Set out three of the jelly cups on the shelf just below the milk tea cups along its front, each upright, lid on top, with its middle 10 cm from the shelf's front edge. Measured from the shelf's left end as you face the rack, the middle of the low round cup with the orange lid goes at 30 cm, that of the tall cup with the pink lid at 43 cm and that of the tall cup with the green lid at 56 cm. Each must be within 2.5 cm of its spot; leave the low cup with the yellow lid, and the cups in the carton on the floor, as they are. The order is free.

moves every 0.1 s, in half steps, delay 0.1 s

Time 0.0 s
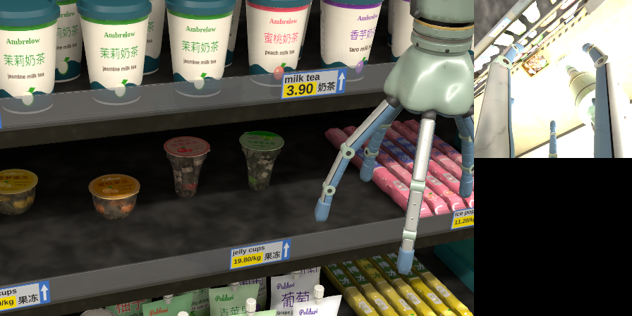C527 R551609435500600500536500407182t500400692i595469692m559581692r441581692l405469692e570536389

hold
R492502502504500503500t500506500i494502500m497495500r503495500l506502500
R482504505505498506500t500512500i489504500m493491500r507491500l511504500
R466506508510494511500t500511500i489503500m493491500r507491500l511503500
R450510517517492516500t500508500i490503500m494491500r506491500l510503500
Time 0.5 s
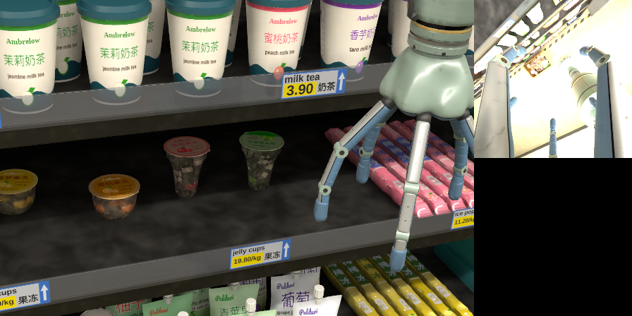C527 R550609436498600502536502407174t500407692i588471692m555575692r445575692l412471692e570536388

R435514518523492522500t500505500i490503500m494491500r506491500l510503500
R427516519526492525500t500505500i490503500m494491500r506491500l510503500e481512449
R421516522527494527500t500506500i496501500m498497500r502497500l504501500
R418516524530494527500t500508500i496501500m498497500r502497500l504501500
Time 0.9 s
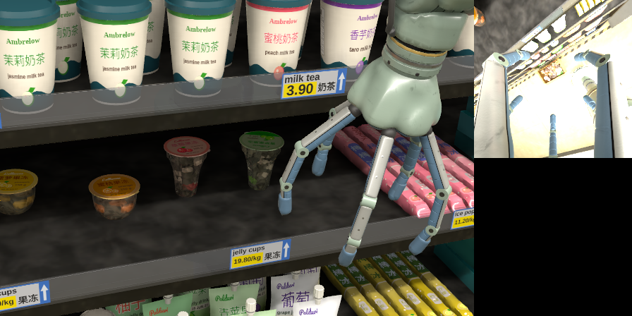C527 R534612441482597517540523412145t500418692i573476692m545562692r455562692l427476692e567537381

R418518520530496527500t500501500i498501500l502500500
R418516520530498527500t500508501i481506500m488484500r512484500l519506500
R417516518530500527500t500500499i499500500m499499500r501499500l501500500
R419520517530502527500t500505500i496501500m498497500r502497500l504501500
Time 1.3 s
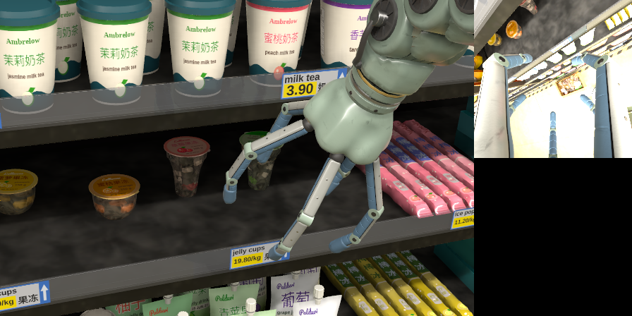C527 R516615447464587535536547420124t500426692i562480692m539553692r461553692l438480692e563541372

R421522516532504524500t500500499i508497499m505507499r495507499l492497499
R421522516532508522500
R421526516533510521500
R427530515534512518500
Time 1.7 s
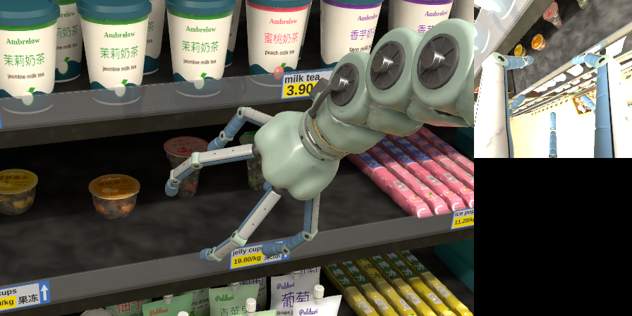C527 R501617452454573551526566430133t500427691i568478691m542558691r458558691l432478691e559547366

R432530512536512518500
R436534510536514513500
R438536511537516510500
R442532509538516508500
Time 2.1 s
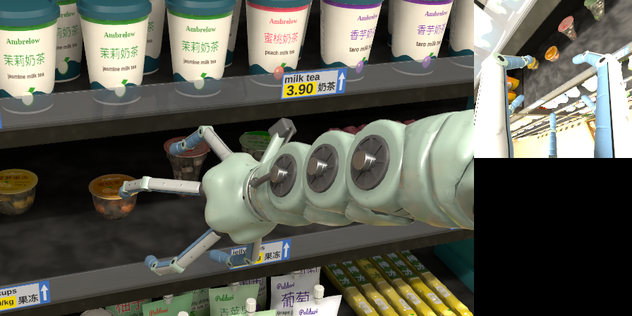C527 R485623457452550572511585448135t500426691i570477691m543559691r457559691l430477691e549556363

R449530506537514506500e415606449
R451528505538512503500e427598463
R457528504537512501500
R463526503533510499500
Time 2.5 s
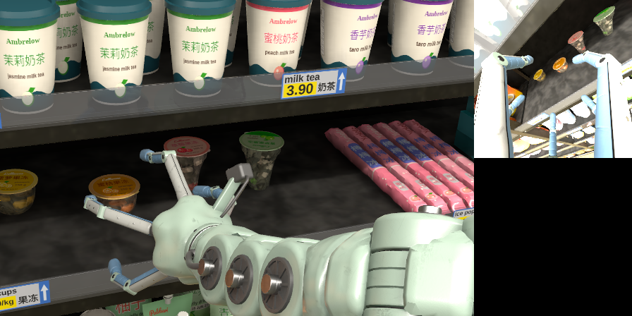C527 R475628460459528587505596471135t500426691i570477691m543559691r457559691l430477691e532575354

R471520501527508500500
R480512501521506501500
R489510501
R496504500504500500500
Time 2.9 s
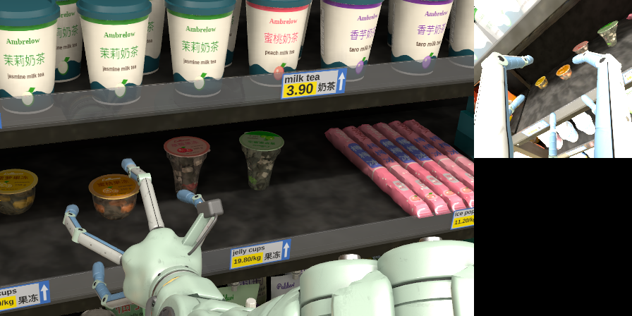C527 R470630461464513592505599487135t500426691i570477691m543559691r457559691l430477691e523586355

hold
hold
hold
hold
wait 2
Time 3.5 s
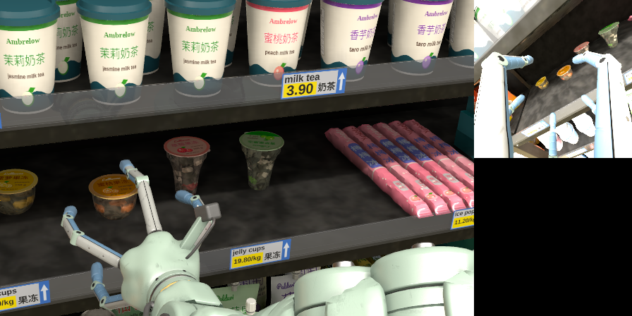C527 R469630461464512592505599488135t500426691i570477691m543559691r457559691l430477691e522587355

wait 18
R500500513
R501500533
R501502560
R500504579t500501500
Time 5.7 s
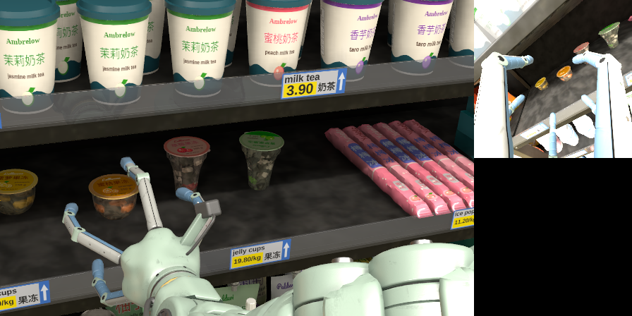C527 R470630464464512593505599488135t500426691i570477691m543559691r457559691l430477691e521588358

R493504591t500495500i505498500m503504500r497504500l495498500
R484504600t500492500i508497500m505506500r495506500l492497500
R473508601
R462512598
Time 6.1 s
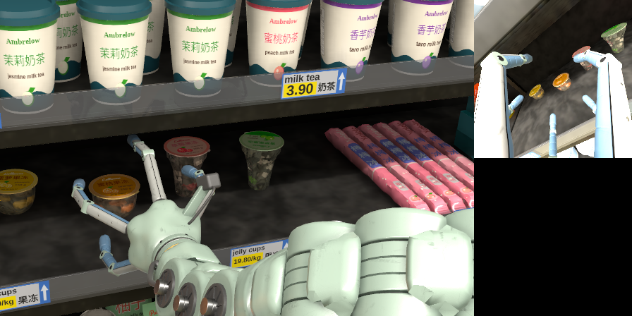C527 R469631479465513593505599488140t500424691i573476691m545562691r455562691l427476691e520589375

R461516590
R467520580
R475516560
R482510539
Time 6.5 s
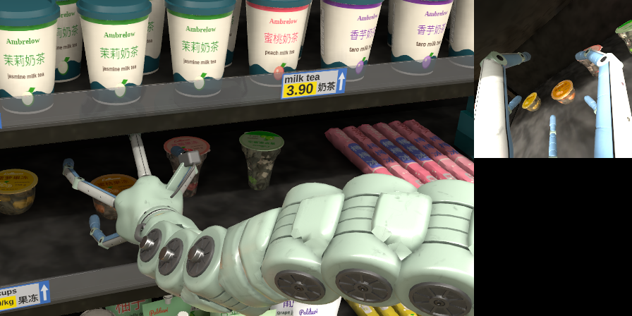C527 R462635501466513593505599488150t500419691i578475691m548565691r452565691l422475691e519594397

R489502519
hold
hold
R500500500
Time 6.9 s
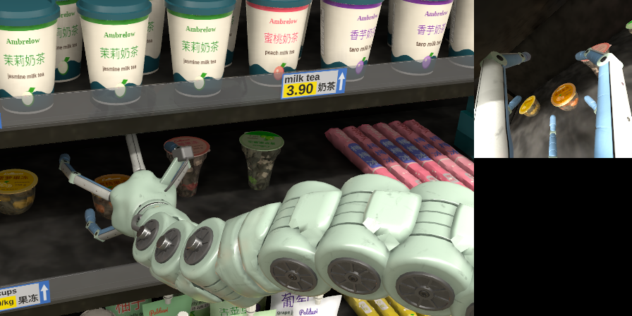C527 R460636507465513593505599488150t500419691i578475691m548565691r452565691l422475691e519598403

hold
hold
R496502506
R494502514
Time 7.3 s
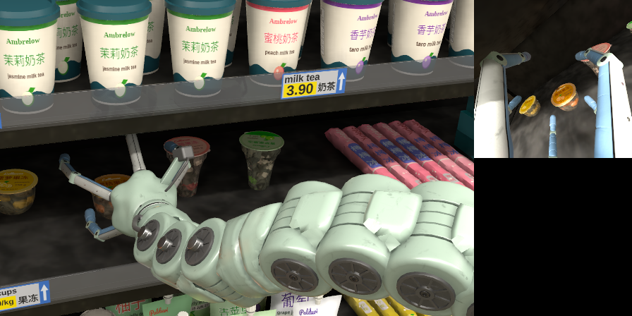C527 R460636507464513592505599488150t500419691i578475691m548565691r452565691l422475691e520598403

R490504528
R485504537t500505500i498501500m499498500r501498500l502501500
R484502535t500512500i493502500m495494500r505494500l507502500
R487502527t500515500i488504500m492490500r508490500l512504500
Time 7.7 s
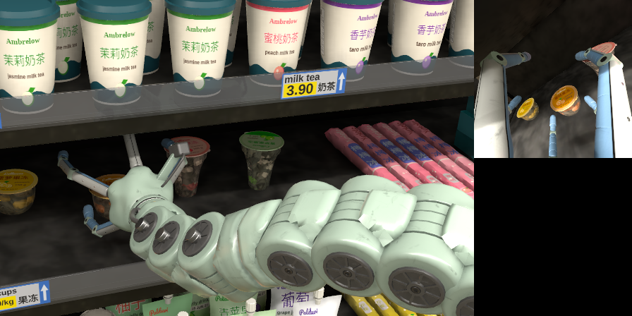C527 R458637512464513593505599488148t500420691i577475691m547565691r453565691l423475691e519600409

R492502515t500508500i488504500m492490500r508490500l512504500
R496498506i494502500m496495500r504495500l506502500
R498494501t500501500i496501500m500500501r500500501l504501500
R499492498t500494501i495502501m496495501r504495501l505502501
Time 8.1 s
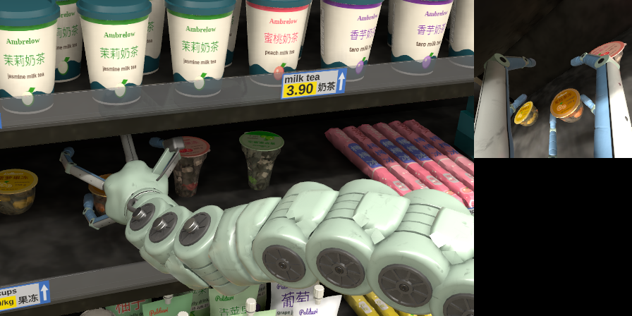C527 R456638516464513593505599488125t500433691i564479691m541557691r459557691l436479691e519603413

R500490500t500498501i489504501m492489501r508489501l511504501
R500490500t500505501i484505500m488483500r512483500l516505500
Rt500508500i487504499m488484499r512484499l513504499
Rt500494500i509497500m498498500r502498500l491497500
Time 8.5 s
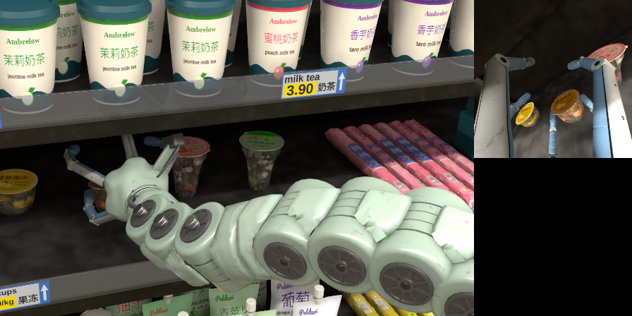C527 R456636516464513592505599488123t500432692i553483692m540555692r460555692l447483692e519601413

Rt500499499
Rm498497500r502497500
hold
Rm496495500r504495500
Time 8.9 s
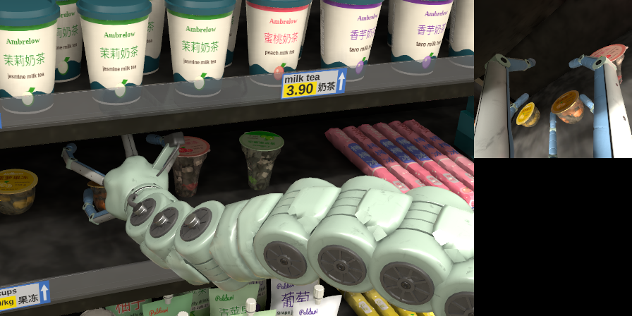C527 R456636516464513592505599488124t500434692i561480692m541556692r459556692l439480692e519601412

R502498495m496494500r504494500
R505498484m495493500r505494500
R510498466r505493500
R514502448m495492500
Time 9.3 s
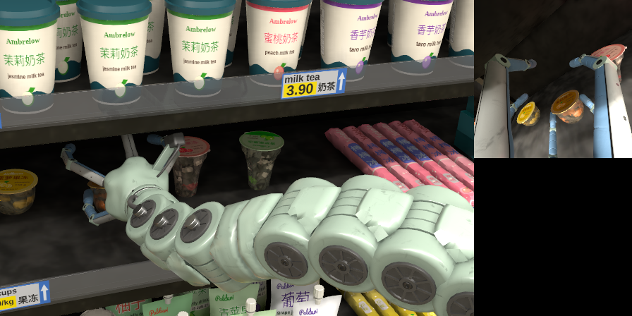C527 R456635514464512592505599488122t500435691i562480692m540556691r460556691l438480692e519600411

R516504435r506492500
R517498433m494492500
R517504442m494491500r506491500
R511510461m493491500r507491500
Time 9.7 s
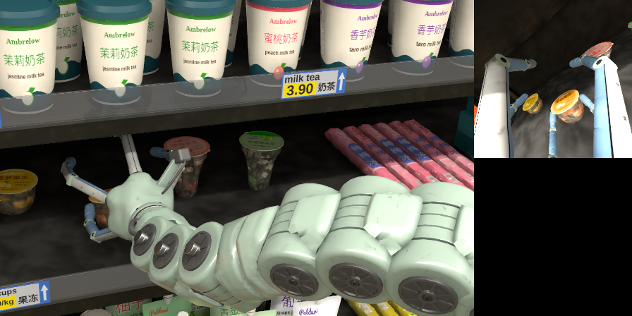C527 R459636502463512592505599489122t500435691i562480692m540555691r460555691l438480692e519596399

R508514480
Rm493490500r507490500
Rm493490500r507490500
hold
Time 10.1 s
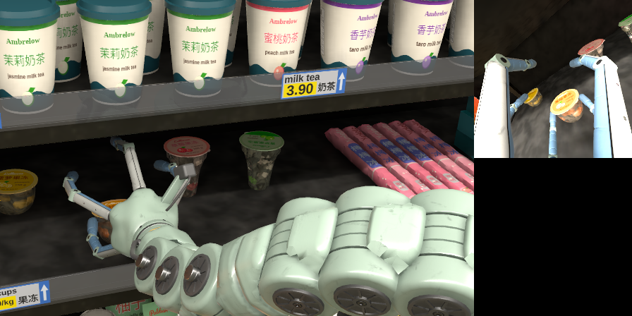C527 R461637496464512592505599489120t500435691i562480692m539554691r461554691l438480692e518596393

Rm493490500r507490500
R500502500t500497500i503499500m494492500r506492500l497499500
Rt500491500i508497500m498497501r502498501l492497500
Rt500487500i512496500m502503502r498503502l488496500
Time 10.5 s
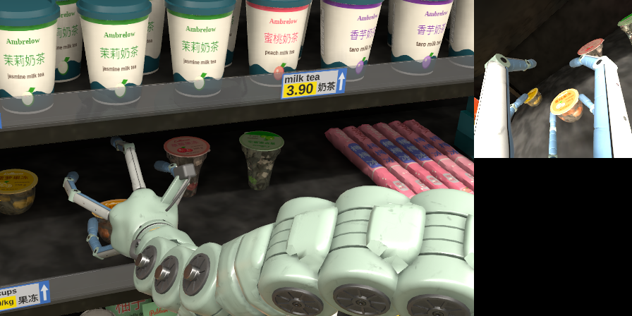C527 R461637496464513592505599488120t500434691i562480692m539554691r461554691l438480692e518596393

Rm503505502r497505502
Rm504505501r496505501
Rm504505499r496505499
Rm503504499r497504499
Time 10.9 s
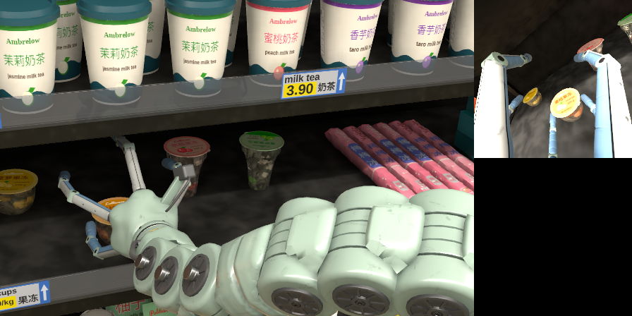C527 R461638496464513592505599488137t500422692i574476692m543559693r457559693l426476692e518596393

Rm502503499r498503499
Rt500499500i501500499m501502499r499502499l499500499
R503490492t500497500i503499500m502503500r498503500l497499500
R508480480i503499500m502503500r498503500l497499500
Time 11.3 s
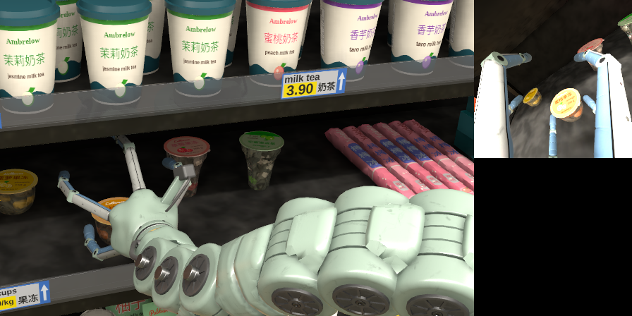C527 R461638496464513592505599488145t500421692i575476691m546563692r454563692l426476691e518596393

R516474460
R525476447t500505500i498501500m499499500r501499500l502501500
R548484458503502501500t500507500i496501500m496494500r505494500l504501500
R570494480505502502500i496501500m498497500r502497500l504501500
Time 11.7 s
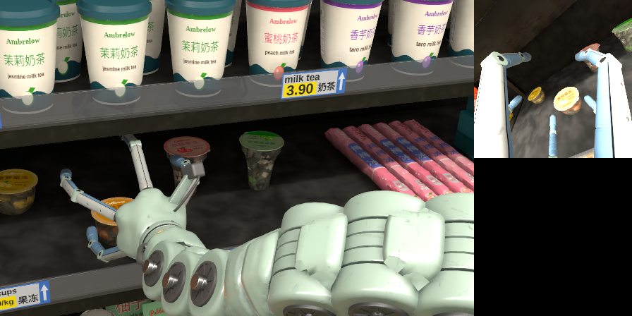C527 R464633489464512592504599489149t500420692i577475692m548566692r452566692l423475692e519592384

R590498513508502503500t500502500i496501500m498497500r502497500l504501500
R597500536509502504500i496501500m498497500r502497500l504501500
R595500546509502504500i496501500l504501500
R589506551508502503500t500502500i497501500l503501500
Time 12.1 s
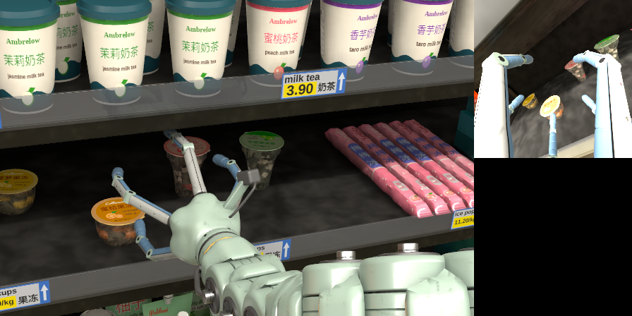C527 R483631491463505593502600495136t500426692i571477692m544560692r457560692l429477692e525598375

R566508563505502502500i496501500m497497500r503497500l504501500
R539504581506502504500t500507501i489504501m493490501r507491501l511504501
R510502585t500499500i499500500m500500499r500500499l501500500
R486500577t500499500i503499500m502503500r498503500l497499500
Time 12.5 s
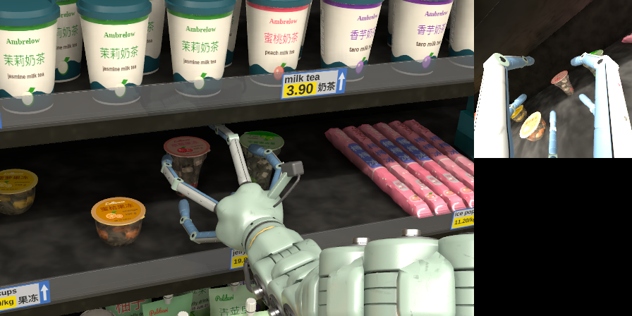C527 R494632502464501593501600499126t500429692i565479692m540555692r460555692l435479692e530602386

R478496558
R482498539m501502500
R490498521e500484536
hold
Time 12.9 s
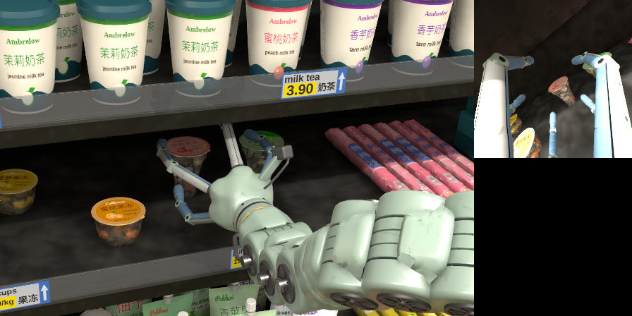C527 R492632516465500594500600500132t500428692i568478692m542558692r458558692l432478692e532601402

hold
hold
hold
hold
R494500510
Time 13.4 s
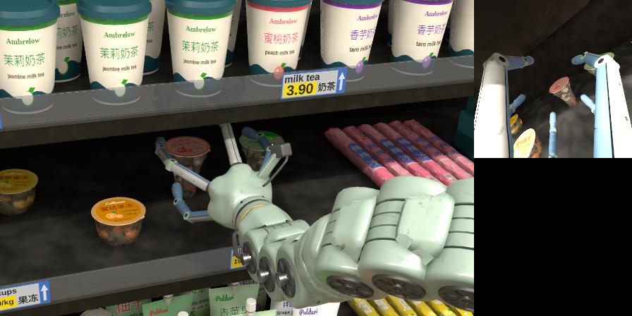C527 R491632516464500593500600500132t500428692i568478692m542558692r458558692l432478692e532599404

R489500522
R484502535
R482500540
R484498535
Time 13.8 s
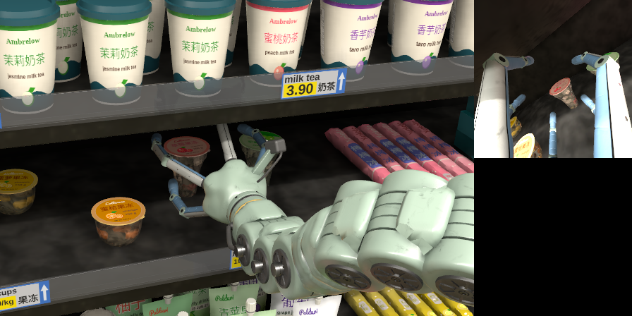C527 R489632520464500593500600500132t500428692i568478692m542558692r458558692l432478692e533599409

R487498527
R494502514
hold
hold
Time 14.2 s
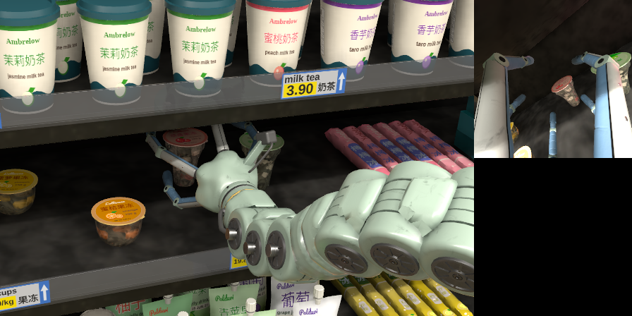C527 R487632526464500593500600500132t500428692i568478692m542558692r458558692l432478692e534600416

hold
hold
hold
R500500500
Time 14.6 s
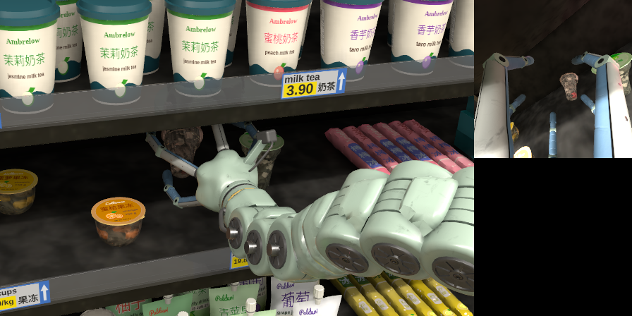C527 R487632526464500593500600500132t500428692i568478692m542558692r458558692l432478692e535600416

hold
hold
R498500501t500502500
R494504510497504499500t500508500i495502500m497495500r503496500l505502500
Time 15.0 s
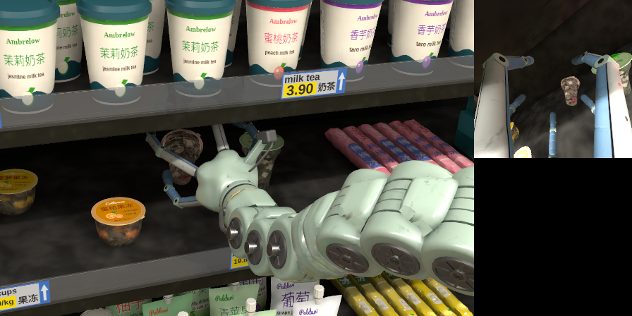C527 R487632526464500593500600500132t500428692i568478692m542558692r458558692l432478692e535600416

R490510521493508499500t500512500i490503500m493491500r506491500l510503500
R482518534489514497500i490503500m494491500r506491500l510503500
R477524543487518496500t500500499i496501500m497496500r502497500l504501500
R475530549484520495500t500493500i499500500r500499500l501500500
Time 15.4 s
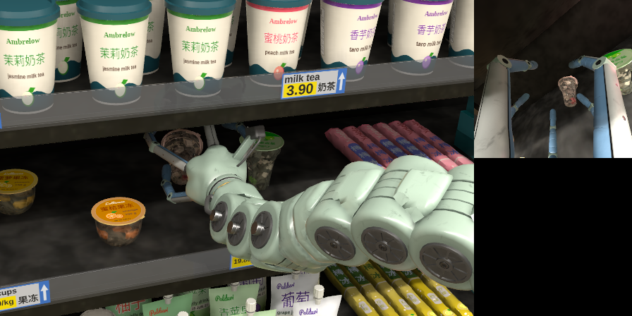C527 R485634530469504595501600496111t500439692i559481692m537550692r463551692l441481692e533600420

R478528549485522497500t500498500i499500500m499499500r501499500l501500500
R482526539487518497500t500504500
R487520527491512496500t500505500i496501500m497496500r502497500l504501500
R494506514t500508499i489504499m493491499r506491499l511504499
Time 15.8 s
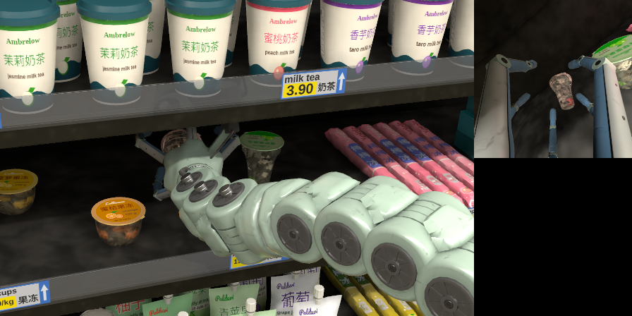C527 R481641541485516597502599484109t500438691i558481692m535549692r464549692l442481692e525606427

Rt500501500i499500500m499499500r501499500l501500500
R500500500i504499500m503504500r498502500l496499500
hold
R500500500
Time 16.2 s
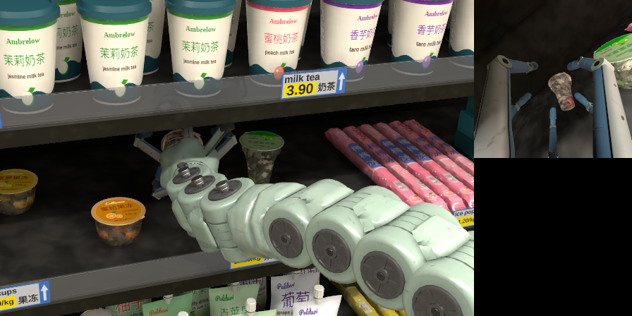C527 R481641542486518597503598483103t500441691i554482692m533546691r466546692l446482692e523608428

R498502505t500501500i499500500m500499500r500499500l501500500
R497506517
R496510527
R499510532t500506500i492503500m495493500r505493500l508503500
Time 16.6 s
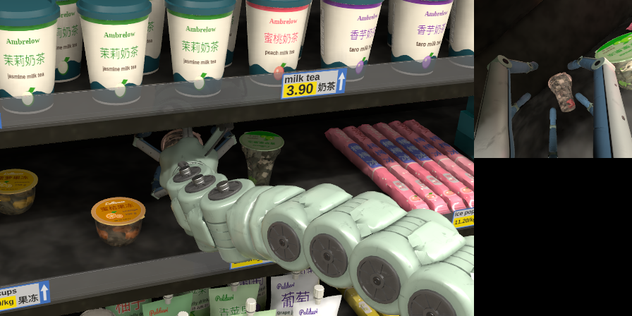C527 R481642544486518597503598482105t500441691i556482692m535548691r466547692l444482692e523610429

R497510529t500502500i498501500m499498500r501498500l502501500
R499512521t500505500i495502500m497496500r503496500l505502500
R498508514t500508500i495502500m495494500r503496500l505502500
R498510505t500512500i490503500m494492500r505493500l510503500
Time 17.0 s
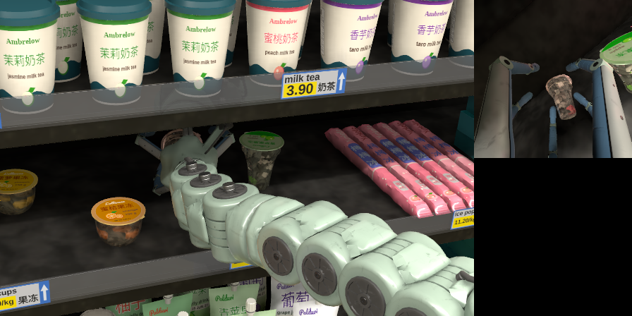C527 R480644549486518597503598482097t500444691i552483692m532544691r468544692l448483692e523617432

Rt500505500i495502500m497496500r503496500l505502500
R498502501t500504500i496501500m498497500r503496500l504501500
Rt500503499i495501499m497495499r503495499l505501499
Rt500508499i489504498m493490498r507490498l511504498
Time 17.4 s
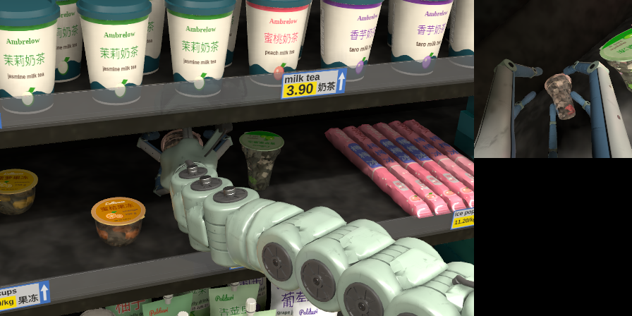C527 R480646550486518597503598483080t500454692i544486692m527537691r473538692l456486692e522620433

R500498500t500509498i486505497m490487497r509487497l514505497
Rt500498501i503499501m500500501r500499501l497499501
hold
hold
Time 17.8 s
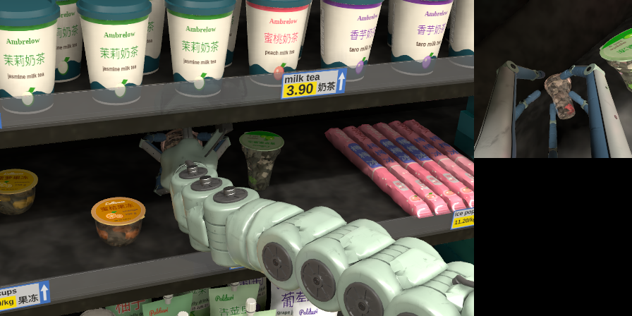C527 R480646550486517597503598483073t500460691i536488691m526536692r474536692l464488691e523620433

Rr501499499
R502500499
R504500494500496500500
R505498484500490500500m499499499
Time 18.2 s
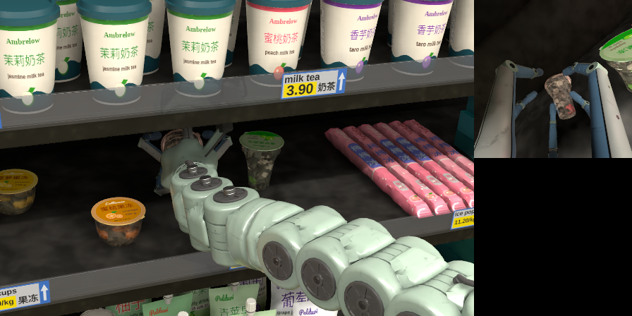C527 R480645550486517597503598483076t500457692i541487692m526536692r474536691l459487692e523619433

R505502475500482500500
R507498470498478501500
R511500465498474501500
R513496464498474501500
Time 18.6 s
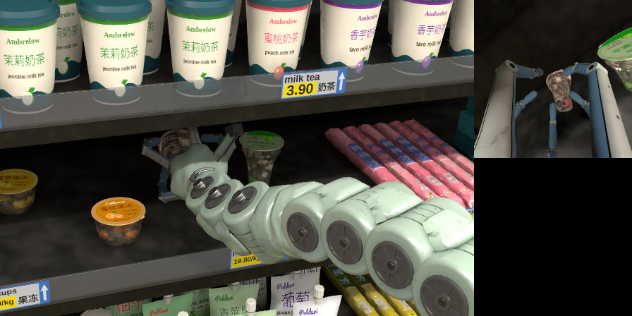C527 R480645544473517595504599484075t500457692i541487692m526535691r474535691l459487692e529610433

R512500467497476499500
R508500476499480498500
R505500484500486500500
R504498491498492501500
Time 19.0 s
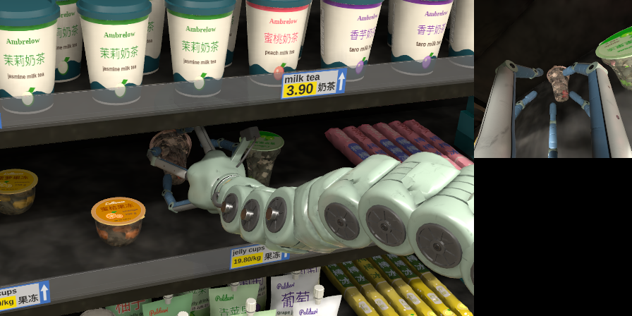C527 R482645538459517589508599485075t500457692i541487692m526535691r474535691l459487692e538603431

R502502495
R501502497500498500500
R500502500
hold
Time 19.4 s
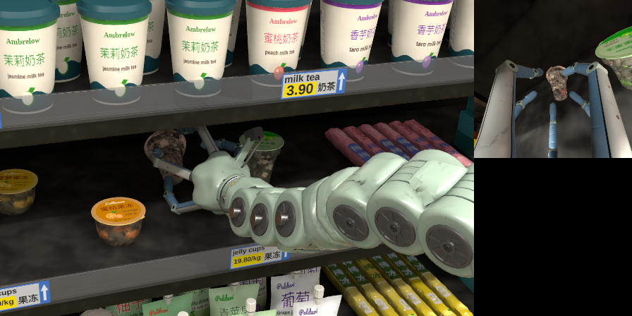C527 R482645536456517588508599485075t500457692i541487692m526535691r474535691l459487692e540602431

hold
hold
hold
R495496503500504500500t500496500i504499500m502503500r498503500l496499500
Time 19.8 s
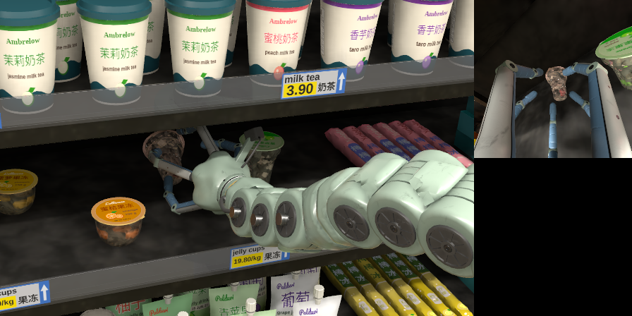C527 R482645536456517588508599485075t500457692i541487692m526535691r474535691l459487692e540602431

R487494505500510500500t500491500i509497500m505507500r495507500l491497500
R479492506500516500500t500490500i510497500m506508501r494508501l490497500
R478496509500518500500m504506500r496506500
R481498521500514500500
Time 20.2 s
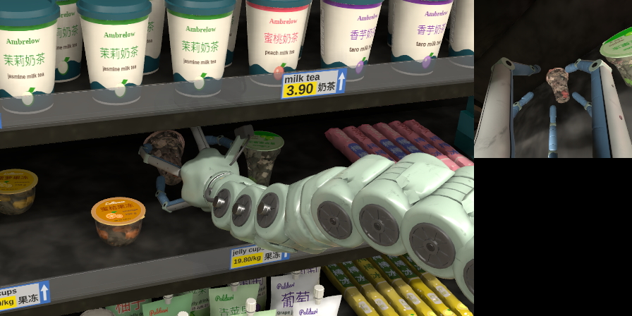C527 R480644538461517591507598484090t500448692i549484692m530541691r470541691l451484692e536602431

R482500531
R485502541500504500500
R485502541t500503500i497501500m498498500r502498500l503501500
R488504533i495502500m497496500r503496500l505502500
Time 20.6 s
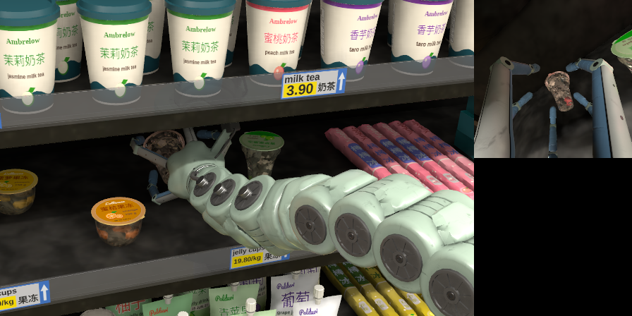C527 R476644545468518593506598483096t500446692i551483692m532544691r468544691l449483692e531607433

R492508524t500508499i489504499m493491499r507491499l511504499
R496506513t500504500i497501500m498497500r502497500l503501500
R496504505t500507500i495502500m497496500r503496500l505502500
Ri496501501m501501501r500500501l504501501
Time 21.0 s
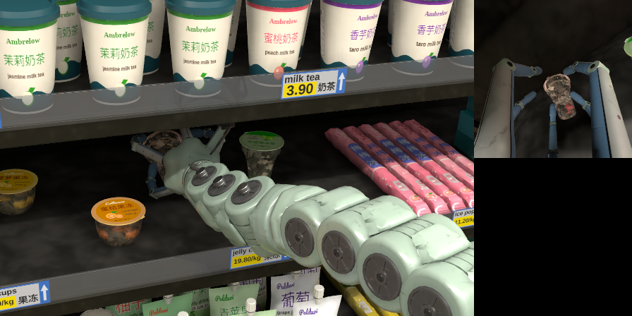C527 R475646549468518593506598483081t500453691i544486691m527538691r473538691l456486691e529614436

Rt500505500
Rt500501500i499500500m500499500l501500500
Rt500505499i493502498m495493499r505493499l507502498
Rt500510498i487504497m490487497r509487497l513504497
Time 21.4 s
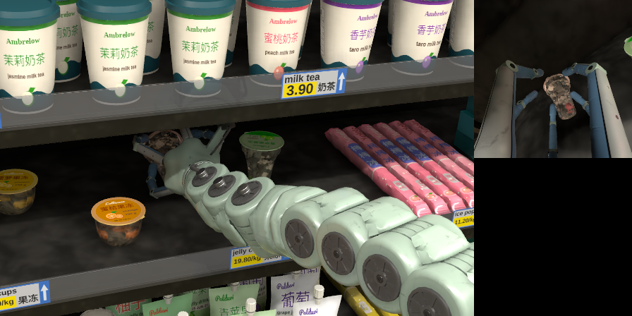C527 R475646549468518593505598483077t500458691i540487692m527537691r473538692l460487692e529614436

R500500500t500512497i484505496m489485496r511484496l516505496
Rm490486497
Rt500493502i510497503m498497501r503497501l490497503
R503500496t500491503r503496501
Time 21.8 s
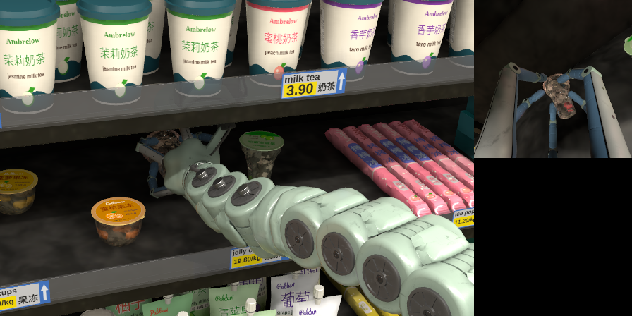C527 R475646549468518593505598483064t500470689i524492688m524533691r475534691l476492688e529615436

R505500488500498500500
R509498478m496495499r504494499
R512500467500496500500r505494499
R515498463m495493499r505493499
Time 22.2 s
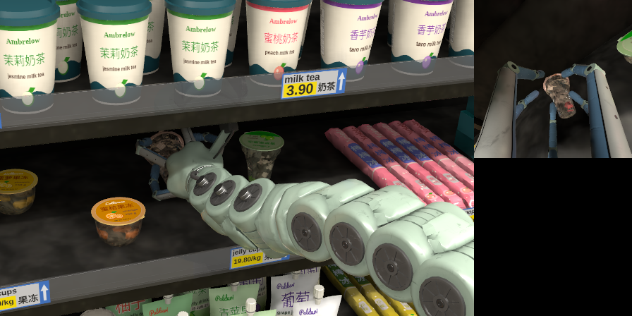C527 R476646546467517593506598483071t500461691i537488692m525535692r475535692l463488692e530611435

R519500463499498498500
R514500466499498498500m494492499r506492498
R512498471500498500500r506491498
R511500481m494492498
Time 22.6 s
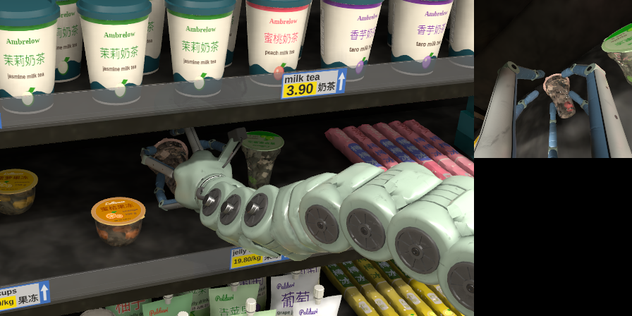C527 R479646539465517592506599484070t500461691i537488692m525534692r475535692l463488692e533605431

Rm494491498r507491498
Rm493491498r507490497
Rm493490498
Rm493490497r508489497
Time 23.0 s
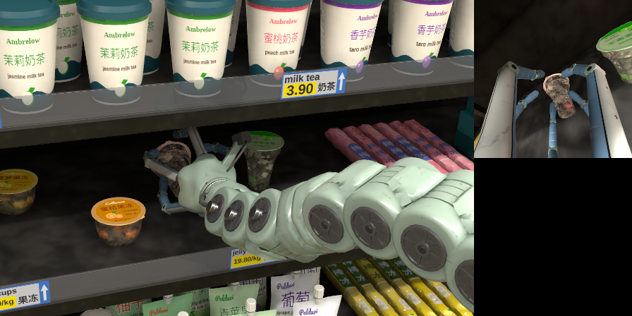C527 R480646537465517592506599484070t500461691i537488692m525534692r475534692l463488692e534603430

Rm492489497
Rr508489497
Rm492489497
Rt500497500i503499500m493491497r507491497l497499500
Rt500491500i508497500m497496498r503496498l492497500
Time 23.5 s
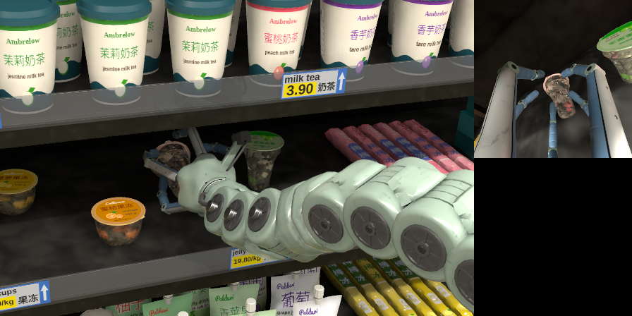C527 R480646537465517592506598484069t500461691i537488692m525534692r476534692l463488692e533603429

Rt500489500i510497500m500499498r501499498l490497500
Rm500500499r500500499
Rm501501499r500500499
Rm501501500r499501500
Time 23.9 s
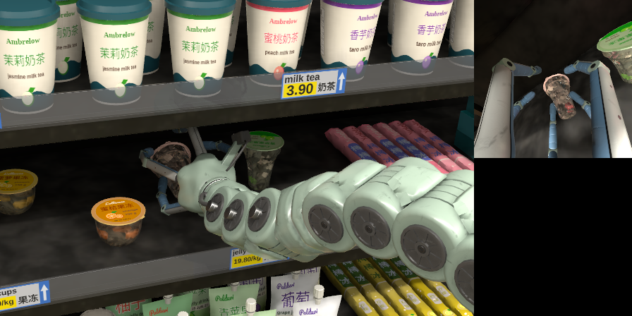C527 R480646537465517592506598484080t500450691i547485692m526536691r474536690l453485692e533603429

R500498500t500499500i502499500m502503500r498502500l498499500
R499490503503500501500t500493500i507498500m506508500r494508500l493498500
R497482508t500488500i512496500m510513501r490514501l488496500
R495474512505500502500t500484500i515495500m511516501r488516501l485495500
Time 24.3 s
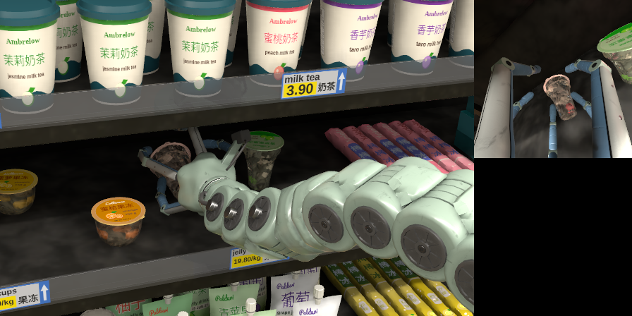C527 R480646537465517592506599484084t500449691i548484692m528538691r472538690l452484692e534603429

R493470513506502504500t500484500i516495500m511515501r489515501l484495500
R495472512506502504500t500484500i516495500m510514500r490514500l484495500
R497478511505502502500t500483500i516495500m510514500r490514500l484495500
R499488507
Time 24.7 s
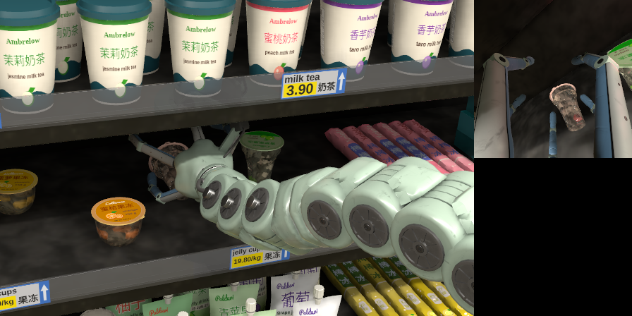C527 R479640539465513593504599488130t500428692i567478692m542557692r458557692l433478692e533603430

hold
R499500498t500499500
hold
hold
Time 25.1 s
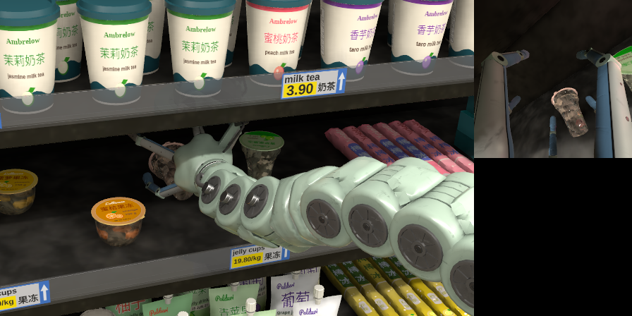C527 R479637541466511593504599490158t500414692i580474692m550569692r450569692l420474692e533603431

hold
hold
R496502509
R491504518501498502500
R489506523
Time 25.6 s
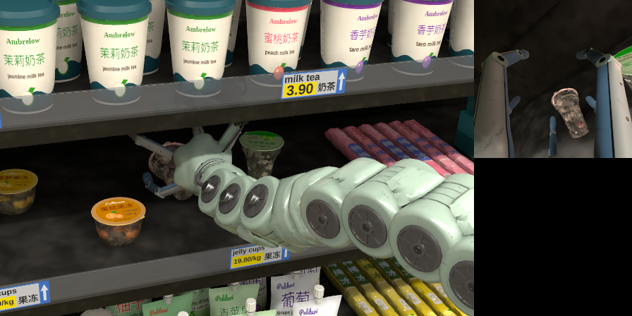C527 R478637541466511593504599490158t500414692i580474692m550569692r450569692l420474692e533603431

R491504527500498500500t500504500i499500500m499499500r501499500l501500500
R490502525t500510500i494502500m496494500r504494500l506502500
R491502522500498500500t500512500i490503500m494491500r506491500l510503500
R495506512500498500500t500509500i490503500m494491500r507491500l510503500
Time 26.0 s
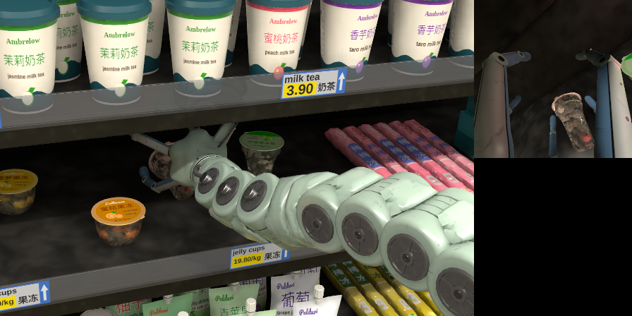C527 R476638547465511593504599490147t500422692i576475692m547565692r453565692l424475692e533608435

Rt500505500i491503500m494492500r506492500l509503500
R500496500t500503500i497501500m498497500r502497500l503501500
Rt500504500i497501500m501501500r500501500l503501500
Rt500496500i497501500m497496500r503496500l503501500
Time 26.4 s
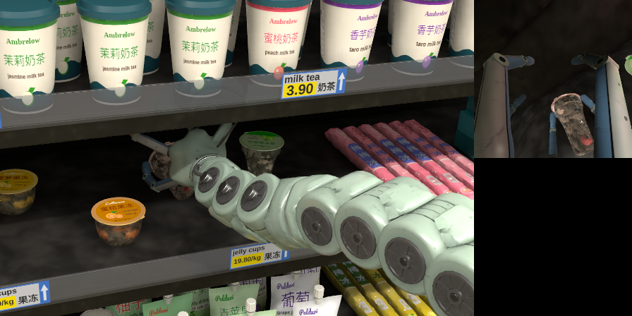C527 R475639548464511593504599490130t500429692i567478692m542558692r458558692l433478692e533609436

R500500500t500500501i490503500m493490500r508489500l510503500
Rt500505501i485505500m489484500r511484500l515505500
Rt500508500i487504500
Rt500501499i508498500m501502500r498503500l492498500
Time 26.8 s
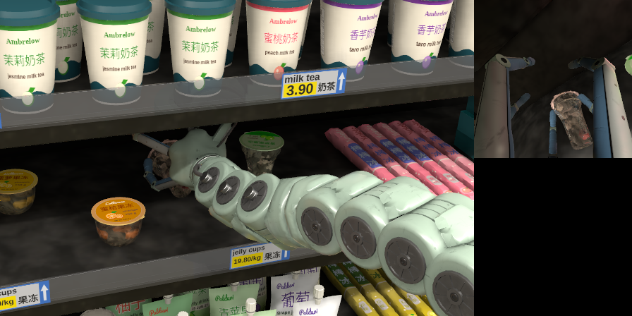C527 R475639548464511593504599490116t500433693i554482692m537551692r464550692l446482692e533610436

Rm506509500
Rl490497499
Ri503499499l497499499
R501496497503500501500
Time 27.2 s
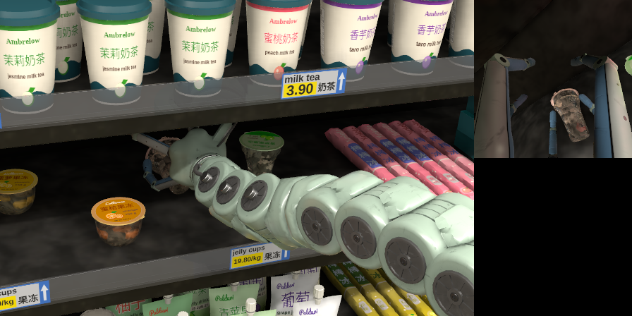C527 R475639548464511593504599490124t500432692i564479692m540555692r460555692l436479692e533609436

R503488492505500502500
R506482486508500503500
R508480480509500504500
R510482479512500505500
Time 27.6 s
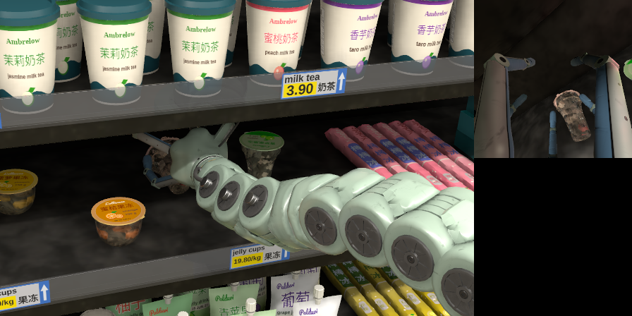C527 R476635546464506593502600494124t500432692i565479691m540555692r460555692l435479691e534608435

R509478478514500506500
R510480472514500506500
R512482471516500505500
R512486471517500507500
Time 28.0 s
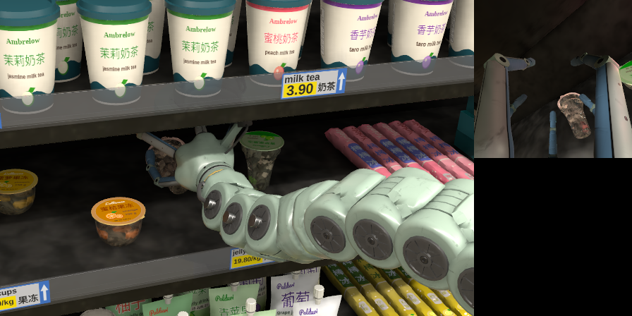C527 R478631541464497593499600502124t500432692i565479691m540555692r460555692l435479691e534607432

R514492470517500507500
R510492468517500507500
R511492469514502506500
R511496469513502504500
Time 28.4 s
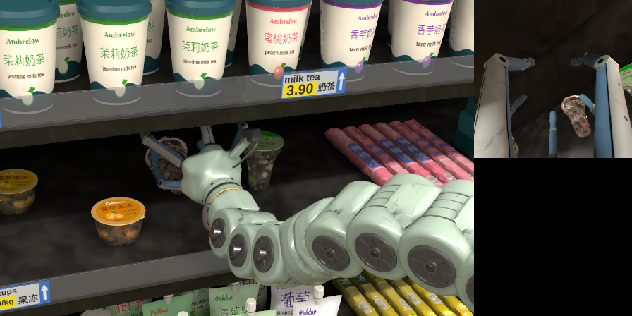C527 R481627534464483592494599516124t500432692i565479691m540555692r460555692l435479691e534609428

R513496469512500505500
R511498469509500504500
R512496471508502503500
R511500474505502502500
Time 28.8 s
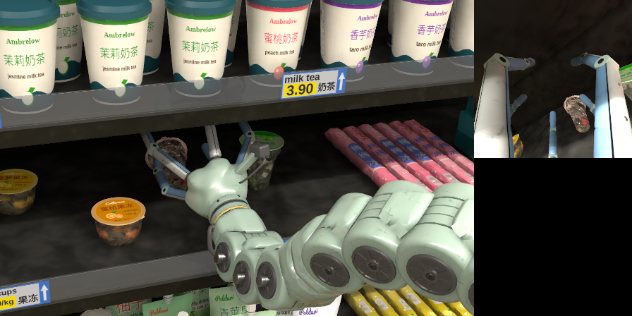C527 R483626527464476590491597523124t500432692i565479691m540555692r460555692l435479691e533611424

R510498475
R509500478
R507504478498500501500e491490482
R506506486e493490490
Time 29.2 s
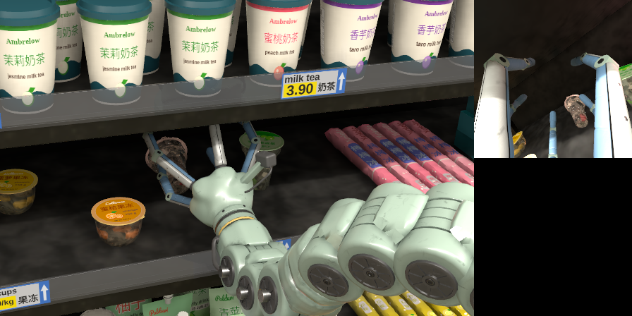C527 R486626522465474590491596525124t500432692i565479691m540555692r460555692l435479691e531610419

hold
R502500499
hold
R500500500
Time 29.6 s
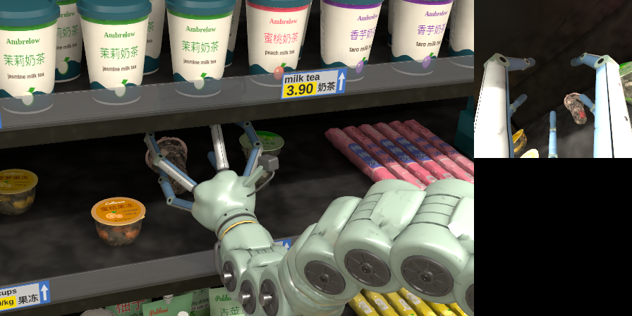C527 R486626520465474590490597524124t500432692i565479691m540555692r460555692l435479691e531609418

R499502503t500498500i502499500m501502500r499502500l498499500
R496506513496500497500t500492500i508497500m505506500r495506500l492498500
R489512526490500494500t500490500i510497500m506508500r494508500l490497500
R482518543483500493500
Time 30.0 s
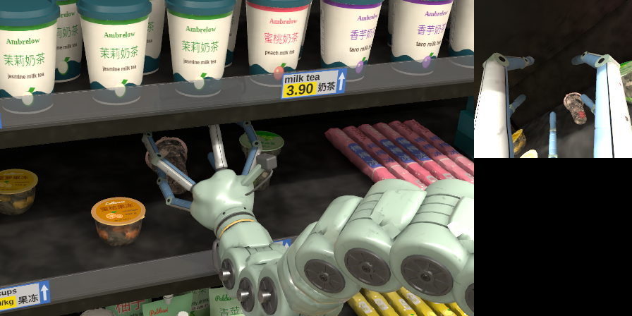C527 R485627522465476590492597522135t500426692i570477691m543560692r457559692l430477691e531609418

R476522555478498491500l497499500
R476528562475496490500
R474526563474496489500
R474526563474496489500
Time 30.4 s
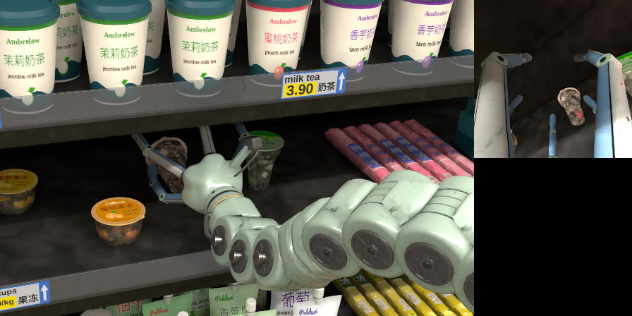C527 R481634534463492593497600507145t500421692i575476691m546564692r454564692l425476691e533608426

R471522558477496489500
R479520547482496491500
R485514532486498494500
hold
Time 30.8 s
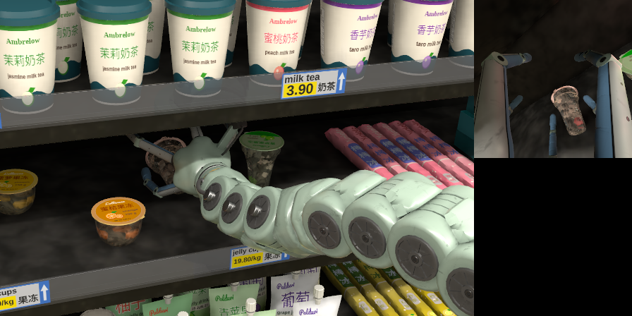C527 R476639545462508592503600492145t500421692i575476691m546564692r454564692l425476691e535609435

R497500504
R500502500
hold
hold
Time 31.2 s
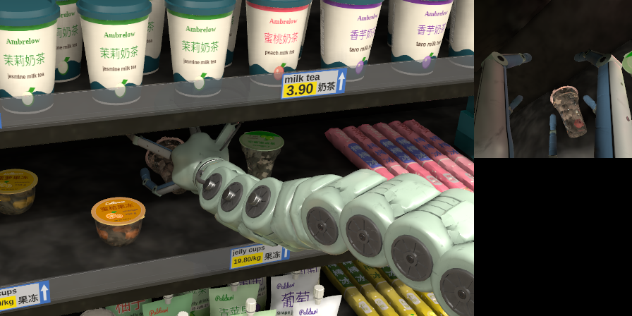C527 R476639547462511592504599490145t500421692i575476691m546564692r454564692l425476691e534609436

hold
R497504511
R490506521500502500500
R487508527
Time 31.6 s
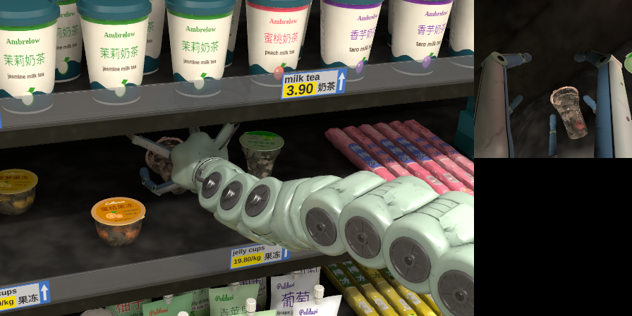C527 R475640547462511592504599490145t500421692i575476691m546564692r454564692l425476691e534610437

R490502528501504502500t500505500i497501500m499499500r501498500l503501500
R493508526500504500500t500511500i492503500m496494500r505494500l508503500
R489506523t500513500i488504500m494491500r507491500l512504500
R491498513t500508500i495502500m493491500r506491500l510503500
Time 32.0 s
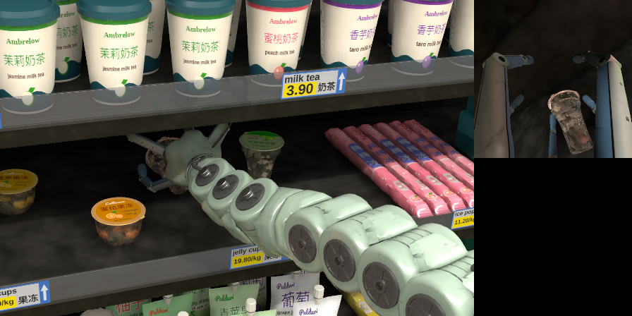C527 R473642553464511593504599489138t500427692i571477691m545562692r456561692l429477691e530618439

Ri495502500m498497500r503496500l505502500
R500496500t500492500
Rt500496500i491503500m495494500r505493500l507502500
Rt500503500i486505500m491487500r509488500l514504500
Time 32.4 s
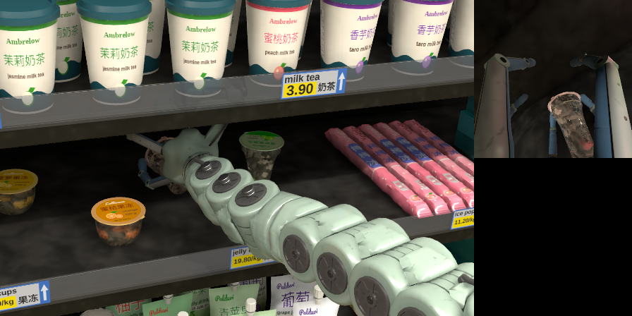C527 R472642554464511593504599490124t500433692i563480691m541556692r460555692l438480691e529622439

Rt500509501i485505500m489485500r510486500l515505500
R500498500t500504500i506498500m499498500r500500499l494498500
Rr498503500
Rm504505499r496506500
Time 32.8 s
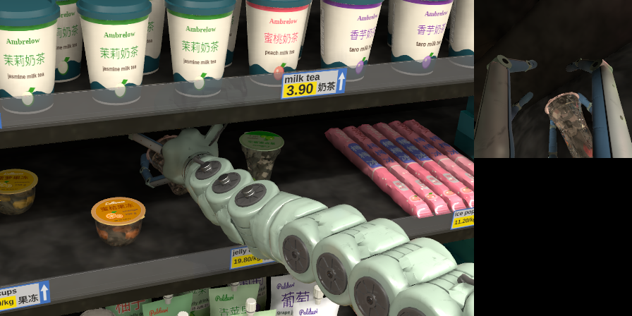C527 R472641555464511593504599490108t500437692i550484692m535548692r466547692l450484692e529622439

Rm502503500r498503500
Rm501501500r499501500
Rr500499500
Rm499499500
Re509494509
hold
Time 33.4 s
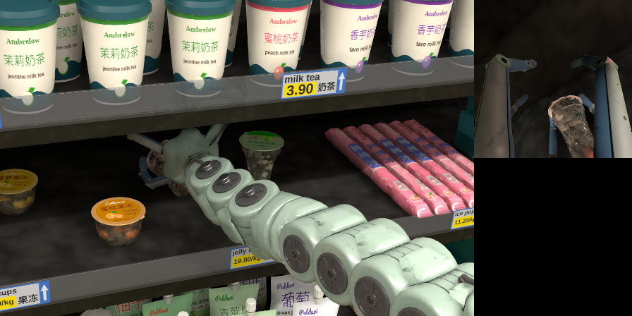C527 R473641555464511593504599490119t500436692i561480691m539554691r461553691l439480691e529622439

R502498499
R500492496503498501500
R504486494
R510484493504500503500
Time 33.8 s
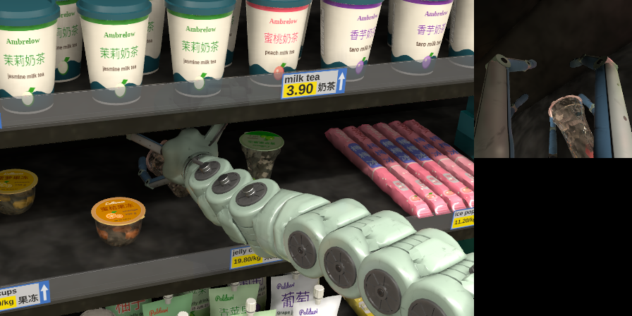C527 R472641554464511593504599490118t500436692i561480691m539553691r462553691l439480691e531620440

R504486487504500503500m499499500r501499500
R503486483505500502500m499498500
R507480483
R511476481503500501500r501498500
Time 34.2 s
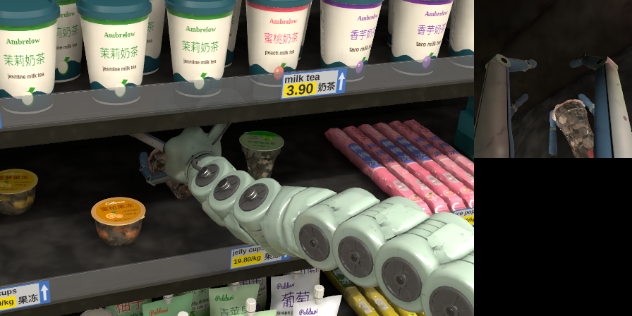C527 R473637552464507593502600494118t500436692i561480691m539553691r461553691l439480691e533616439

R510476479503500501500
R509480478504500503500
R510482475505500502500r500501500
R512482471508500503500
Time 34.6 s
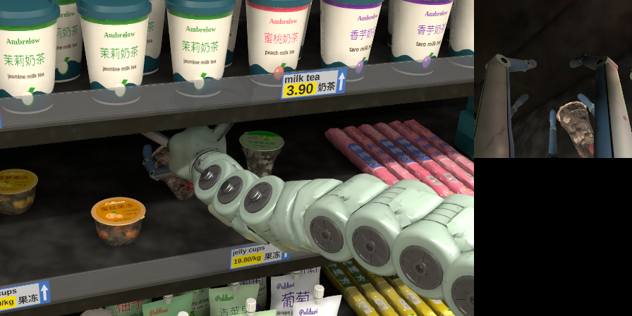C527 R475633548464504593501600496116t500436692i561480691m538552691r462552691l439480691e535611436

R514484470511500503500
R513492469512500505500
R515494468512500505500
R513498464512500505500
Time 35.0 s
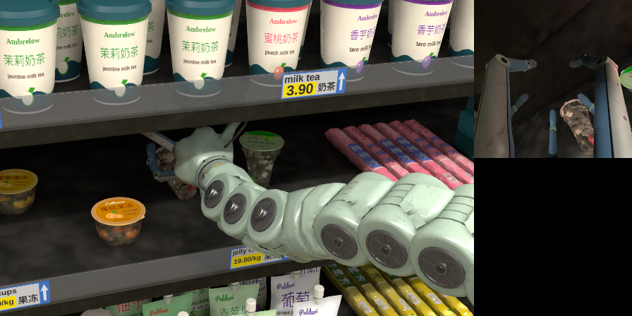C527 R478629542464498593499600502116t500436692i561480691m538552691r462552691l439480691e537609432

R513500464511500503500
R513506464508500503500
R515504468508502503500
R514502470506502504500
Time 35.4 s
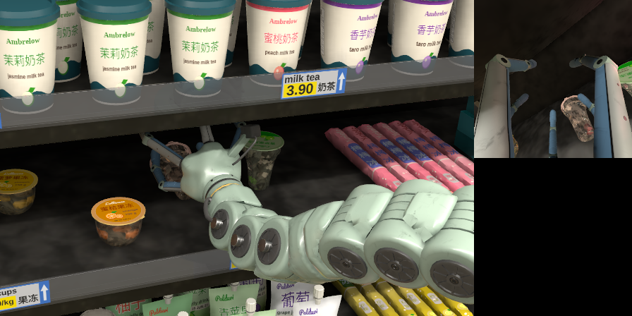C527 R481629534463489592496599510116t500436692i561480691m538552691r462552691l439480691e537610426

R509504478504500503500
hold
R501500497
hold
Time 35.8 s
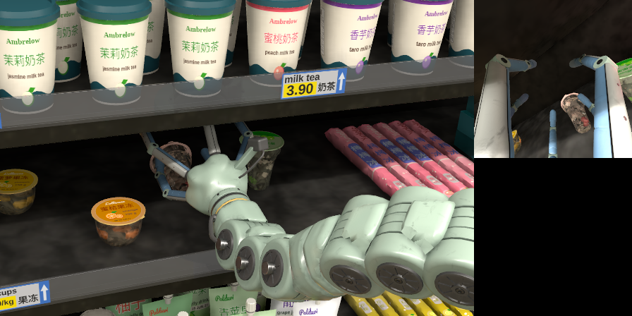C527 R483629529464485592495599514116t500436692i561480691m538552691r462552691l439480691e537611421

hold
R496506506496500497500t500497500i503499500m502502500r499502500l497499500
R494512514491498496500t500492500i508497500m505507500r495506500l492497500
R490520525483496493500t500487500i512496500m508511500r493510500l488496500
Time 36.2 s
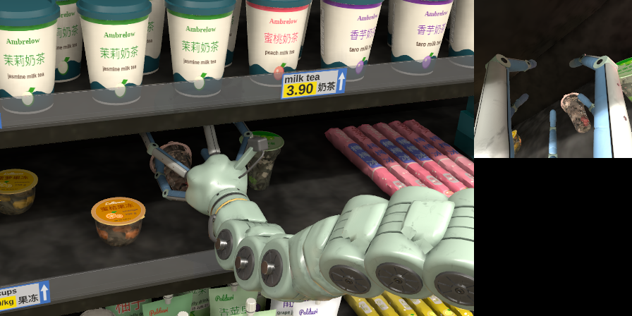C527 R483629529464485592495599514117t500436692i561480691m538552691r462552691l439480691e537611422

R490524532477494489500m506508500
R488528538474492489500
R487530536474490489500
R490522528479492490500
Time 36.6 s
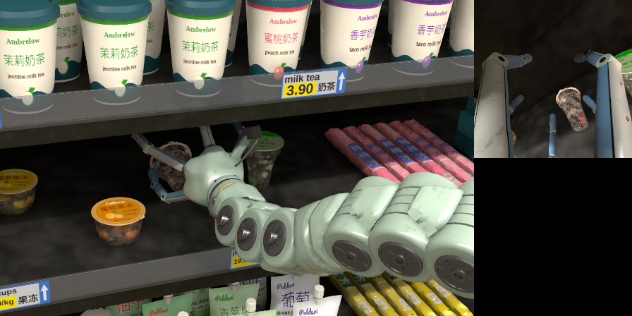C527 R480635535460501592501600499142t500422692i573476691m545562692r455562691l427476691e539607427

R494512519485494492500
R498506510
hold
hold
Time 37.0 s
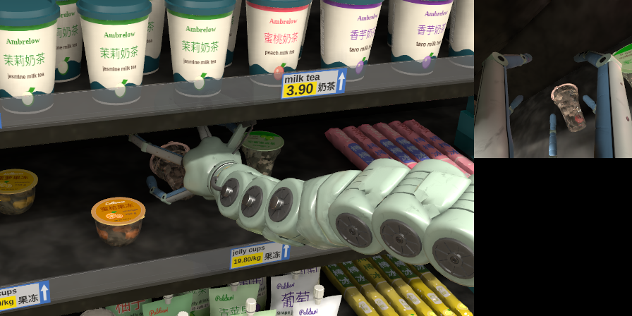C527 R479639539457513589506599488142t500422692i574476691m545563692r455562691l427476691e541605432

hold
R497502511500502500500
R493508522500506500500
R488514529
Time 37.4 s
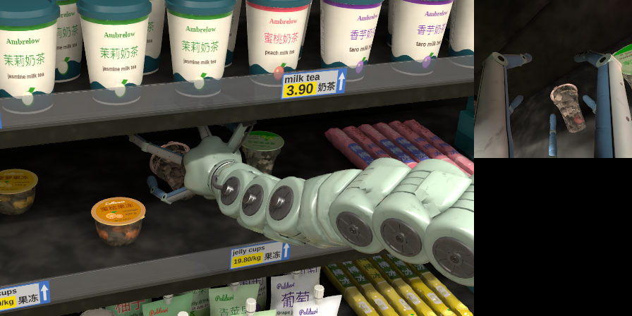C527 R479639540457514589506599488142t500422692i574476691m545563692r455562691l427476691e541605433

R484512531t500503500i498501500m499498500r501499500l502501500
R483506533
R483508533t500504500i497501500r502498500l502501500
R482508531i497501500m498498500r502497500l503501500
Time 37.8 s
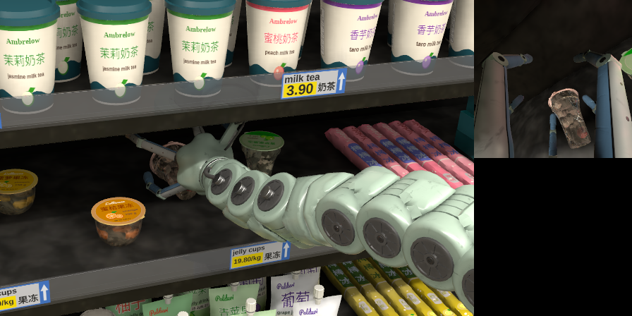C527 R476641546459514590506599487140t500424692i573476691m545562692r455562691l428476691e538610438

R486504530t500506500i490503501m494492501r506492501l510503501
R487502527t500502500i496501500m498497500r503497500l504501500
R489504522t500502500i496501500m498497500r502497500l504501500
R494502514t500501500
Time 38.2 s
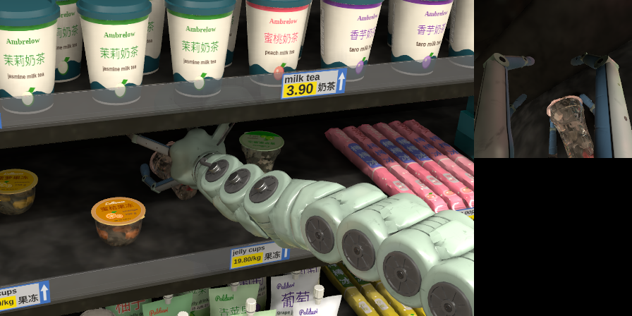C527 R473643553459514590506599487127t500429692i566479692m541556692r459556692l434479692e535617442

R498508510t500502500i496501500m498497500r502497500l504501500
Rt500504500i497501500m498497500r502497500
R496502502t500505500i495501500m498497500r503496500l504501500
R500504500m498497500l503501500
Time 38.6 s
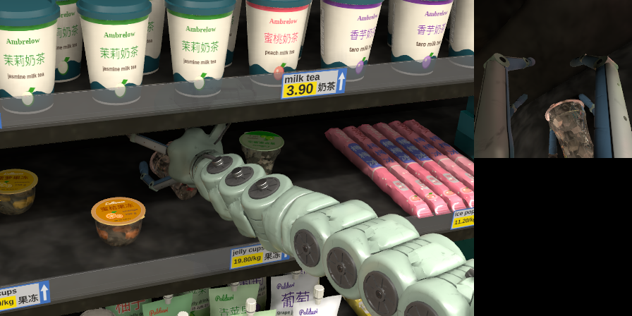C527 R472644556459514590506599487122t500432692i562480692m539554692r461553692l438480692e533622442

Rt500503500i495501500m497497500r503496500l504501500
R501504502t500503500m497496500l504501500
Rt500503500i495501500m497496500r503496500l504501500
R500504500t500503500m497496500l504501500
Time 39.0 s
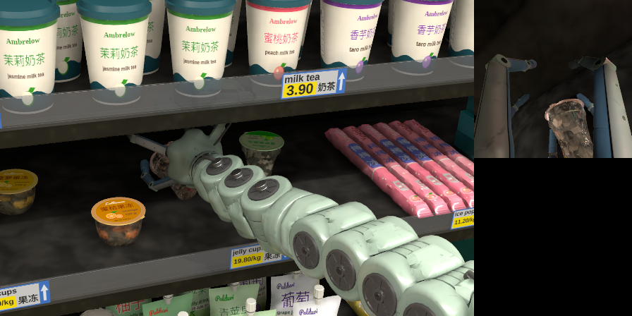C527 R472644556459514590506599487112t500437692i557481692m536550692r464549692l442481692e532622442

Rt500503500i495502500m497496500r503496500l505501500
R500504500t500503500i497501500m497496500
Rt500504500i495501500m497496500r503496500l505502500
R500504500t500505500
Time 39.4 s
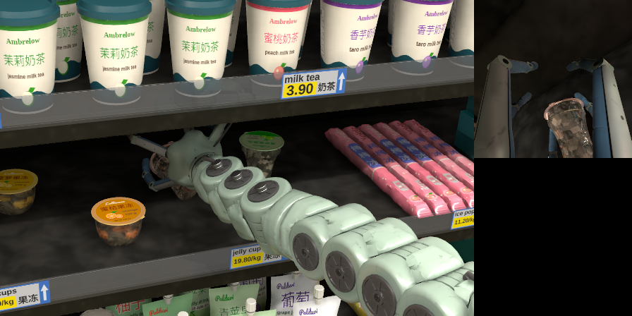C527 R472645556459514590506599487101t500441692i552483692m533545692r467545692l447483692e532623442

Rt500505500i495502500m497496500r503496500l505502500
R499504498t500505500
R499504498t500505500i495501500m497496500r503496500l505502500
R500504500t500505500
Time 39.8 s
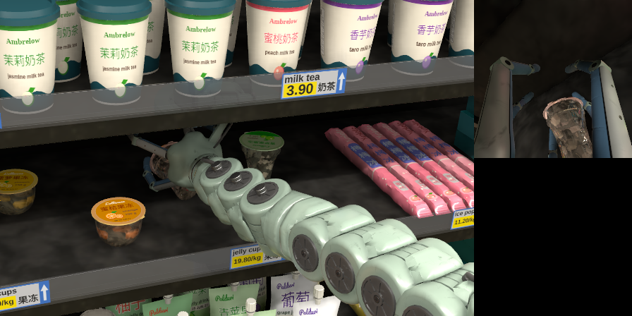C527 R472645556459514590506599487090t500447692i547485692m529541692r470541692l452485692e532623442

R500504500t500505500i495501500m497496500r503496500l505502500
R500504500t500505500
R499504498t500502499i497501499m498497499r502497499l503501499
R500504500t500507499i490503498m494492498r506492498l510503498
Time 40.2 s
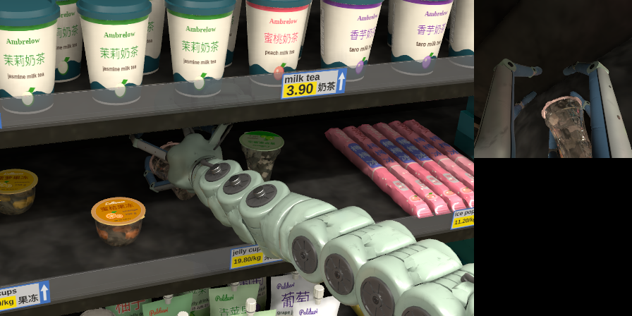C527 R472646556459514590506599487079t500454692i542486692m527536692r473537692l458486692e532624442

R498504501t500511498i484505497m490486497r510486497l516505497
Rt500511498i485505497m491487497r509487497l515505497
R500500500t500497501i508498502m504505502r497505502l492498502
Rm508511503r492510503
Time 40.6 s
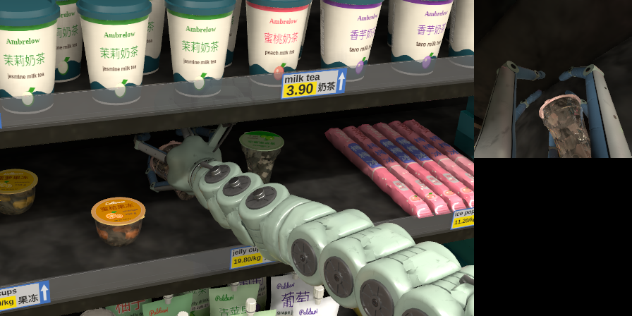C527 R472647556459514590506599487057t500463690i530490689m520527690r480528689l470490689e532625442

Rm509512503r492511503
Rm503504500r497504500
Rm500499500r500499500
Rm498497499
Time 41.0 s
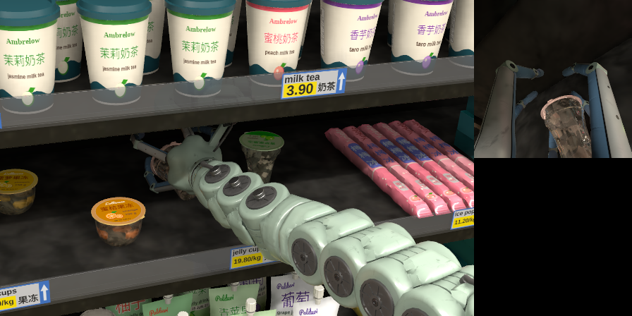C527 R472647556459514590506599487077t500458691i540487692m527537692r473537692l460487692e532625442

R500498500i499500500m499499500r501499500l501500500
R501492497t500505499i492502498m496494498r504494498l508503498
R501486497t500502500i498501500m499498500r502498500l502501500e505482502
R502482495t500504499i496501499m497495499r503495499l505501499e510474502
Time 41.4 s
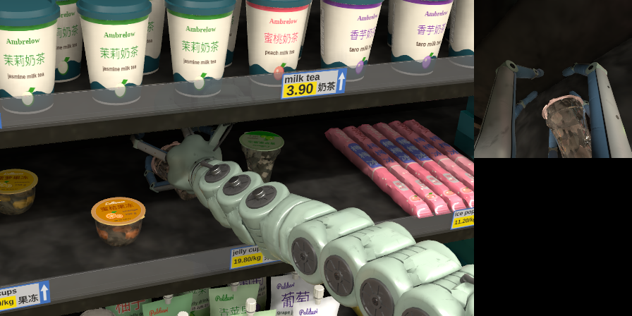C527 R472646556459514590506599487071t500459691i538488691m525534691r475534691l462488691e532624442

R504478494501500502500t500498501i503499501m500500501r500500501l497499501e513472503
R504472491503500501500
R507472487503500501500
R509476487504500503500
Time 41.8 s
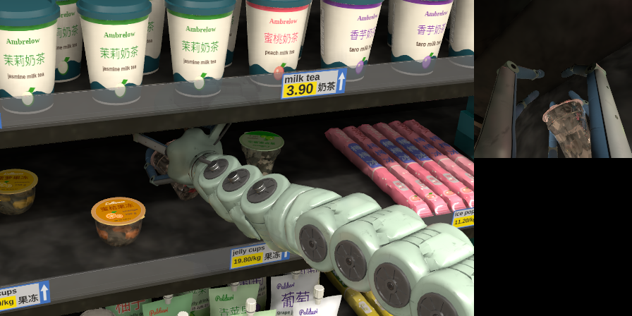C527 R472642555459513590505599488070t500460692i538488691m524533692r476533692l463488691e534619442

R509476482505500502500
R510472479506500504500
R513474473508500503500
R515480472509500504500
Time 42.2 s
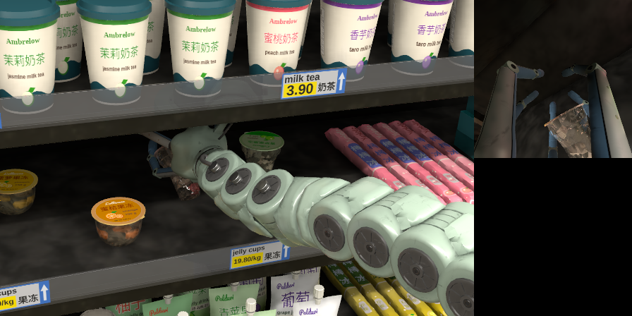C527 R474637552459509591504600492070t500459692i538488691m524534692r476534692l462488692e538613440

R514478470512500505500m499499499r501499499
R513480469510498506500
R515486468509498504500
R516488469508500503500m499499500
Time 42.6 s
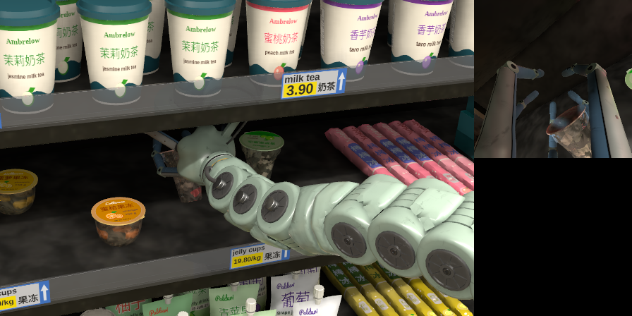C527 R477631544459501591500600499069t500459692i538488691m524533691r476533691l462488692e541611436

R513490469506500504500
R512490471506500504500m500500501
R514496475
R511498478503500501500
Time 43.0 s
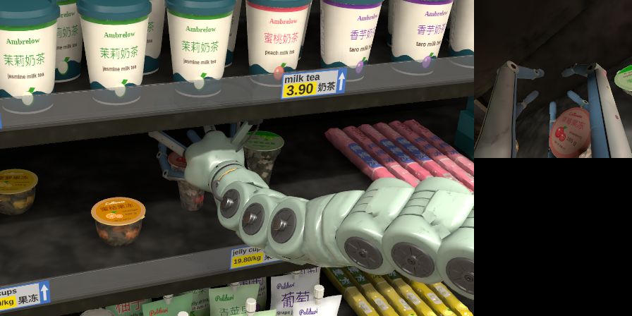C527 R480629539459495591498600504068t500459692i538488691m523532691r476532691l462488692e543610430

R504496482
Rr500500501
R501500497m500500499
hold
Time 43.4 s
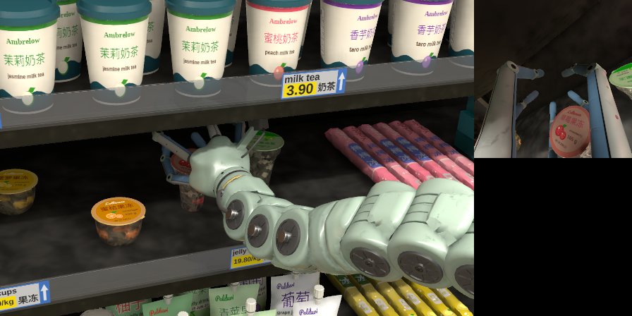C527 R482628534459493591497600506069t500459692i538488691m524533692r476533691l462488692e543609426

hold
hold
hold
R503498492500502500500e489490488
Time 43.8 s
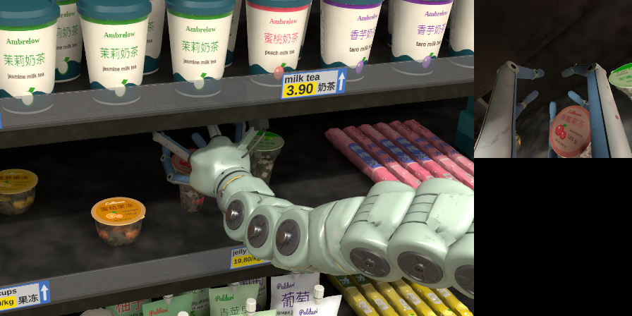C527 R482628534459493591497600506069t500459692i538488691m524533691r476533692l462488692e543609426

R504494482r500500499e481480476
R509494469500504500500e474474457
R512496458e470474446
R514498452500506500500e465474440
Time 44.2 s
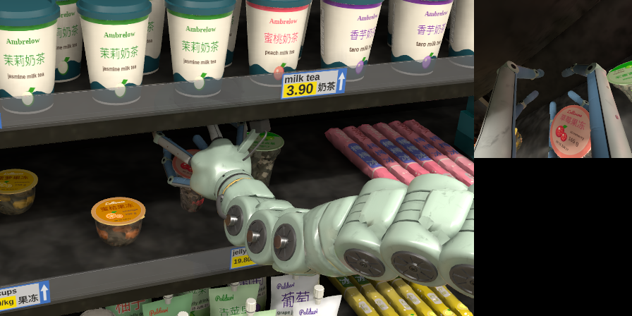C527 R482628532459493591497600506069t500459692i538488691m524533691r476533691l462488692e540606422

R514498452497506499500m499499501e466474443
R512498458497506499500r501499500e470476450
R513504464
R507510478497506499500
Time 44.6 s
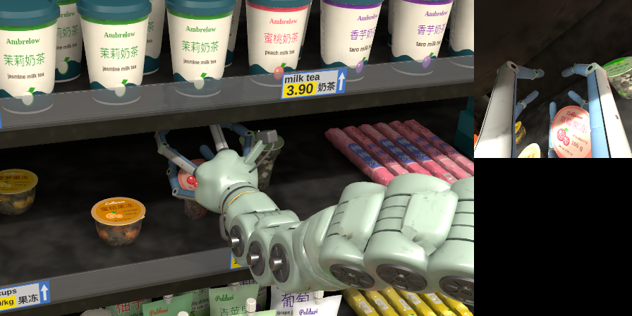C527 R485628522461494592498600506070t500459692i538488691m524534692r476534691l462488692e534601411

R500512491497504499500t500498500i503499500m501501500r500501501l497499500
R497514499495502498500t500494500i506498500m503505500r497504501l494498500
R500512500495500498500m504505500r496505501
R500506500r497504500
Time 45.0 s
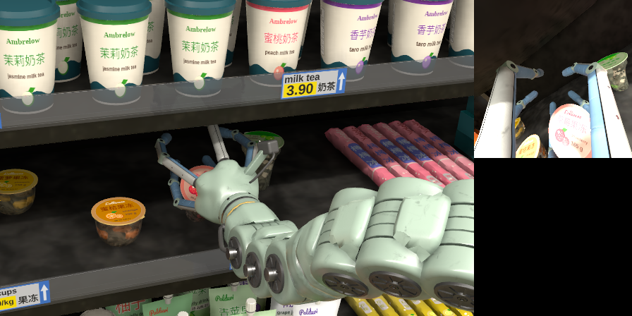C527 R487631519464497593499600503074t500457692i541487691m525535692r475535692l459487692e532601407

Rr499501500
hold
hold
Rr501499499
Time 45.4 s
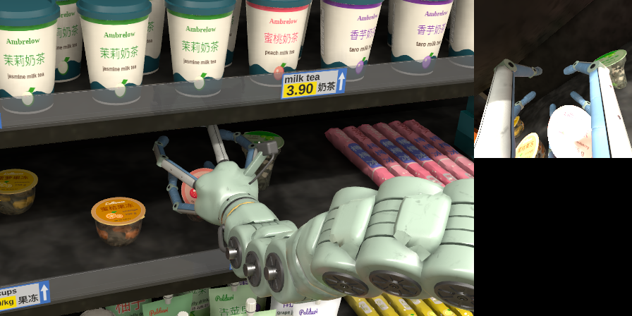C527 R487631519464498593499600502082t500453692i544486691m528538692r472538692l456486692e532601407

Rt500503499i497501499m498497499r502497499l503501499
R501500502t500507498i491503498m494492498r506492498l509503498
Rt500511498i485505497m491487497r509488497l515505497
Rt500499501i501500501m501501501r499501501l498499501
R498500501t500498501i502499501m501501501r499502501l498499501
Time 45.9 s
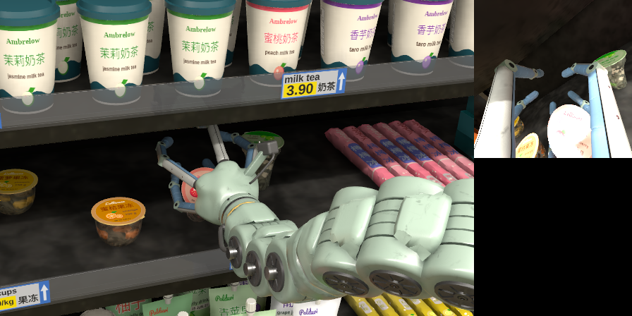C527 R487631519464498593499600502064t500461690i535489689m522530690r478530690l465489690e532601408

R497500504t500497501i506498502m504505502r497505502l494498502
R498500505t500502500i498501500m499498500r501498500l502501500
R498500505t500506499i492503499m495493499r505493499l508503499
R498500505t500510498i486505497m491487497r509488497l514505497
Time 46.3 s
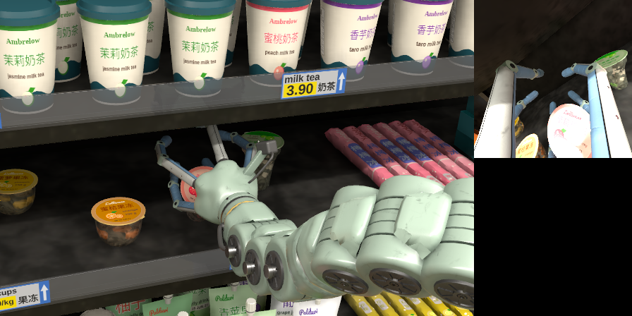C527 R486631519464498593499600502070t500459691i538488691m524533692r476533691l462488691e532601408

R498500505t500509498i487504497m491488497r509488497l513504497
R498498505t500504499i494502498m496494498r504494498l506502498
R498492505503500501500t500502499i497501499m497496498r503496499l503501499
R499488503t500501500m498497499
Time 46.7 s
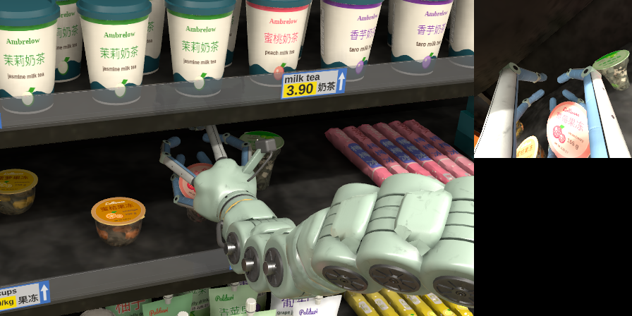C527 R486631520464498593499600502045t500469689i524492688m516522689r484522689l476492688e532601410

R499488503505500502500t500508499i492503499m494492498r506492498l508503499
R500486500505500502500m494492499r506492499
R500486500505500502500t500495503i510497504m505507504r495507504l490497504
R500486500m507510504r493510504
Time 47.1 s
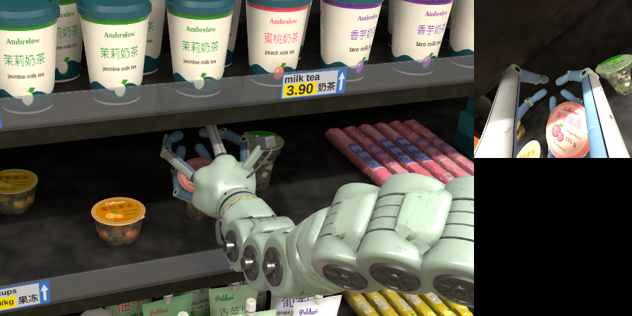C527 R486628521464494593498600505035t500476688i517494687m513519688r486519688l483494687e533601410

R501492502503500501500i512496503m507510503r493509503
R501496502m504505502
Rr499501501
Rm500499500r501499500
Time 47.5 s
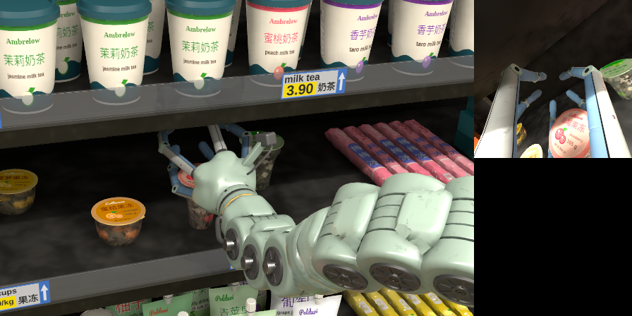C527 R486626521464492593497600508059t500467692i531490691m522530692r478530692l469490691e533601410

Rm498497499
R500500500500500500500m497496499r502497499
Rm497496499r503496499
R500502500
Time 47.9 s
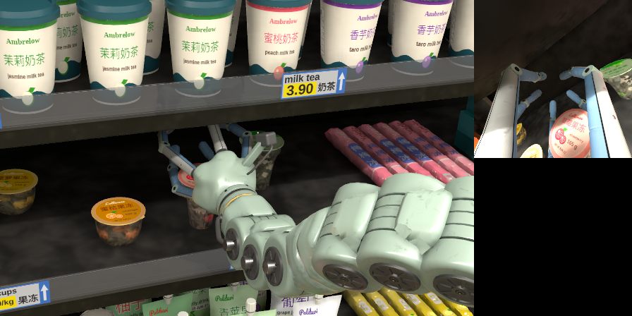C527 R486626521464492593497600508060t500467692i531490691m522531692r478531692l469490691e533601410

R500506500m497496499r503496500
R502510499
R502510499r503496500
R500510500m497497500
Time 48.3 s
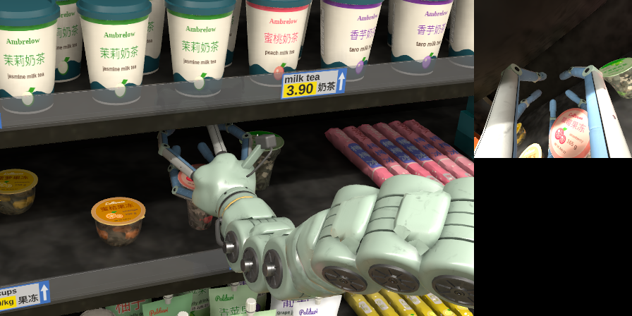C527 R486627521464491593497600508056t500467692i531490691m521528692r479528692l469490691e533602411

R500510500r502497499l499500500
R500510500t500494500i506498500m501502500r498502499l494498500
R500508500497500499500t500488500i511496500m506509500r493509499l489496500
R500508500t500484500i515495500m511515500r489515500l485495500
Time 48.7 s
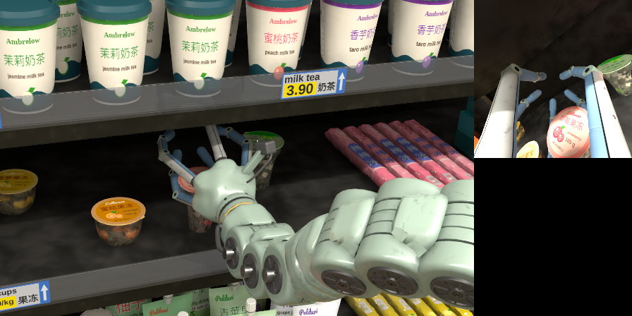C527 R486630521464492593497600508054t500465692i533489691m519526692r481526691l467489691e533604411

R500506500495500498500t500484500i516495500m511516500r489516500l484495500
R500506500495500498500t500484500i517495500m511515500r489515500l483495500
R500502500495500498500t500484500i517495500m510514500r490514500l483495500
Rt500487500i513496500m508511500r492511500l487496500
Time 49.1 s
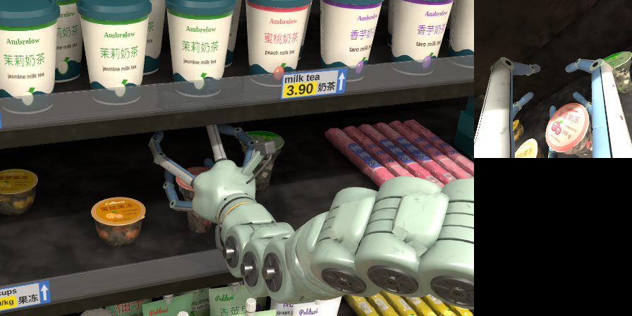C527 R486631521464495593498600505099t500444692i553483691m533545692r467545691l448483692e533603411

R500500500497500499500
Ri503499500l497499500
hold
hold
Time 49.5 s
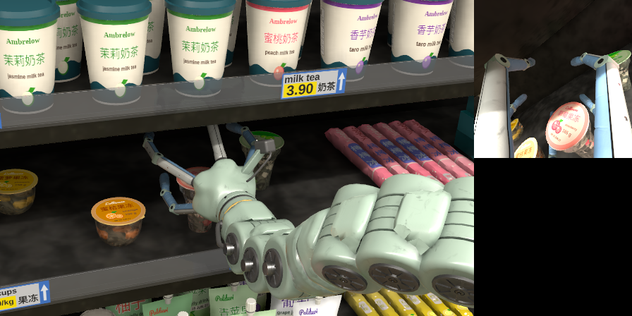C527 R486631521464497593499600503125t500432692i565479691m540556692r460556691l435479692e533602411

hold
R504500487
R510500472t500497500i503499500m502502500r498502500l497499500
R518500452499500498500
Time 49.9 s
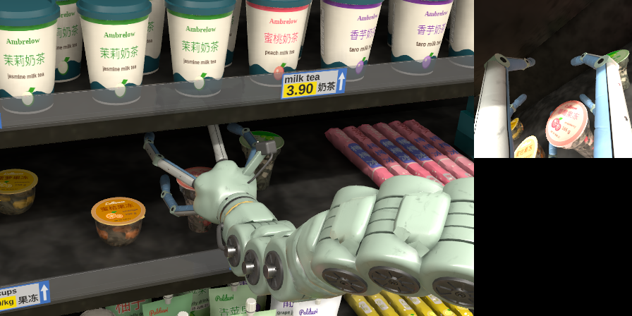C527 R486632519464497593499600503126t500431692i565479691m541556692r459556691l435479692e532602410

R524498436
R531498428497502499500
R529498425497502499500
R532498425497502499500
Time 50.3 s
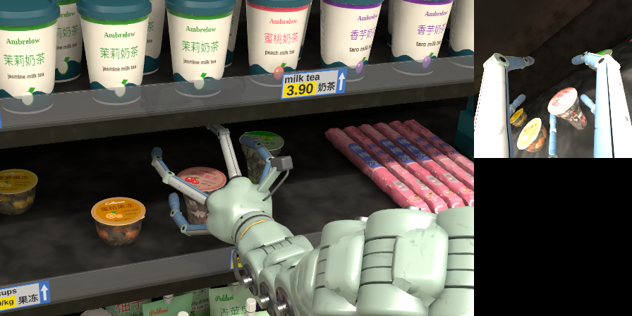C527 R491632506463498593499600502131t500429692i568478691m542558692r458558691l432478692e530602394

R537502432497506499500
R554498461497514499500
R570500496497524499500
R581502531500530500500
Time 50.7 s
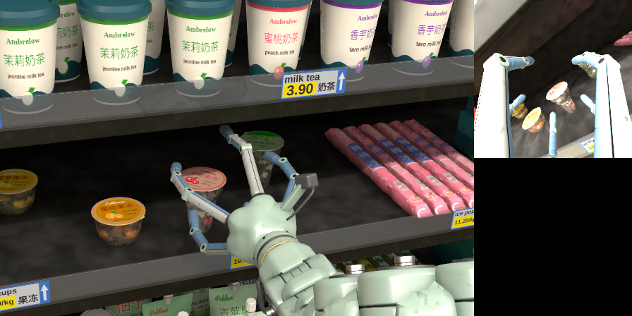C527 R501631495468500595500600500131t500428692i568478691m542558692r458558691l432478692e529603377

R576502548500532500500
R559502571500526500500
R537502586500518500500
R516502588
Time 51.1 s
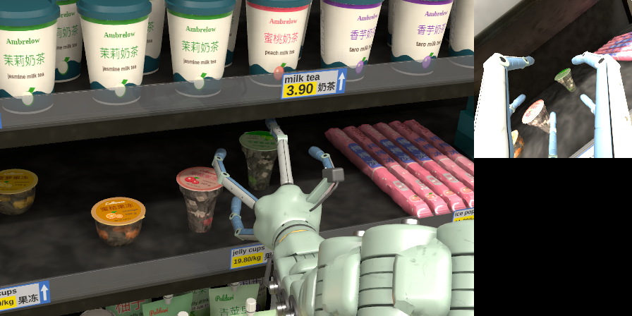C527 R516632507487500599500600500131t500428692i568478691m542558692r458558691l432478692e529600385

R498500580500502500500
R493498560
R494500541
R492498520
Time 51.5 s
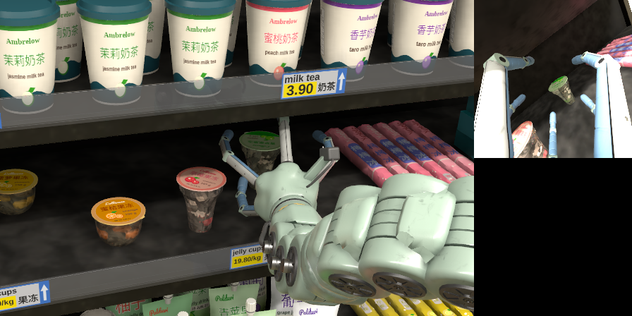C527 R517632522490500600500600500131t500428692i568478691m542558692r458558691l432478692e533598403

R496500506
Re503482514
hold
hold
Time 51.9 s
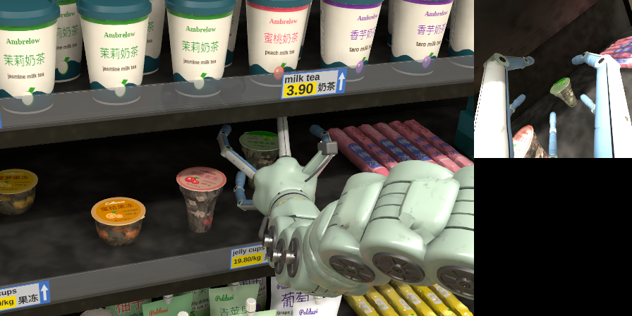C527 R517631524489500599500600500131t500428692i568478691m542558692r458558691l432478692e534597407

hold
R498500514
R499500532
R501502542
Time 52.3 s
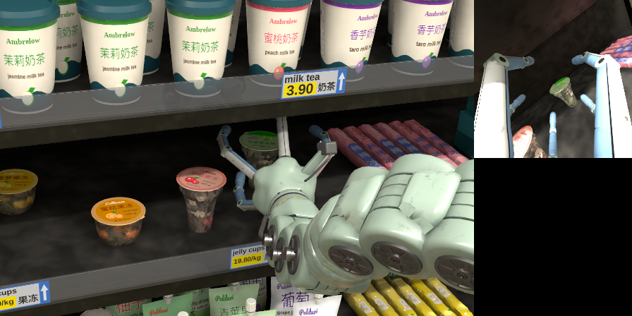C527 R517631525489500599500600500131t500428692i568478691m542558692r458558691l432478692e534596409

R501502538
R498498521
hold
hold
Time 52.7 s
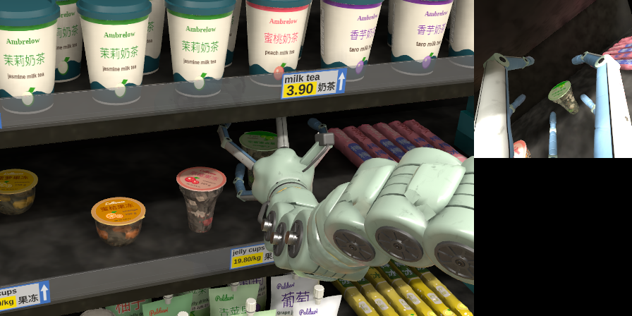C527 R517632532490500599500600500131t500428692i568478691m542558692r458558691l432478692e537597416

hold
hold
R498502510
R494502523
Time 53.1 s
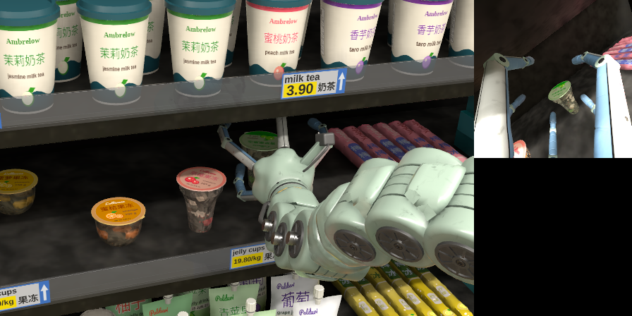C527 R517632532489500599500600500131t500428692i568478691m542558692r458558691l432478692e537597416

R491502540
R490502546t500505500i497501500m499499500r502498500l502501500
R491498540t500511500i492503500m496494500r505493500l507502500
R495498530t500513500i489504500m494491500r507490500l511504500
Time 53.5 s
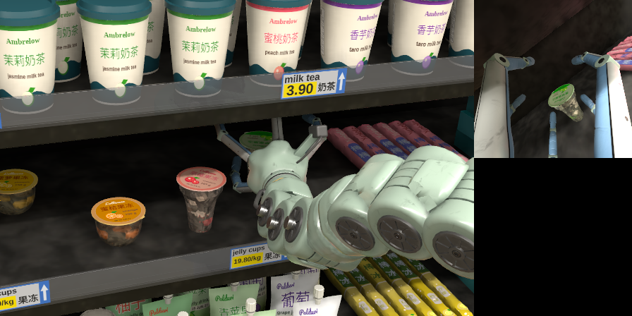C527 R515632540490500599500600500127t500432692i566478691m542557692r459557691l433478692e539599423

R497498517t500507500i490503500m493491500r506491500l511503500
R498500505t500503500i495502500m497496500r503496500l504501500
R500496500t500491500l501500500
R500492500t500496500i493502500m495493500r505492500l507502500
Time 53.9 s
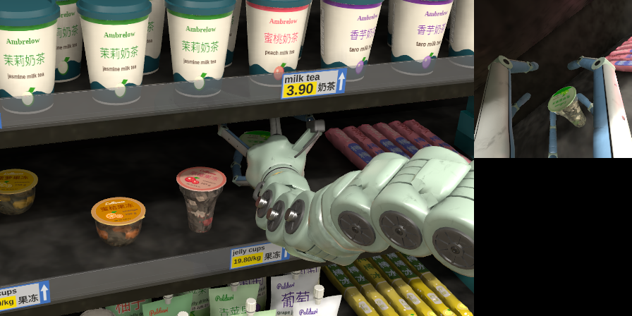C527 R514632543489500599500600500108t500441692i556482691m536550692r464549691l444482692e540600427

R500492500t500503499i487504499m491487499r510487499l513504499
R500492500t500509500i486505499m489485499r511485499l514505499
Ri491503499l509503499
Rt500501500i511497501m498498500r500501500l490497501
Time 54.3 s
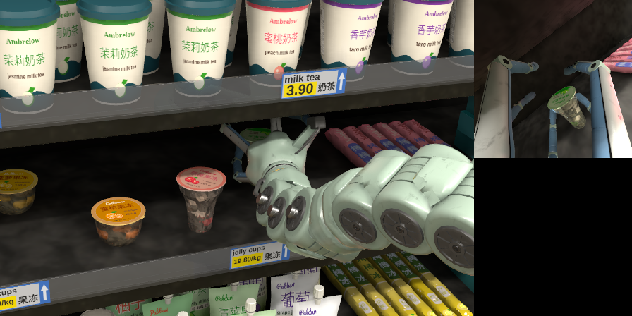C527 R514631543489500599500600500104t500442691i544486691m535548692r466546691l455485691e541599427

hold
hold
Rm497497500
Rr503496500
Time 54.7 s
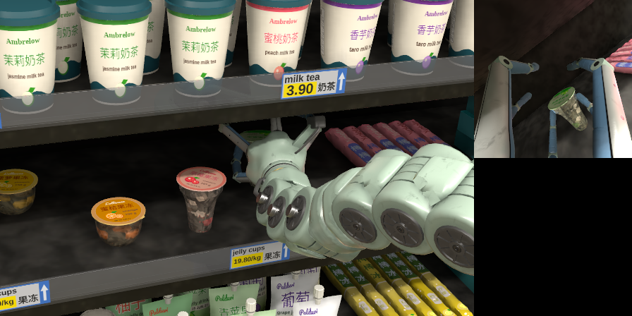C527 R514630543489500599500600500107t500443691i554482692m535549692r464549691l446482692e541599427

R502500495m497496499
R503500485m497495499r503495500
R508498471m496495499r504495500
R513498455r504494500
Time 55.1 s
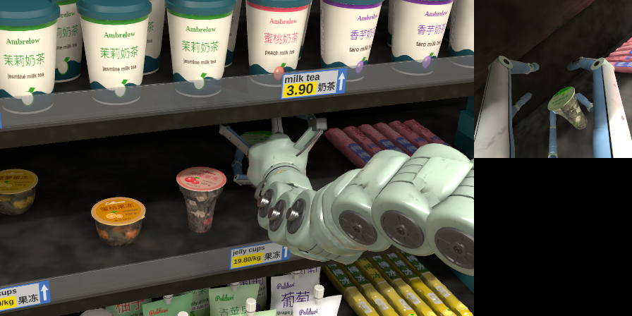C527 R515631541489500599500600500106t500443691i554482692m535548691r464549691l446482692e540599425

R517496442m496495500r505494500
R521498431r505493500
R522500428
R522498433m496494500r505493500
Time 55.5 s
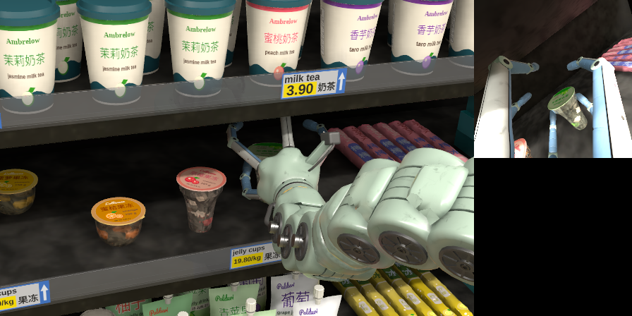C527 R519630529488500599500600500105t500443691i554482692m535548691r465548692l446482692e537596414

R518504443
R510510463m495493500r505493500
R506514481r505492499
R501512493
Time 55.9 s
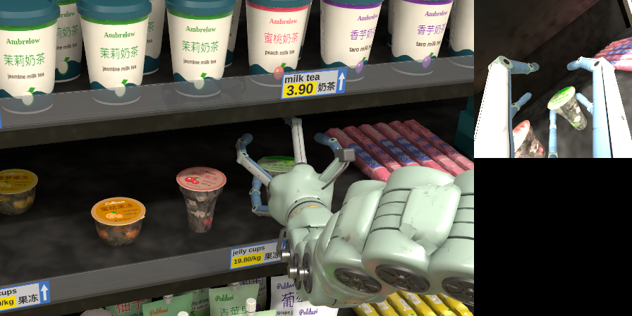C527 R522632519489500599500600500105t500443691i554482692m535548691r465548692l446482692e534596402

Rm494492500
hold
Rr505493500
hold
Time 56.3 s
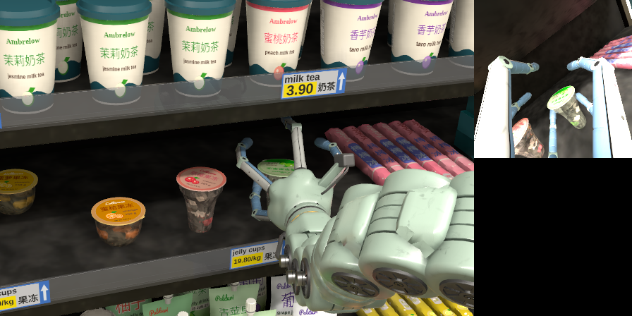C527 R522632518489500599500600500103t500443691i554482692m534547691r466547691l446482692e533597402

Rt500495500i505498500m498497500r502497500l495498500
Rt500489500i510497500m502502501r498503500l490497500
Rt500489500i510497500m504505501r496505500l490497500
Rm504506500r495506500
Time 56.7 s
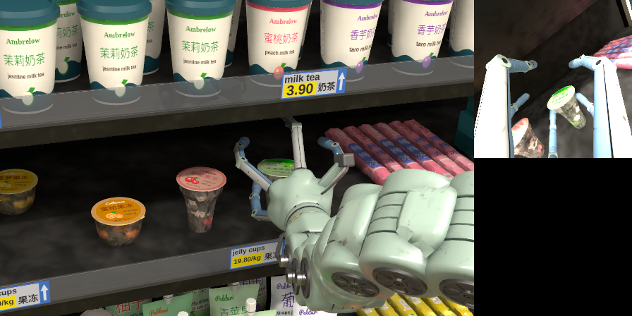C527 R522632518489500599500600500112t500435692i562480692m536549692r465549691l439480692e533597402

Rm504506500r496506500
Rm503504499r497504500
hold
hold
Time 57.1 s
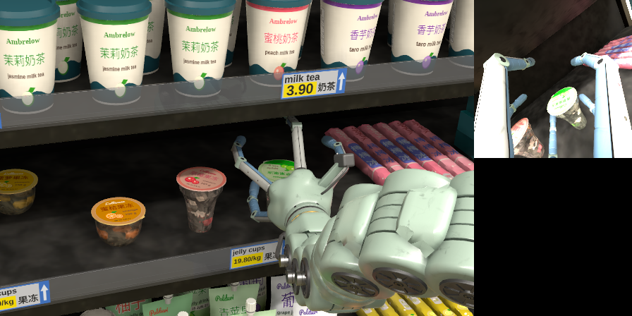C527 R522633518489500599500600500125t500431691i565479692m540555692r460555692l435479692e533597402

R501500493t500497500i503499500m502503500r498503500l497499500
R502498479
R505498457
R509498435498500501500
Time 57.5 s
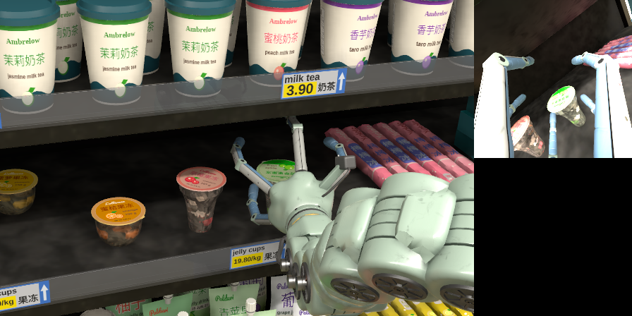C527 R522632515489500599500600500131t500428692i568478692m542558692r458558692l433478692e533597400

R508496419496500500500
R512494413490502498500e493474412
R509492421487502497500e499468420
R508496442488502499500e505470439
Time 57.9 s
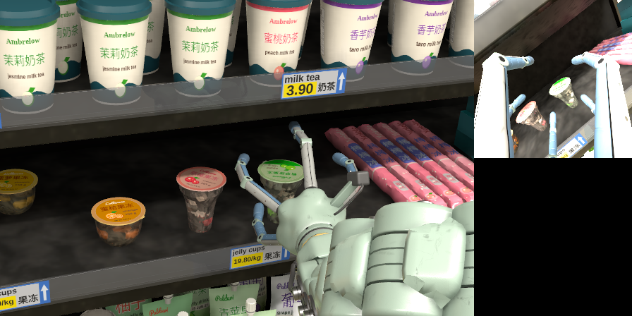C527 R524632501488503599500600497131t500428692i568478692m542558692r458558692l432478692e530594383

R506498463493502499500
hold
hold
hold
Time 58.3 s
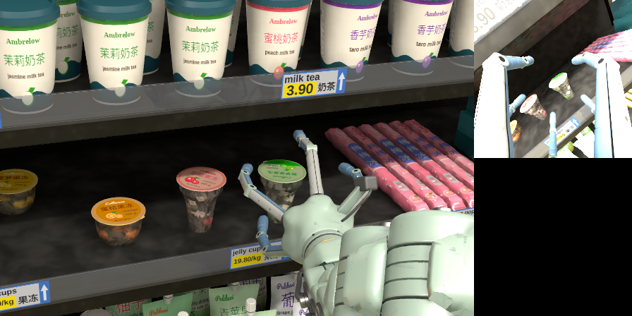C527 R525631492489508599501600492131t500428692i568478692m542558692r458558692l432478692e531590374

hold
hold
hold
R500500500
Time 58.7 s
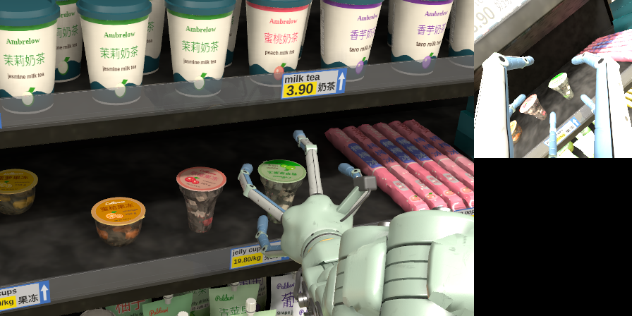C527 R525631492489509599501600491131t500428692i568478692m542558692r458558692l432478692e531590374

hold
hold
hold
hold
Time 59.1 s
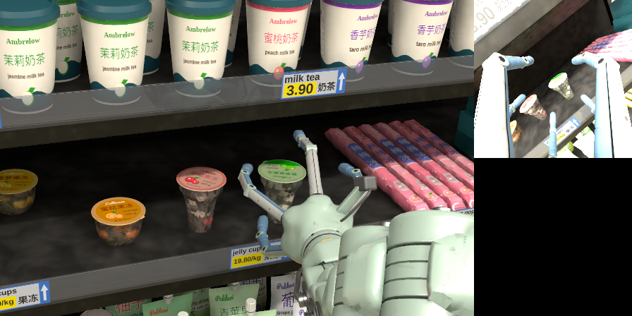C527 R525631492489509599501600491131t500428692i568478692m542558692r458558692l432478692e531590374

done
